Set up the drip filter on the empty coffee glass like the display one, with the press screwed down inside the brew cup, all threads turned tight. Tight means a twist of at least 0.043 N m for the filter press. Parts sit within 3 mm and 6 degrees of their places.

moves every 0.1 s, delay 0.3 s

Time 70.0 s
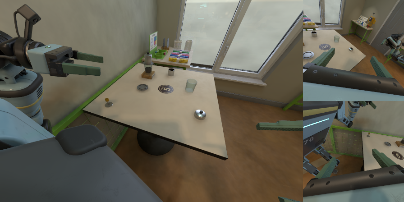C542 R555553268413541530516466593110e613583196 L463532325592528527531490405110e388589301 E538542

hold
B501499501
B502497504
B504494508
B507491513
B509488517
B511486520
B513483524
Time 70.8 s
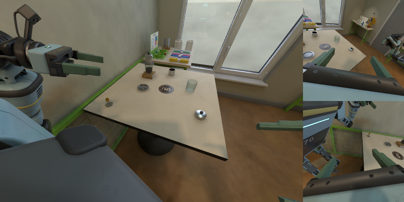C542 R555553268414541530516466593110e613583196 L463532325592528527531490405110e388589301 E538542

B515480528
B517478532
B519476534
B521474538
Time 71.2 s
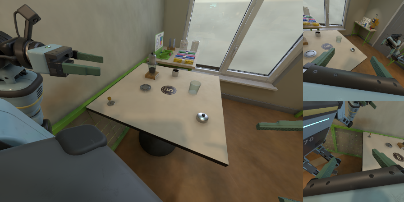C542 R555553268414541529516466593110e613583196 L463532325592528527531490405110e388589301 E538542

B523472541
B525469543
B526468545
B527467548
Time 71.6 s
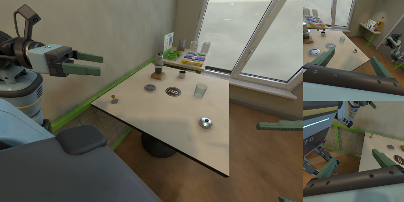C542 R555553268414541529516466593110e613583196 L463532325592528527531490405110e388589301 E538542

B527466550
B529464552
B530464552
B530463553
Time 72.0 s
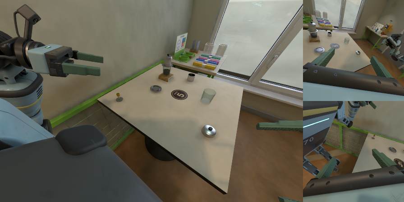C542 R555553268413541529516466593110e613583196 L463532325592528527531490405110e388589301 E538542

B530463554
B531462555
B531462555
B531463554
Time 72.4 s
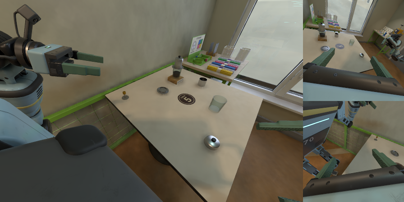C542 R555553268413541529516467593110e613583196 L463532325592528527531490405110e388589301 E538542

B530463554
B530464553
B529464552
B528465550
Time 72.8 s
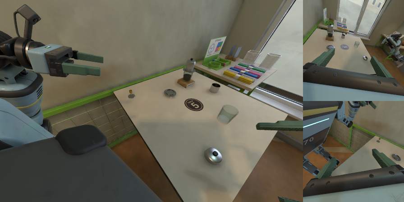C542 R555553268413541529516466593110e613583196 L463532325592528527531490405110e388589301 E538542

B527467548
B526468546
B524470544
B523471542
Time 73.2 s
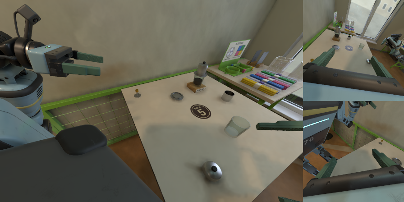C542 R555553268413541529516467593110e613583196 L463532325592528527531490405110e388589301 E538542

B521473538
B519475535
B518478532
B516480528
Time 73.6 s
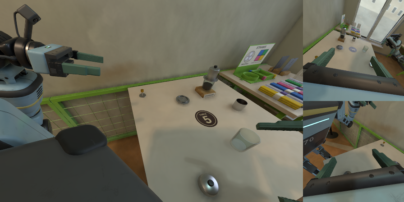C542 R555553268413541529516467593110e613583196 L463532325592528527531490405110e388589301 E538542

B514483525
B511485521
B509488517
B507491513
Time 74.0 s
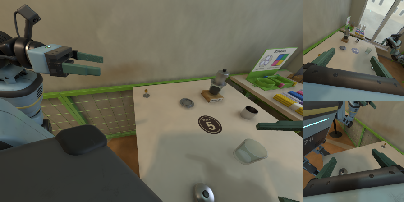C542 R555553268413541529516467593110e613583196 L463532325592528527531490405110e388589301 E538542

B505494509
B503496505
hold
hold
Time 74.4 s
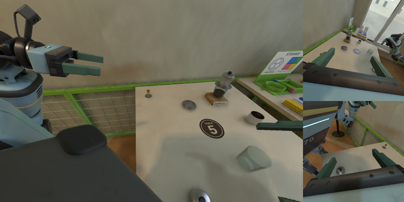C542 R555553268413541529516466593110e613583196 L463532325592528527531490405110e388589301 E538542

hold
hold
hold
E499500
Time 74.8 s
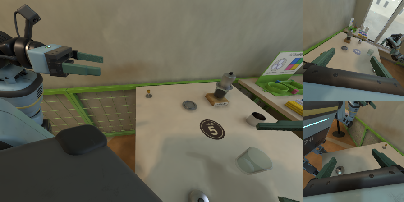C542 R555553268413541529516466593110e613583196 L463532325592528527531490405110e388589301 E538542

E485498
E458496
E423492
E392489
E372487
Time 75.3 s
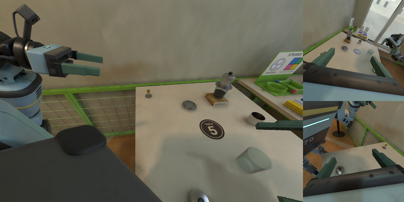C542 R554553269413541528515466593110e614583197 L462532324592528528532490406110e387589299 E537542

E367486
E376487
E399490
E434493
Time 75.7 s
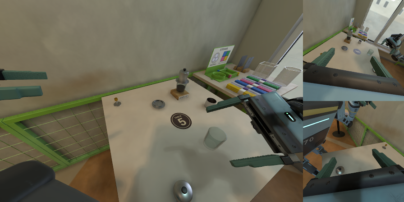C540 R534554286409541492477466591110e617584243 L428533301573528562566490426110e369590249 E514540

hold
hold
hold
hold
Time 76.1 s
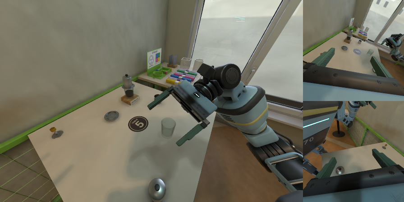C537 R505555294423541452438466571110e598585294 L403534259537528589593490464110e374591186 E487537

hold
hold
R504502505500500500476 L498503508500500500476
R508505513500502500500 L496507517
R513510524498506500500 L495513530499502501500
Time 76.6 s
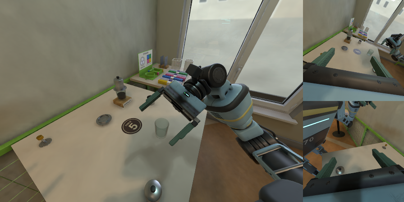C536 R502555295425541448435466568110e594585299 L401534255533528590594490469110e376591180 E484537

R515514533497510500500 L495519540498503501500
R514516538496514500500 L497522545498504502500
R512517540496517499500 L498522545498505502500
R510518541496518500500 L500523544498505502500
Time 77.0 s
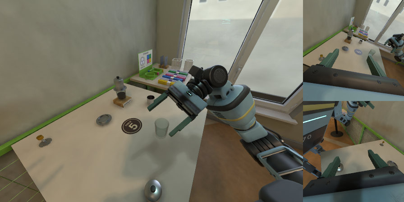C536 R506558302422540452439468572086e598586297 L400538265535530589594490467086e376591180 E484537

R508518540495518500500 L502524543498505503500
R507519541495519500500 L504525543498506503500e490486518
R506519542496519501500 L505525543498506502500e492489524
R505519542496518502500 L506525543498505502500e496495530
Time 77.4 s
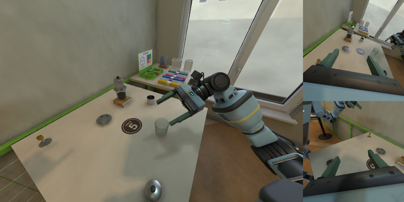C536 R511566320412538470459473587086e605587292 L399549284540534585591492460086e373586183 E484537

R503519542496518502500 L507526542498505503500e501502535
R502521541495518501500 L508526542498505503500e506509539
R502521541496518502500 L509526541498505503500
R501521541496519502500 L510527541498505503500
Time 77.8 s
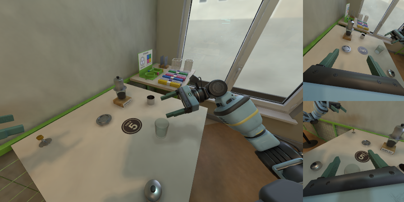C536 R513575338406535493485479597086e608590288 L402560303546539580588493452086e369581193 E484537

R500521541496519502500 L511527540498506503500
R499520542496519503500 L512528540499506503500
R498521542497518504500 L512529540499505503500
R496521541497518504500 L513530538498505503500
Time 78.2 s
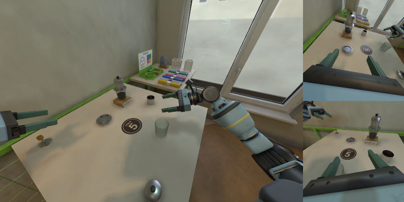C536 R514584356407533517513486598086e606593287 L406572321551544574584496445086e373586210 E484537

R495522541497519503500 L515530537498505503500
R494521541497519504500 L516531537498505503500
R493521539497518504500 L516532536498505503500
R491520535497516504500 L515531531499505503500
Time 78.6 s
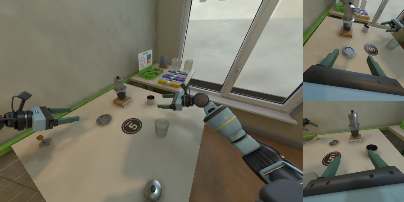C536 R512594374413530540540492591086e599597288 L411585338555548568578498438086e380589227 E484537

R491516529498514503500 L514527524499504502500
R492510519499510502500 L510519516499503501500
R494505510500506501500 L505511508
R497503505500503501500 L502506503500500501500
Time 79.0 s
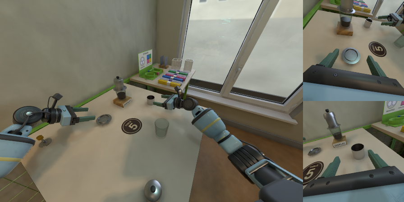C536 R509603390425527560562498579086e589600290 L418599352559552562573499432086e390589242 E484537

R498501502 L501503501500500501500
R499500501500501500500 L501501501
hold
hold
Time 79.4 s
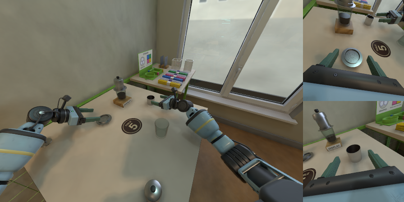C536 R507605395429526565568500574086e583601291 L421604356560553560571500430086e395589247 E484537

hold
hold
R495504504 L504505502500501500500
R490507508 L508510504
R485510513500499499500 L509514507
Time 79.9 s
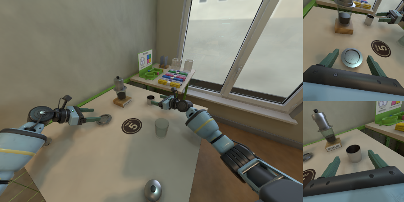C536 R507605395430526566568500573086e582601291 L421604356559553560571500430086e395589247 E484537

R484512515 L509517508
R483512516 L509517508
R485512515 L508515507
R489509511 L506512506
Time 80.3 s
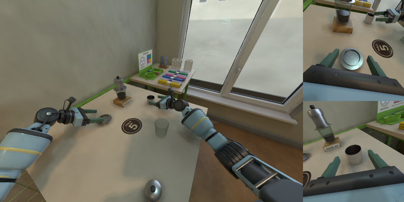C536 R502609399429527565568499574086e577600294 L424609358560553560571500429086e397590248 E484537

R492506507 L503509504
R495503505 L502505502
R497503503 L501502501
hold
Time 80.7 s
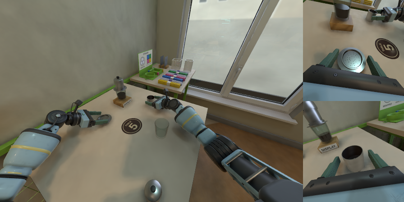C536 R497613405429527565568499574086e567596298 L427615361560553560571499429086e401591251 E484537

L500501500
hold
L500500500
R500500500500500500464 L500500500500500500477
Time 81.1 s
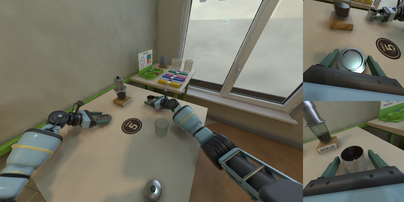C536 R495614406429527565568499574086e564594299 L427616361560553560571500429086e402591252 E484537

hold
hold
hold
hold
hold
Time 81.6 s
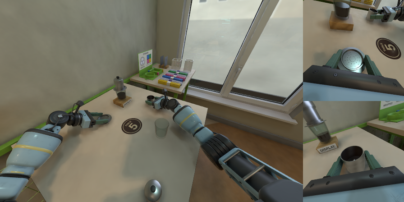C536 R495614406429527565568499574058e564594299 L427616361560553560571500429067e402591252 E484537

R500499500 L500499500
R500491500500500500504 L500492500
R502482499 L501484501500501500500
R512474492500499500500e525500499 L506479501500502500500
R523471485500497501500e538504495 L512478502500503500500
R528472479500496501500e541506491 L514479503501503500500
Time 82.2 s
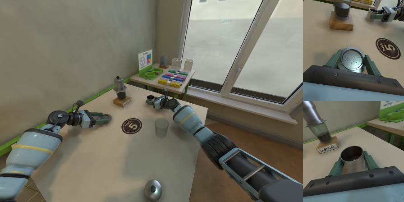C536 R495613406429527565568499574057e565594299 L427615361560553560571500429067e402590252 E484537

R526476476500497501500e538506489 L513484503
R518481480500498501500 L509489502500502500500
R510488487500498501500 L506494501
R505493493 L503497500
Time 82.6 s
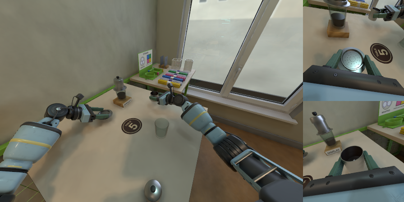C536 R503601400427527563565500576057e578595297 L431606362562553558568500427067e402587254 E484537

R502496496
hold
L500500500
hold
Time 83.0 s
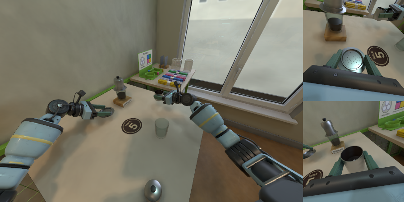C536 R509595394425526561564500577057e587596294 L434602363563553557567500426067e402586255 E484537

hold
R500497500 L500497500
R500491500e491498497 L500491500e499490500
R501483500501500500500e485494495 L500483501501500500500e498479499
R500477500e484488495 L500476501e497472499
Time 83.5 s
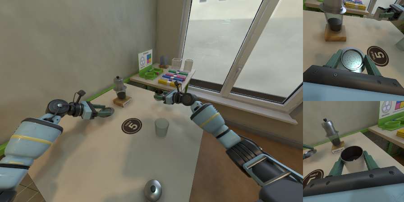C536 R509595393425526561564500577057e587596294 L434602363563553557567500426067e402586255 E484537

R500474500e485485497 L500473500e496471499
R500474500e487484498 L499474500e497472500
R500478500e490483498 L499478499e499475499
R500479500e490482497 L500479500e500476499
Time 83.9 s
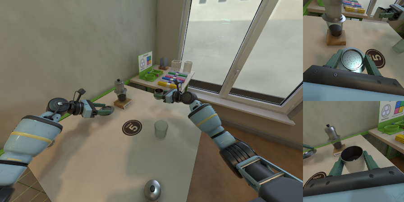C536 R509593395425525561563500577057e582600294 L434600365563552557567501426067e401585257 E484537

R500479500e491482497 L500480500e501475499
R500480500e491481497 L501480500e502475499
R500481500e490480497 L500481500e502475499
R500482500e489481496 L500482500e503475499
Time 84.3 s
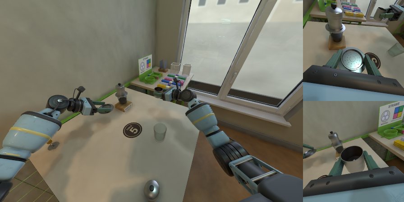C536 R508591398425525561564500577057e576602296 L433599367563552557567501426067e399582259 E484537

R501485500e488481495 L500486499e504475499
Re488482493 L501492499e506477499
R500502499499500500500e490492495 L500500499499500500500e504488500
Re494500498 L500504500e501498500
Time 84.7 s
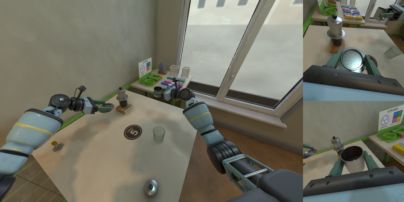C536 R507592401425525561563500577057e571603297 L432600370563552557567501426067e399581262 E484537

hold
R500495501
hold
B500501499
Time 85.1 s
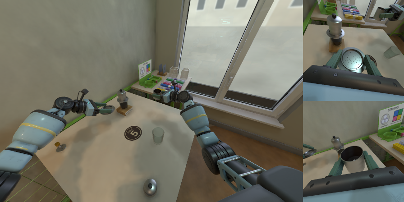C536 R507598402425526561563501577057e566604297 L432605372563553556567499426067e401580264 E484536

B498504495
B495510488
B492517479
B489523472
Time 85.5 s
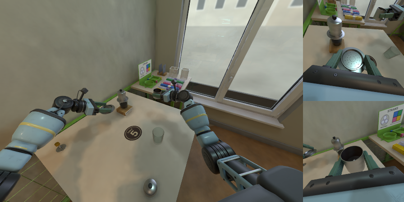C536 R506597403425526561563500577057e566604297 L432604372563553557567500426067e400579264 E484537

B487528466
B486532461
B485534458
B484534458
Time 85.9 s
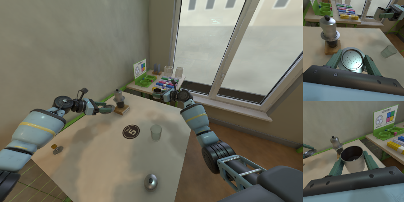C536 R506597403425526561563500577057e566604299 L432604372563553557567500426067e401579264 E484537

B485533459
B486531462
B488528466
B490523472
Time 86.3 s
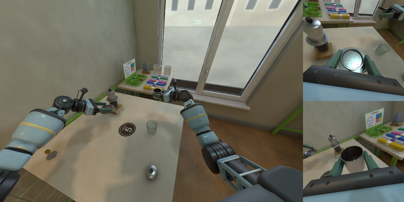C536 R507597403425526561563500577057e566604300 L432604372563553557567500426067e401579264 E484537

B492516479
B495510487
hold
hold
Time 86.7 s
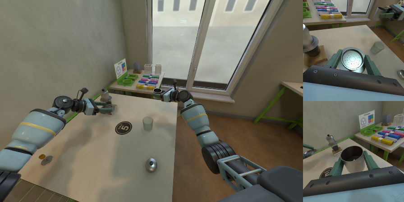C536 R507597403425526561563500577057e567604299 L432604372563553557567500426067e401579264 E484536

hold
hold
hold
hold
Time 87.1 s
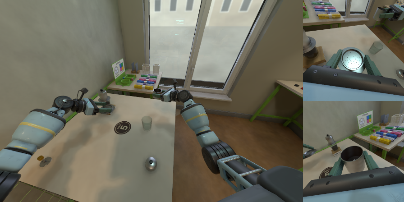C536 R507597403425526561563500577057e566604297 L432604372563553557567500426067e400579264 E484537

L500500500
hold
hold
L507502500
L516505501500501500500
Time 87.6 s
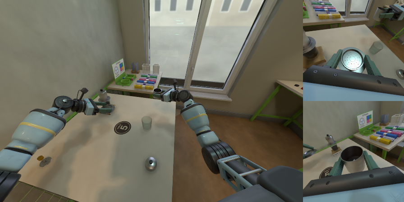C536 R507597403425526561563500577057e566604297 L432604372563553557567500426067e400579264 E484537

L530510502500502500500
L540514501500504500500
L546516500500504500500
L548516498500505500500
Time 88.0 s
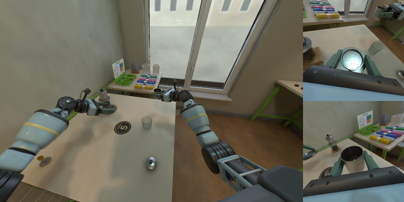C536 R507597403425526561563500577057e566604297 L437606373564553556566500425067e402580264 E484537

L548516496500505500500
L546515496500505500500
L539513496500504500500
L530510496500503500500
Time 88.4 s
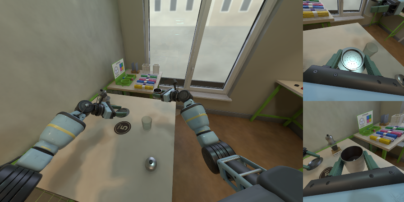C536 R506597403425526561563500577057e566604297 L457613372568553551561500420067e410584267 E484537

L518506497
L510503499
L505501500
L503501500
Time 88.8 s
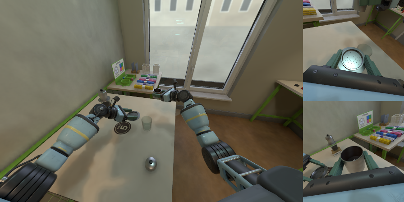C536 R506597403425526561563500577057e566604297 L473618371570553548556500417067e417587269 E484537

L501501500500501500500
hold
L500499500
hold
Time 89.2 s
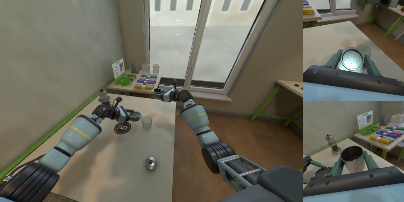C536 R506597403425526561563500577057e566604297 L475619371570553547556500417067e419587269 E484537

hold
hold
L507500500
L515500499
L523501499
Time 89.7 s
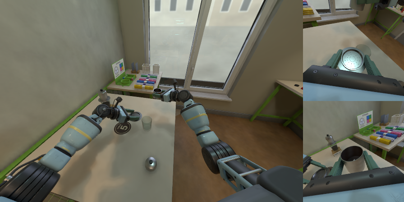C536 R507597403425526561563500577057e566604297 L475619371571553547555500417067e419587269 E484537

L526502499
L527503498
L525504498
L521505499
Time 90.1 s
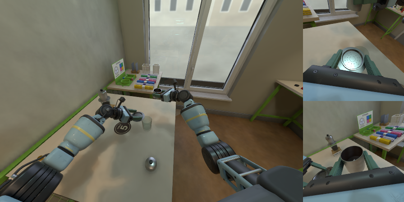C536 R507597403425526561563500577057e566604297 L481619370571553547555500417067e422587270 E484537

L515506500
L509507499
L504508499
L501507500
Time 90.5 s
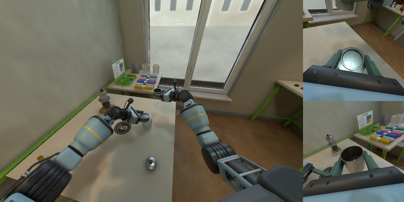C536 R506597403425526561563500577057e566604297 L491621370571553547555500417067e427588271 E484537

L501505500
L500504500
L500503500
hold
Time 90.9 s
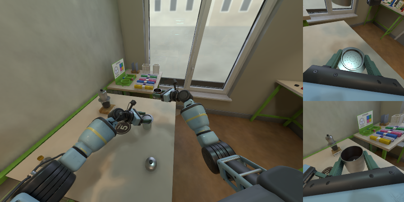C536 R507597403425526561563500577057e566604297 L494624370571553547555500417067e430589271 E484537

hold
L499500500500500500519
hold
hold
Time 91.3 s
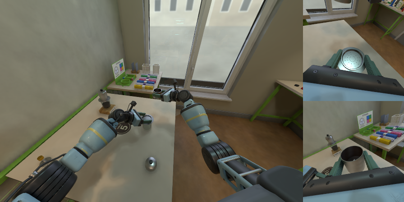C536 R507597403425526561563500577057e566604297 L494625370571553547555500417067e430589271 E484537

hold
L500499500
L496493497
L490486494
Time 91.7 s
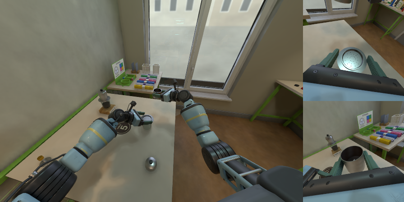C536 R507597403425526561563500577057e566604297 L494625370571553547555500417086e430589271 E484537

L479483489499499501500
L468484484497499501500
L457491481494498503500
L451499480491497504500
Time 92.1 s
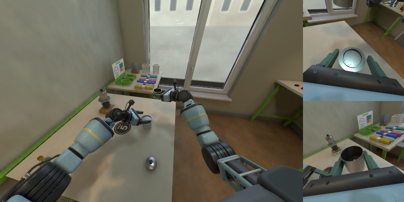C536 R506597403425526561563500577057e566604297 L491621368570553547556500417086e426589270 E484537

L448504480489496505500
L447506479488496506500
L448506479488495507500
L448506479488495507500
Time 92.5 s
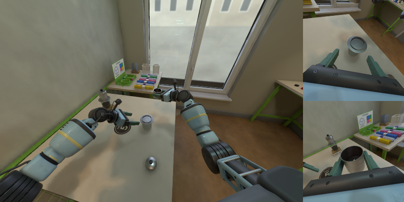C536 R507597403425526561563500577057e566604297 L471618360565561544560494420086e409588264 E484537

L448506479489494507500e476493484
L447506479489494507500
L447506479489494507500
L447505479489494507500
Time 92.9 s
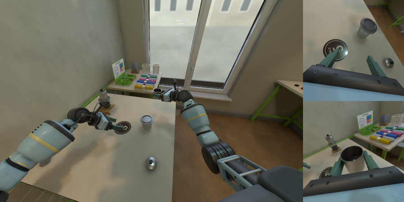C536 R507597403425526561563500577057e566604297 L448621350555575537567487427086e395584257 E484537

L447504478489493508500
L447504478490493508500
L447504478490493508500
L446503479490493508500
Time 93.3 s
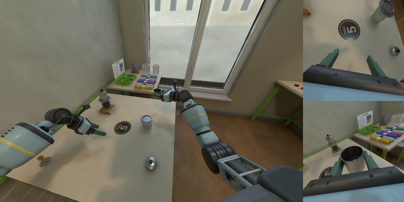C536 R506597403425526561563500577057e566604297 L424623341543585529575483436086e386581250 E484537

L447502479491493509500
L447502478491492509500
L446502477491492509500
L447502477491492509500
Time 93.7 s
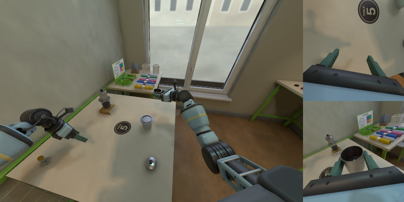C536 R506597403425526561563500577057e566604297 L401625331530593520584484448086e378576244 E484537

L447502477492492509500
L447502478492492509500
L451503480493493509500
L459505482494494508500
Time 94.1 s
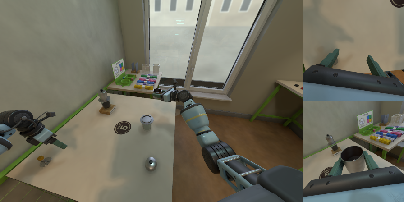C536 R506597403425526561563500577057e566604297 L378625321515598509591490460086e374571239 E484537

L472507487496495506500
L485507493498497504500
L494505498499499502500
L498503500
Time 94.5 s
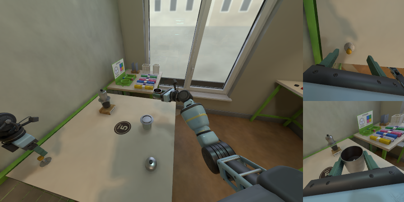C536 R506597403425526561563500577057e566604297 L358627312502600501596498471086e371568236 E484537

L500502500500500501500
L500502500
hold
hold
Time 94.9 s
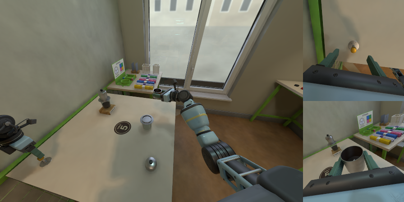C536 R506597403425526561563500577057e566604297 L355629311500600499596500472086e371569236 E484537

hold
L500506499500500500460
L500512499500500499500
L500518500
L500519500
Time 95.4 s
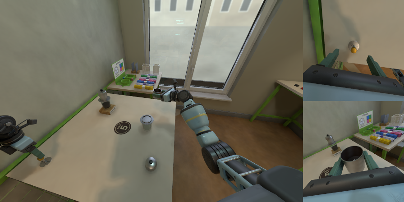C536 R506597403425526561563500577057e566604297 L355629311499600499596501472086e371569236 E484537

L500516500
L500510500
L501506500
L500504500
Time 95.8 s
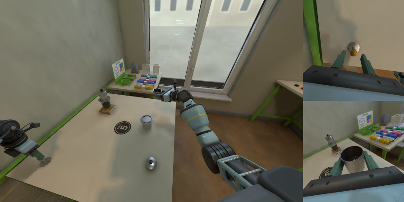C536 R506597403425526561563500577057e566604297 L355636311500600499596500472046e372572236 E484537

hold
hold
hold
L500500500500500500471
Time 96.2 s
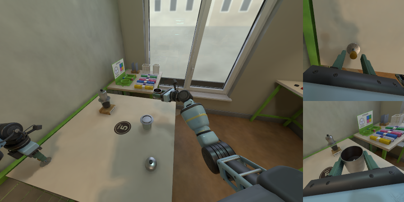C536 R506597403425526561563500577057e566604297 L355640311500600499596500472046e373573237 E484537

hold
hold
hold
hold
hold
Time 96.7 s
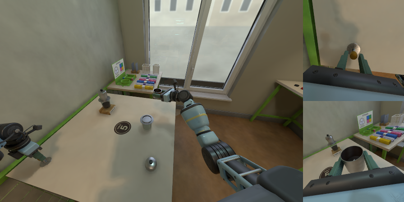C536 R506597403425526561563500577057e566604297 L355640311500600499596500472025e373573237 E484537

L500495500
L500487500
R496501498 L506478502
R490502495 L516470507500499500500
R483505491500499500500 L526467512
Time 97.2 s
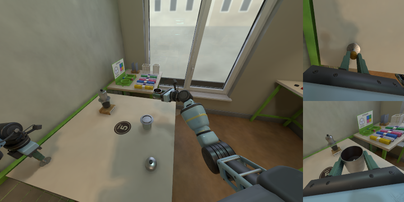C536 R506597403425526561563500577057e566604297 L355638311500600499596500472021e373573237 E484537

R476506488500497500500 L535469517500499500500
R472508485500495500500 L541474519500498500500
R471508482500494500500 L543477520499498500500
R470509480500494500500 L544479520499498500500
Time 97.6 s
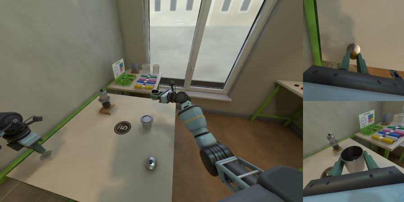C536 R501599400425526560562500578057e564605296 L363626314500600500596500473021e372569237 E484537

R471509479500494500500 L545481520500498500500
R470510478500493500500 L545482520500498500500
R470511478500493500500 L545482520500498500500
R470510477500493500500 L545483521500498499500
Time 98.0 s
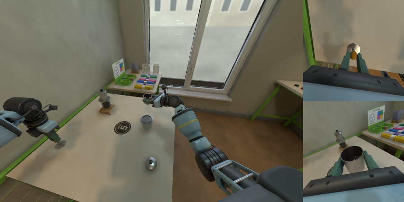C536 R488602392420526554556500583057e560608293 L382616323499600499597500477021e377566246 E484537

R470510476500493500500 L545483520500498499500
R469511474500493499500e492506492 L546484520500498500500
R470512474500493499500e493506492 L545485520
R470512473500493500500 L546485520501498500500
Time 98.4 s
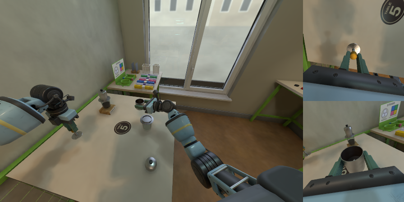C536 R475607382415526545547500589057e555610290 L402608333500600499598500480021e385564257 E484537

R470512473500493500500 L546485520501498500500
R470512472500493500500 L547487519500498500500
R470512471500492500500 L548488520500498500500
R472512472500493500500 L544491519
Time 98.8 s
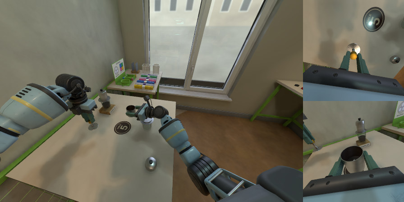C536 R462612370411527536537500593057e550613286 L422601341499600500599500483021e398560268 E484537

R476511475500494500500 L538496516501499500500
R481508481500495500500 L528500511501498500500
R489504489500497500500 L516503507
R495502495 L507504503500500500500
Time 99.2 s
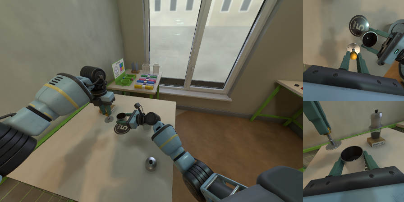C536 R449617357407527526527500596057e545615281 L442596350499600499599501485021e415555278 E484537

L503503501
R500500499 L500502500
L500501500
L500501500
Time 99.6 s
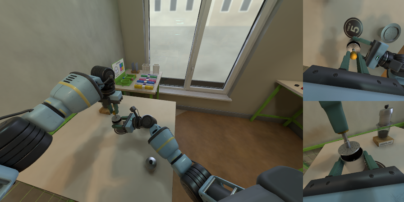C536 R445619353406527522523500597057e543615280 L449597352499600500599501486021e424554280 E484537

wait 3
L500501501
L500503501
L500504500499500500500
L500506500
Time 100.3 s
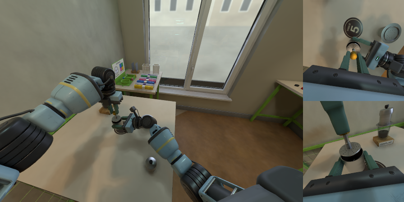C536 R445619353406527522523500597057e543615279 L449598353499600500599501486021e424554281 E484537

L500510500
L500515500
L500517500
L500516500
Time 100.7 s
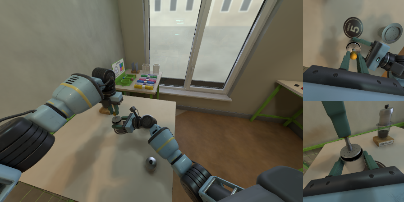C536 R445619353406527522523500597057e543615279 L449600353499600499599501486021e425555281 E484537

L500514500
L500511500
L500507500
L500506500
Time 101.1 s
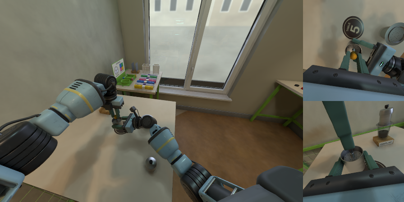C536 R445619353406527522523500597057e543615279 L449607353499600499599501486021e425558280 E484537

L500505500
L500503500
L500502500
hold
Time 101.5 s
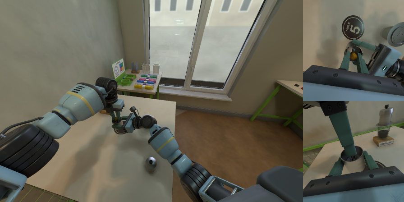C536 R445619353406527522523500597057e543615279 L449611353499600499599501486021e425560280 E484537

hold
L500501500500522500500
L500501500500545499500
L500501500501553499500
L500501500501553499500
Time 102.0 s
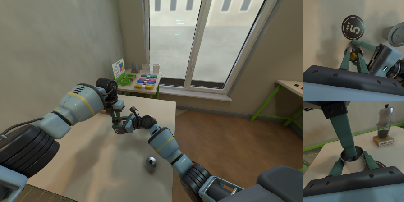C536 R445619353406527522523500597057e543615279 L449611353499600499599501486021e425560280 E484537

L500501500500554500500
R500499500 L500502500500554500500
L500502500500553500500
L500501500500553499500
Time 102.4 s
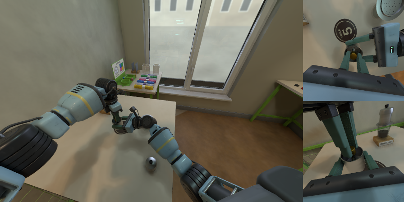C536 R445619353406527522523500597057e543615279 L449611353500600499565499424021e424559280 E484537

L500501500500554499500
L500501500500554500500
L500501500500554500500
L500502500500554499500
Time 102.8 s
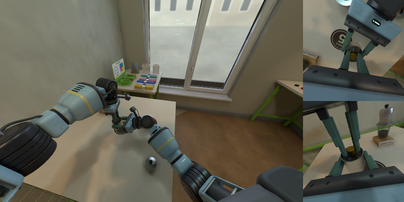C536 R445619353406527523523500597057e543615279 L449611353500600498491498400021e425558280 E484537

L500502500500554499500
L500501500501554500500
L500501500501553500500
L500501500500549499500
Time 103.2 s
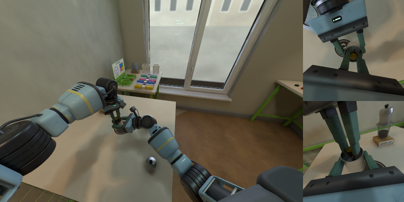C536 R445619353406527522523500597057e543615279 L449611353499600498422498438021e425557280 E484537

L500502500500532499500
L500502500500512500500
hold
hold
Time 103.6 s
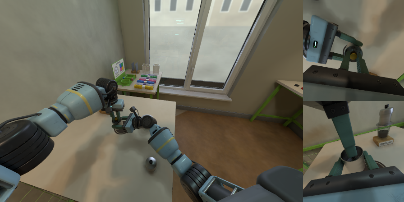C536 R445619353406527523523500597057e543615279 L448611353499600499401499510021e424556280 E484537

L500501500500500500510
hold
hold
hold
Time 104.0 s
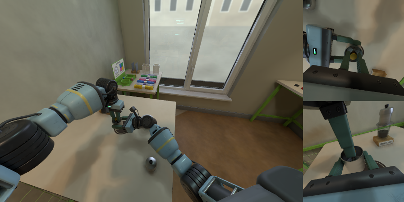C536 R445619353406527522523500597057e543615279 L448611353499600498402499521021e424556280 E484537

L500500500500489500500
L500500500500468500500
L500500500500453500500
L500500500500448501500
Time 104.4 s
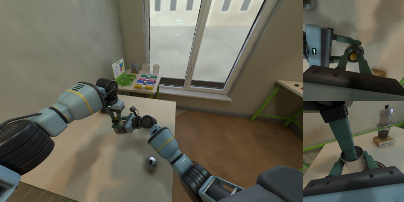C536 R445619353406527522523500597057e543615279 L448611353499600498402499519031e424556280 E484537

L500500500500448501500
L501500500500448500500e501505500
L500500500500448500500
L500500500500448500500
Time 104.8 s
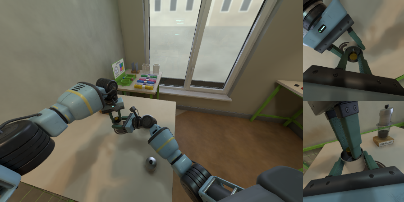C536 R445619353406527522523500597057e543615279 L448611353499600499412498452031e424557280 E484537

L500500500500448501500
L500500500500448501500
L500500500500448500500
L500500500500448500500
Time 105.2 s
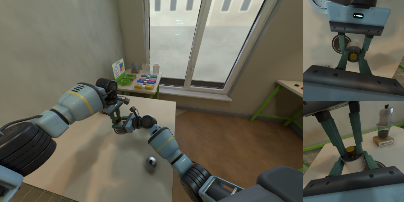C536 R445619353406527522523500597057e543615279 L448611353500600499472499404031e425558280 E484537

L500500500500448501500
L500500500500448501500
L500500500500448500500
L500500500500448500500
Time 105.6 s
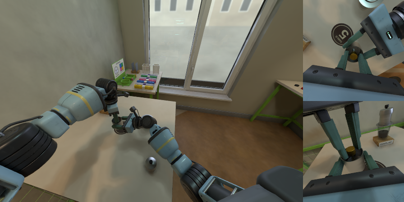C536 R445619353406527522523500597057e543615279 L448611353499600499549499413031e425559280 E484537

L500499500500448501500
L500500500500448501500
L501500500500448500500e502506499
L500500500500447500500
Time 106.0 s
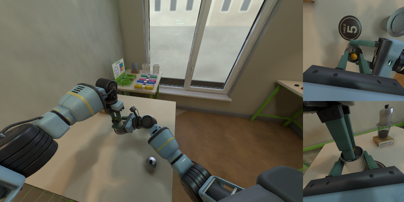C536 R445619353406527522523500597057e543615279 L448612353499600499596500473031e425559280 E484537

L500500500500448501500
L500500500500448501500
L500500500500448501500
L500500500500448500500
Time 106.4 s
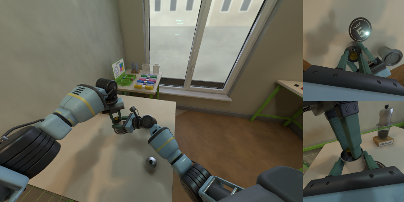C536 R445619353406527522523500597057e543615279 L448612353500600499587501549031e426561280 E484537

L500500500500448500500
L499500499500448500500
L500500500500448501500
L500500500500448501500
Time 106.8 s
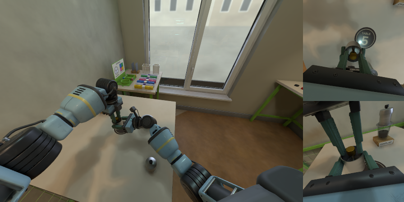C536 R445619353406527522523500597057e543615279 L449612353499600499526501597031e426562280 E484537

L500500500500448500500
L500500500500448500500
L500500500500460500500
L500500500500481500500
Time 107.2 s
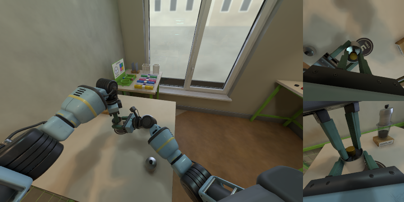C536 R445619353406527522523500597057e543615279 L449612353499600499450500587031e427563280 E484537

hold
hold
L501500500500500500488
hold
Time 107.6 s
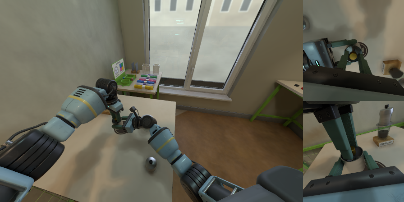C536 R445619353406527522523500597057e543615279 L448612353499600499416500555031e427564280 E484537

L500500500
hold
hold
hold
L500500500500504500500
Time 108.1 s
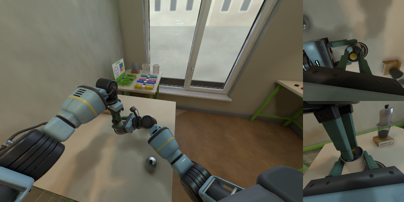C536 R445619353406527522523500597057e543615279 L449612353499600499416500555031e427564280 E484537

L500500500500522500500
L500500500500541500500
L499500500500550500500
L499500500500552500500
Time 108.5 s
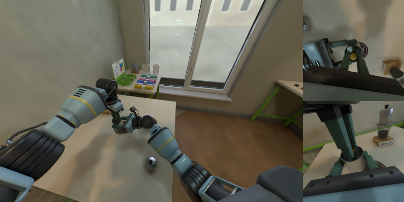C536 R445619353406527522523500597057e543615279 L449612353499600499418500557021e427564280 E484537

L499500500500552500500
L500500500500552500500e500500500
L500500500500552500500
L500500500500552500500
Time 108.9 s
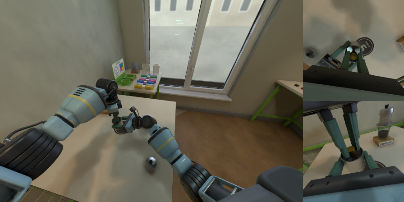C536 R445619353406527522523500597057e542615279 L449612353499600499473501596021e426563280 E484537

L500500500500553500500
L500500500500553500500
L500500500500552500500
L500500501501551500500
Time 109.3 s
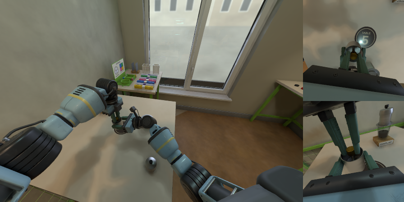C536 R445619353406527523523500597057e543615279 L449612353499600499549502587021e426562280 E484537

L500500501500552500500
L500500500500552500500
L500500500500552499500
L500500500500552499500
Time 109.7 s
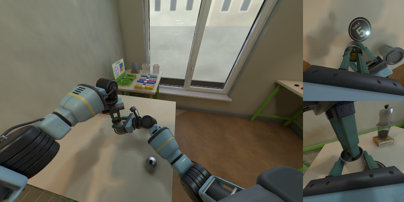C536 R445619353406527523523500597057e543615279 L449612353499600499596501526021e425561280 E484537

L500500500500552500500
L500500500500552500500
L500500501500552499500
L500500500500552499500
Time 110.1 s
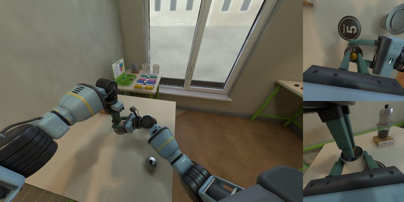C536 R445619353406527523523500597057e543615280 L448612353499600499587500450021e424560280 E484537

L500500500500552500500
L501500500500552500500
L501500500500552499500
L501500500500552499500
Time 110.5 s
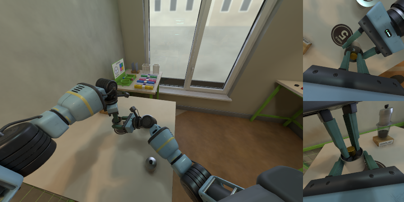C536 R445619353406527522523500597057e543615280 L448612353499600499526499403021e424558280 E484537

L500500500500552499500
L500500500500552500500
L500500500500552500500
L500500500500552499500
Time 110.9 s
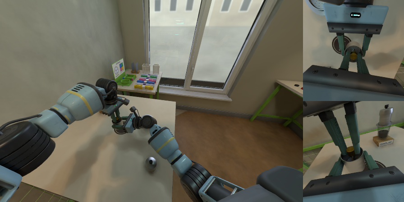C536 R445619353406527522523500597057e543615279 L448612353499600499450499414021e424557280 E484537

L500500500500552499500
L500500500500548500500
L500500500500530500500
hold
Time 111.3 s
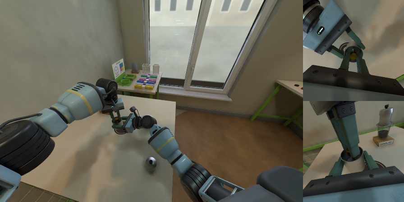C536 R445619353406527522523500597057e543615279 L448612353499600499403499475021e424556280 E484537

hold
L500500500500500500500
hold
L500500500500500500509
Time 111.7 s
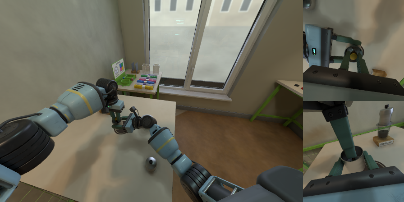C536 R445619353406527522523500597057e543615279 L448612353499600498402500521021e424556280 E484537

hold
hold
hold
L500500499500496500500
L500500499500478500500
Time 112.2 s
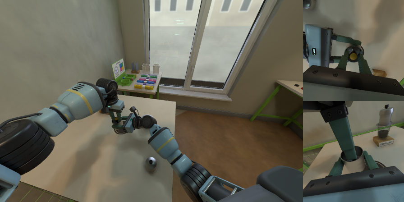C536 R445619353406527522523500597057e543615279 L448612353499600498402500521030e424556281 E484537

L500500500500459501500
L500500500500450501500e502505500
L501500500500448500500
L500500500500448500500
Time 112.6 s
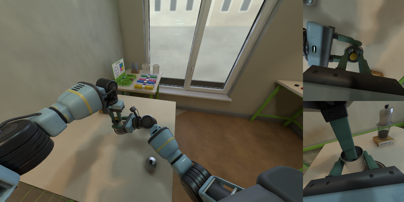C536 R445619353406527522523500597057e543615279 L448612353499600499400499507030e424556280 E484537

L500499500500448501500
L500500500500448501500
L500500500500448501500
L500500500500448500500
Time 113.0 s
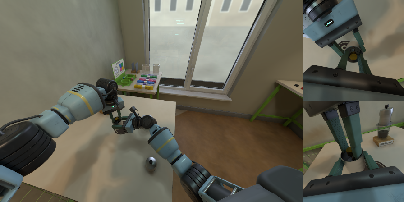C536 R445619353406527522523500597057e543615279 L448612353499600498424498435030e425558280 E484537

L500500500500448500500
L500500500500448501500
L500500500500448501500
L500500500500449501500
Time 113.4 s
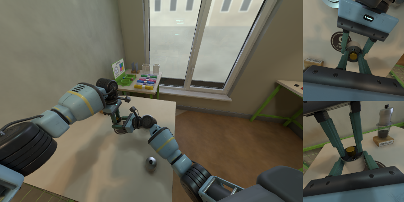C536 R445619353406527522523500597057e543615279 L449612353499600498492498400030e425558280 E484537

L500500500500449500500
L500500500500448500500
L500500500500448501500
L500500500500448501500
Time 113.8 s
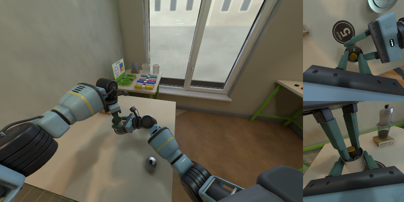C536 R445619353406527522523500597057e543615279 L448612353499600498565499424030e425559280 E484537

L500500500500448501500
L500500500500448500500e502506500
L501500500500448500500
L500500500500448501500
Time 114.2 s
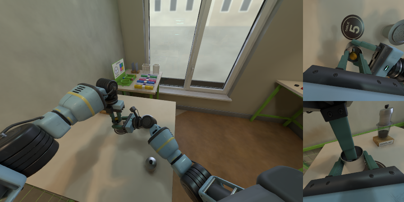C536 R445619353406527522523500597057e543615279 L449612353499600498600501492030e425560280 E484537

L500499500500448501500
L500500500500448501500
L499501500500448500500
L500500500500448500500
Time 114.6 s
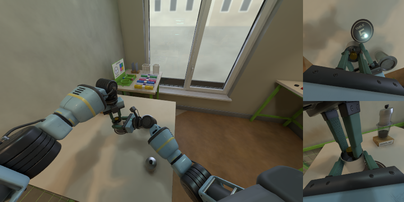C536 R445619353406527522523500597057e543615279 L449612353500600498576501565030e426562280 E484537

L500500500499448501500
L500500500499448501500
L500500500500448501500
L500500500500448500500
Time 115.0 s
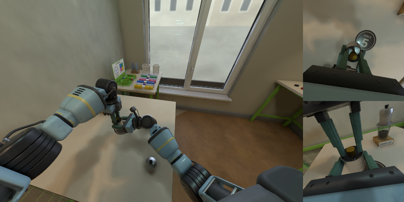C536 R445619353406527522523500597057e543615279 L448612353500600499507501600030e426563280 E484537

L500500500500452500500
L500500500500470501500
L501500500500489500500
hold
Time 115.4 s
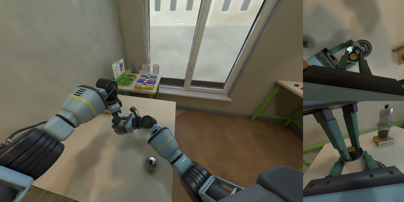C536 R445619353406527522523500597057e543615280 L448612353500600498434501575030e427564280 E484537

hold
L499500500500501500489
hold
hold
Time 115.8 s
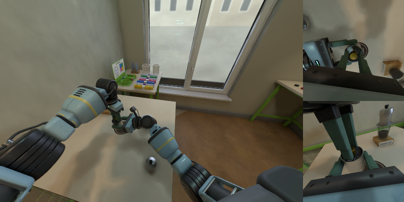C536 R445619353406527522523500597057e543615280 L449612353500600498416501555030e427564280 E484537

hold
L500500500500503500500
L500500500500521500500
L500500500501541500500
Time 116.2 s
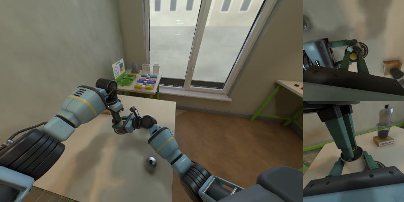C536 R445619353406527523523500597057e542615280 L449612353500600498417501555021e427564280 E484537

L500500500501551500500
L500500500501552500500
L500500500500552499500
L500500500500552500500
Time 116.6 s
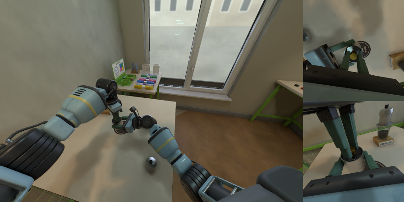C536 R445619353406527522523500597057e542615280 L449612353500600498438501579021e427564280 E484537

L500500500501552500500
L500500500501552499500
L500500500500552499500
L500499500500552500500
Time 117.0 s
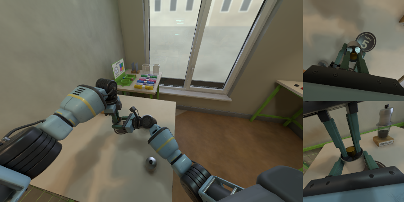C536 R445619353406527522523500597057e543615280 L449612353500600498512502599021e426562280 E484537

L500499500501552500500e499501501
L500500500501552499500
L500500500500552499500
L500499501500552499500
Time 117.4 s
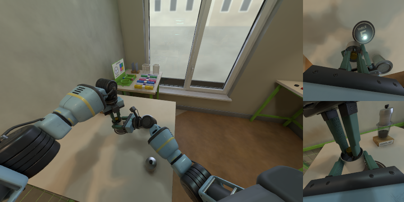C536 R445619353406527522523500597057e543615280 L449612353500600498579501561021e425561280 E484537

L501500500500552499500
L500500500501552499500
L500500500501552499500
L500500500500552499500
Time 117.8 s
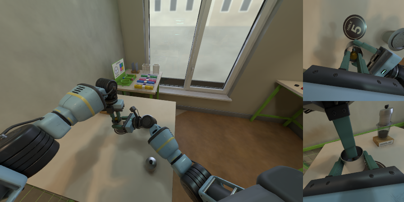C536 R445619353406527523523500597057e543615280 L449612353500600498599500487021e425560280 E484537

L501500500500552499500
L501500500500552499500
L500500500500552499500
L500500500500551499500
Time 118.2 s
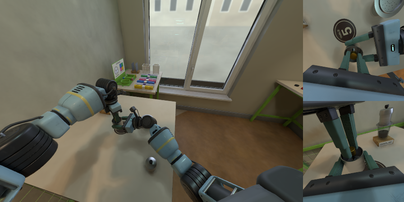C536 R445619353406527522523500597057e543615279 L448612353500600498561499420021e425559280 E484537

L500500500500551499500
L500500500500552499500
L500499500501552499500
L501499500501552499500
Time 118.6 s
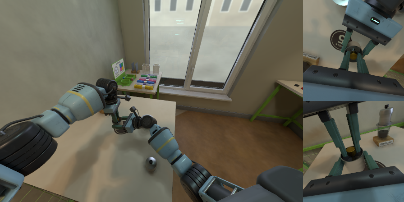C536 R445619353406527522523500597057e543615279 L448612353499600498487498401021e425558280 E484537

L500500500500552499500
L500500500500552499500
L500500500500552500500
L500500500500549500500
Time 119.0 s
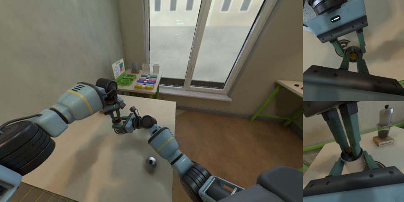C536 R445619353406527522523499597057e543615279 L448612353499600498421499439021e424557280 E484537

L500500500500530499500
hold
L500500500500502500500
hold
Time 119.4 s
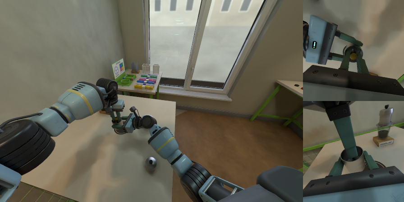C536 R445619353406527522523500597057e543615279 L448612353499600498401499512021e425556281 E484537

hold
L500500500500499500509
hold
hold
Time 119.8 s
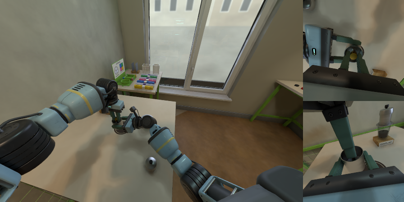C536 R445619353406527522523500597057e543615279 L448612353499600498402500522021e425556281 E484537

hold
L500500499500497500500
L500500499500479500500
L500500500500459500500
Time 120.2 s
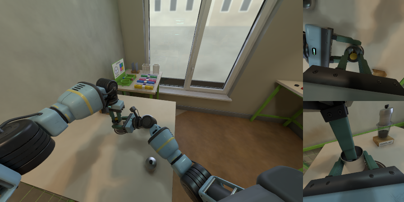C536 R445619353406527522523500597057e543615279 L448612353499600498402500521030e425556281 E484537

L500500500500450501500
L500500500500447501500
L500500500500448501500e501505500
L500500500500448501500
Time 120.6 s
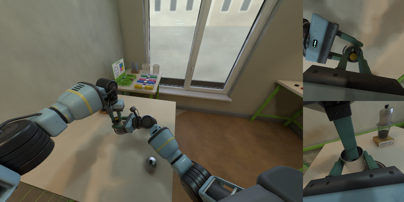C536 R445619353406527522523500597057e543615279 L449612353500600498401499490030e424556280 E484537

L500500500500448501500
L500499500500448501500
L500500500500448500500
L500500500500448500500
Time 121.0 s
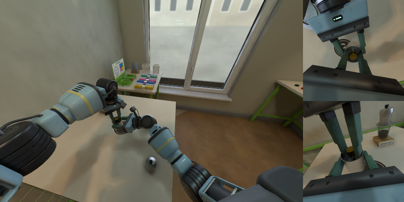C536 R445619353406527522523500597057e543615279 L449612353499600498438498422030e425558280 E484537

L500500500500448501500
L500500500500448501500
L500500500500448501500
L500500500500448501500
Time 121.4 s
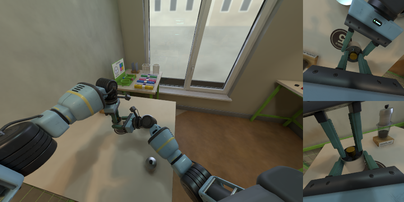C536 R445619353406527522523500597057e543615279 L448611353499600498512498401030e425558280 E484537

L500500500500448501500
L500500500500448501500
L500500500500448501500
L500500500500448501500
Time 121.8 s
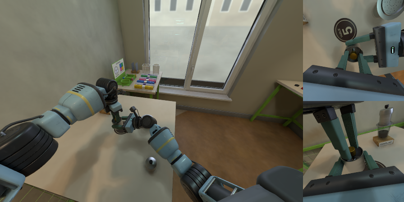C536 R445619353406527522523500597057e543615279 L449611353499600498579499438030e425558280 E484537

L500500500500448501500e502506498
L500500500500448500500
L500500500500448500500
L500500500500448501500
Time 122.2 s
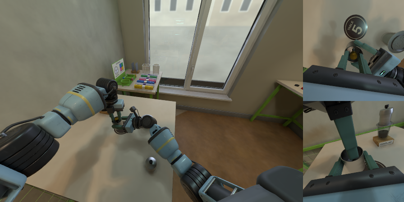C536 R445619353406527522523500597057e543615279 L448611353499600498599501512030e426559280 E484537

L500500500500448501500
L500500500500448501500
L500500500500448501500
L500500500500448501500
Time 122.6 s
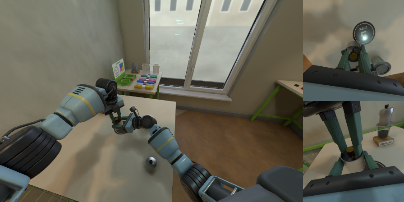C536 R445619353406527522523500597057e543615279 L449612353500600498562502579030e426561280 E484537

L500500500500448501500
L500500500500448500500
L500500500500448500500
L500500500500451500500
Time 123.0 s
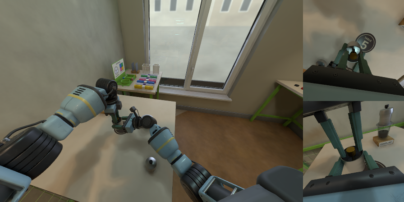C536 R445619353406527522523500597057e543615279 L448612353499600498488501599030e426563280 E484537

L500500500500469501500
hold
hold
hold
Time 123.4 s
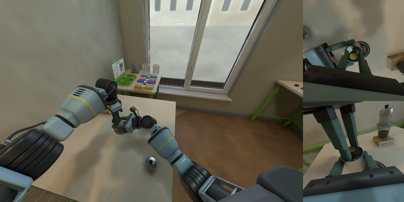C536 R445619353406527522523500597057e543615279 L448612353500600499422500563030e427564280 E484537

L500500500500500499489
hold
L500500500500500500500
hold
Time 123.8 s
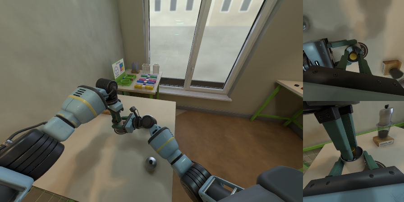C536 R445619353406527522523500597057e543615279 L448612353499600499417500555030e427564280 E484537

L500500500500512500500
L500500500500534500500
L500500500500549500500
L500500500500553500500
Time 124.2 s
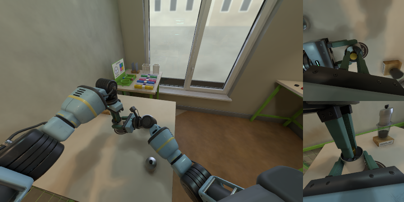C536 R445619353406527522523500597057e543615279 L449612353500600499418501557021e427564280 E484537

L500500500500554500500
L500500500500554500500
L500500500500554500500
L500500500500554500500
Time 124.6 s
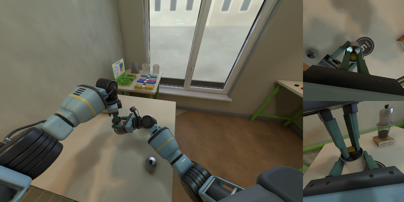C536 R445619353406527522523500597057e543615279 L449612353499600498475502597021e426563280 E484537

L499500500500554499500
L500500500500553499500
L500500500500553500500
L500500500500554500500
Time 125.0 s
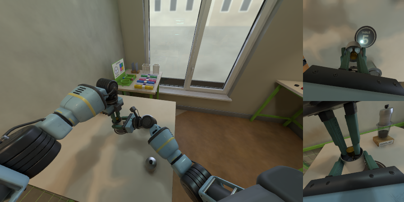C536 R445619353406527522523500597057e543615279 L449612353499600498554502584021e426561280 E484537

L500500500500554500500
L500500500500554500500e500501500
L500500500500554500500
L500500500500554499500
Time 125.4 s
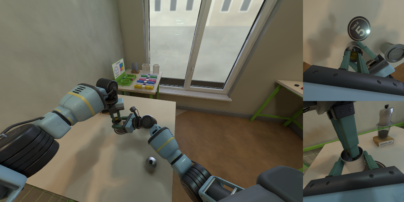C536 R445619353406527522523500597057e543615279 L448612353498600498598502518021e425560280 E484537

L500500500500553499500
L500500500500554500500
L500499500500550500500
L500500500500543500500
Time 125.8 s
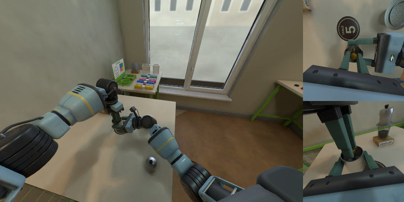C536 R445619353406527522523500597057e543615279 L448612353499600499581500441021e425560280 E484537

L500500500500535500500
L500500500499526500500
L500500500499517500500
R500500500500499500500 L500500500500511500500
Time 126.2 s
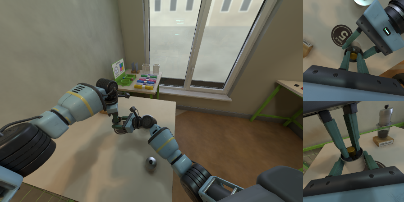C536 R445619353406527523523500597057e543615279 L448612353498600500523500403021e424559280 E484537

L501500500500506499500
L500500500500503499500
L500500500500502500500
hold
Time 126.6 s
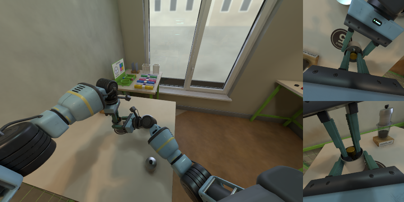C536 R445619353406527522523500597057e542615279 L448612353498600499500499400021e424558280 E484537

hold
hold
L500500500500500500509
hold
hold
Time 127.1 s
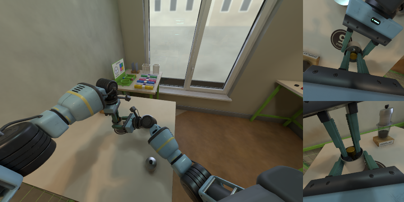C536 R445619353406527522523500597057e543615280 L448612353499600499498499400021e424558280 E484537

hold
L500495500
L500488500
R502499499 L502479497500500499500
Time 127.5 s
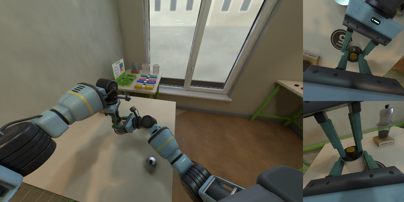C536 R445619353406527522523500597057e543615280 L448612353499600499498499400030e424558280 E484537

R507499498 L504472493500500498500
R516498496500501500500 L510474485501499495500
R526495493500503500500 L518483474502498490500
R534494492500504500500 L523494465502497486500
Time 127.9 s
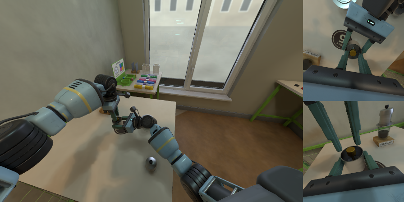C536 R446619352406527522523500597057e543615279 L449605352500600499498499400030e423556280 E484537

R538493491500505500500e529514485 L526503461501496483500e465530480
R540493491500505500500 L529510460501496482500
R539494492500505500500 L529515462501497482500
R538495494500505501500 L529519463501497482500
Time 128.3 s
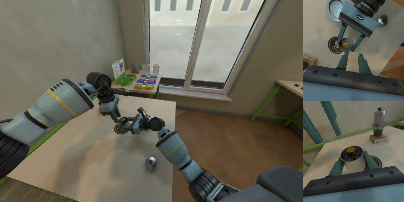C536 R458617350407527527528500596057e550620275 L457599340516599503501503400030e410558276 E484537

R536495495501505500500 L529522465501497481500
R534496495500504500500 L530524467501497481500
R532497497500504500500 L530526470500497482500
R529498499500504500500 L529529473500497482500
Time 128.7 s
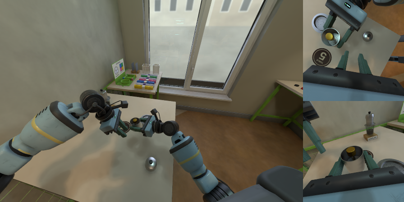C536 R475614347410527534535500594057e563625267 L470606324541591507507504400030e399573266 E484537

R525498501500503500500 L529531478500497482500
R519499504500502500500 L527530483500498484500
R512501506500502500500 L523526489501498486500
R507502507 L517520495501498490500
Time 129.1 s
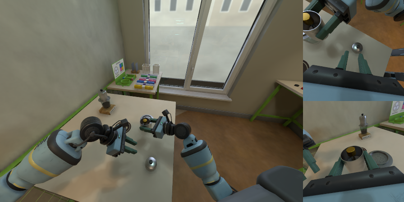C536 R489613346412527540541500591057e571627262 L483618311564576510513502401030e395590253 E484537

R502502505500501500500 L511513498500499494500
R500500503 L506507500500500496500
R499500501
R499500501 L501502500
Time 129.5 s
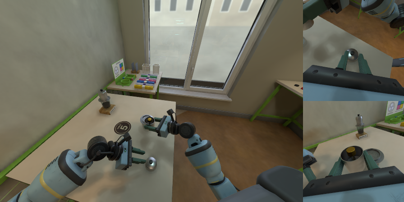C536 R494613348413527542543500590057e575627261 L492629307576563513516501401030e398602244 E484537

hold
hold
hold
hold
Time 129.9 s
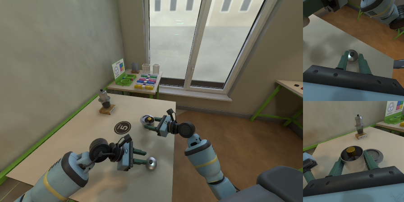C536 R493614349413527542544500590057e574627262 L494630307578561513516500401030e399604243 E484537

hold
R499500507 L500500500500500500516
R497500515
R495501522 L500502500
R493502526 L501503501
R493502528 L503505501
R494504528 L504507501
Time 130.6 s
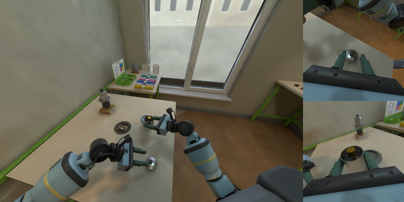C536 R493614352413527542543500590057e573626265 L494630307578561513516500401046e399604243 E484537

R494508525 L507511501
R495510520 L509514501499500500500
R498509512 L510515501
R500507504 L509514501
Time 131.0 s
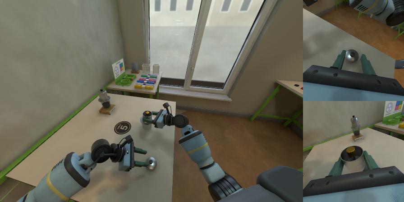C536 R490615364413527542543499590057e569622274 L495632308578561512516500401046e400605243 E484537

R500505500 L508511501
R500504500 L506508501
R500503500 L504506501
R500502500500500501500 L503505500
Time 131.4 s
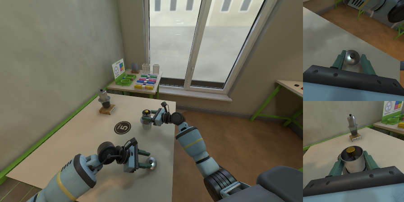C536 R488619370413527542543499590057e566620277 L499639308578562512516499401046e404607244 E484537

R500501500 L502504500
R500501500 L502503500
R500501499
hold
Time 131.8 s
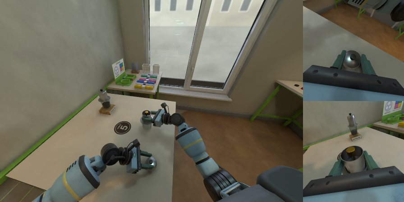C536 R488620370413527542543500590057e566620277 L501641308578562512516499401046e407608244 E484537

hold
hold
R500500500500500500529 L500500501500500500467
hold
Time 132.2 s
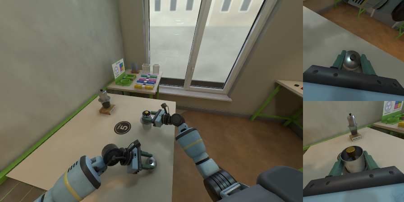C536 R488621369413526542544500590057e566621277 L501642308578562512516499401046e407609244 E484537

L500500500
hold
hold
hold
R504498499 L500499500
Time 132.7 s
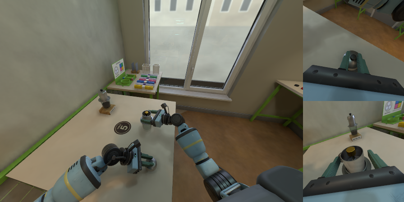C536 R488621369413526542543500590086e566621277 L501642309578562512516499401017e407608244 E484537

R509495496 L500497500
R518489491e518503494 L500494500
R527483486 L500491500
R530485485500500499500 L500483505500498500500
R526491488500499498500 L499473514500495500500
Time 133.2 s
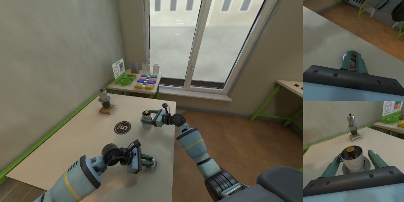C536 R490620369413526542544500590086e567621276 L501642308578562512516499401017e407608244 E484537

R522498491498499497500 L498468525500492500500
R523504493498499496500 L497466536500489499500
R524507495498498495500 L496467541500487499500
R524509497497498495500 L495468542501486500500
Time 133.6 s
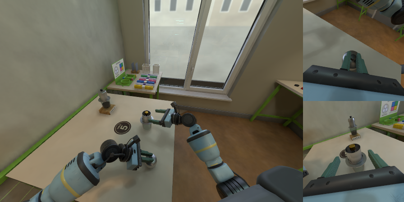C536 R502614363414528542543499590086e577622272 L501634311577562515519499402017e406606247 E484537

R524510499497498495500 L493468542501485500500
R524511500498498495500 L491467541500485500500
R524511501498498495500 L491466540500486500500
R524511502498499495500 L490466540500485501500
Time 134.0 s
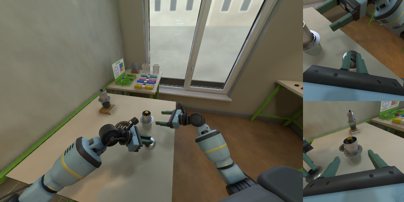C536 R512616361415535539542500591086e585621271 L499620328574561529537500407017e409600255 E484537

R521510503498499495500 L491471536500487500500
R516508503498499496500 L492478531501489500500
R511505503499499497500 L494488523501492500500
R506503502 L497495515500495500500
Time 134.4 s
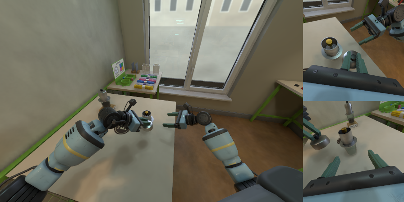C536 R523621361417543536539499592086e592618271 L495605346565561545557500418017e412592264 E484537

L499500508
L500500504501499500500
L500501502
hold
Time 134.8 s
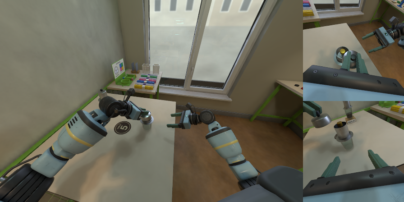C536 R528624362418547534538499593086e595617272 L493599357559561553567500426017e416587268 E484537

hold
hold
hold
hold
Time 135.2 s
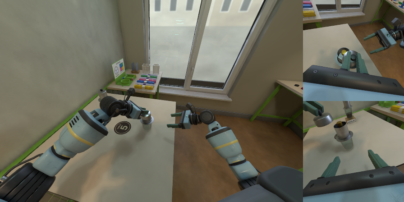C536 R528624362419547534538499592086e595617272 L493599358558561554567501426017e416587269 E484537

L500501507
L501502515499500500500
L502503521
L502506523500500501500
L501509519500500501500
L500510513
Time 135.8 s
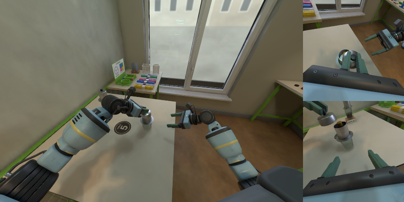C536 R528624362419547534538499592086e595617272 L493600362559561553567500426017e419585270 E484537

L500510507
L500509503
L500508501
L500506500
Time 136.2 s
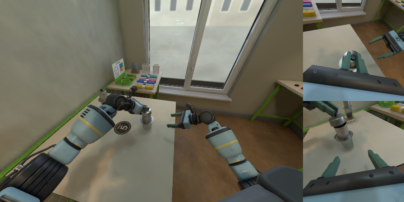C536 R528624362419547534538499592086e595617272 L493603369558562553567500426017e425583273 E484537

L500505500
L500504500
hold
hold
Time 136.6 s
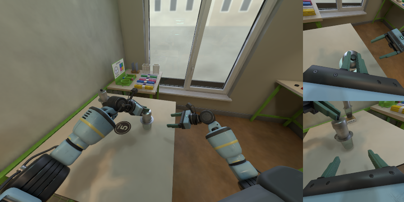C536 R528624362419547534538499592086e595617272 L493607370558562553567500426017e426584273 E484537

hold
L500500500500500500540
L500500500500500500540
L500500500500500500540
L500500500500500500535
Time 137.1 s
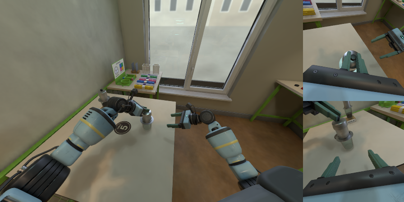C536 R528624362419547534538499592086e595617272 L493607370558562553567500426017e426584273 E484537

hold
hold
hold
hold
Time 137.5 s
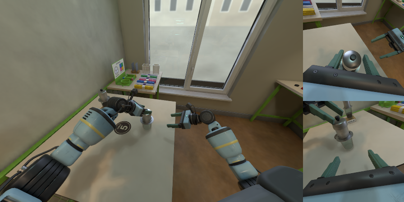C536 R528624362419547534538499592086e595617272 L493607370558562553567500426065e426584273 E484537

L498496498
L495490495
L490479491500501501500
L485467485499502501500
L482459479499504500500
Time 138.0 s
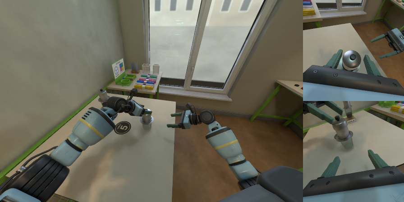C536 R528624362418547534538499592086e595617272 L493606369558562553567500426066e425584273 E484537

L480459475500506500500
L479465473500506500500
L481472473500505500500
L485481478499504500500
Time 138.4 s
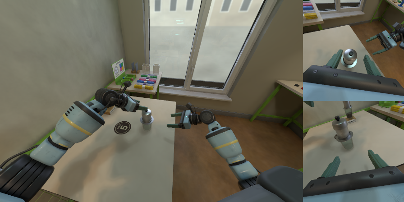C536 R528624362418547534538499593086e595617272 L486591362560562550564500423066e417581272 E484537

L491489486499503500500
L495494493
L498498496500501500500
L498499498
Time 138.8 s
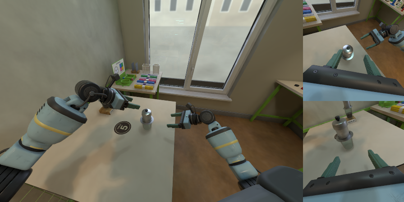C536 R528624362418547534538499593086e595617272 L479580352563563546559500419066e406578268 E484537

hold
hold
hold
hold
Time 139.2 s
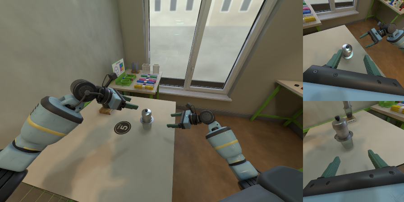C536 R528624362418547534538499592086e595617272 L477579350563563545558500419066e404577267 E484537

hold
hold
hold
hold
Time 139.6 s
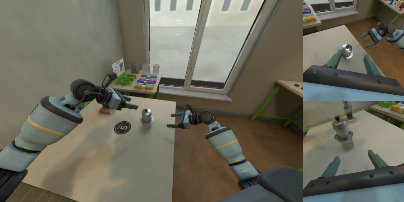C536 R528624362419547534538499592086e595617272 L478579350564563545558500419066e404577267 E484537

hold
hold
hold
hold
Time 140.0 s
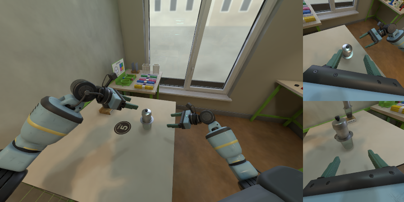C536 R528624362419547534538499592086e595617272 L478579350564563545558500419066e404577267 E484537

done
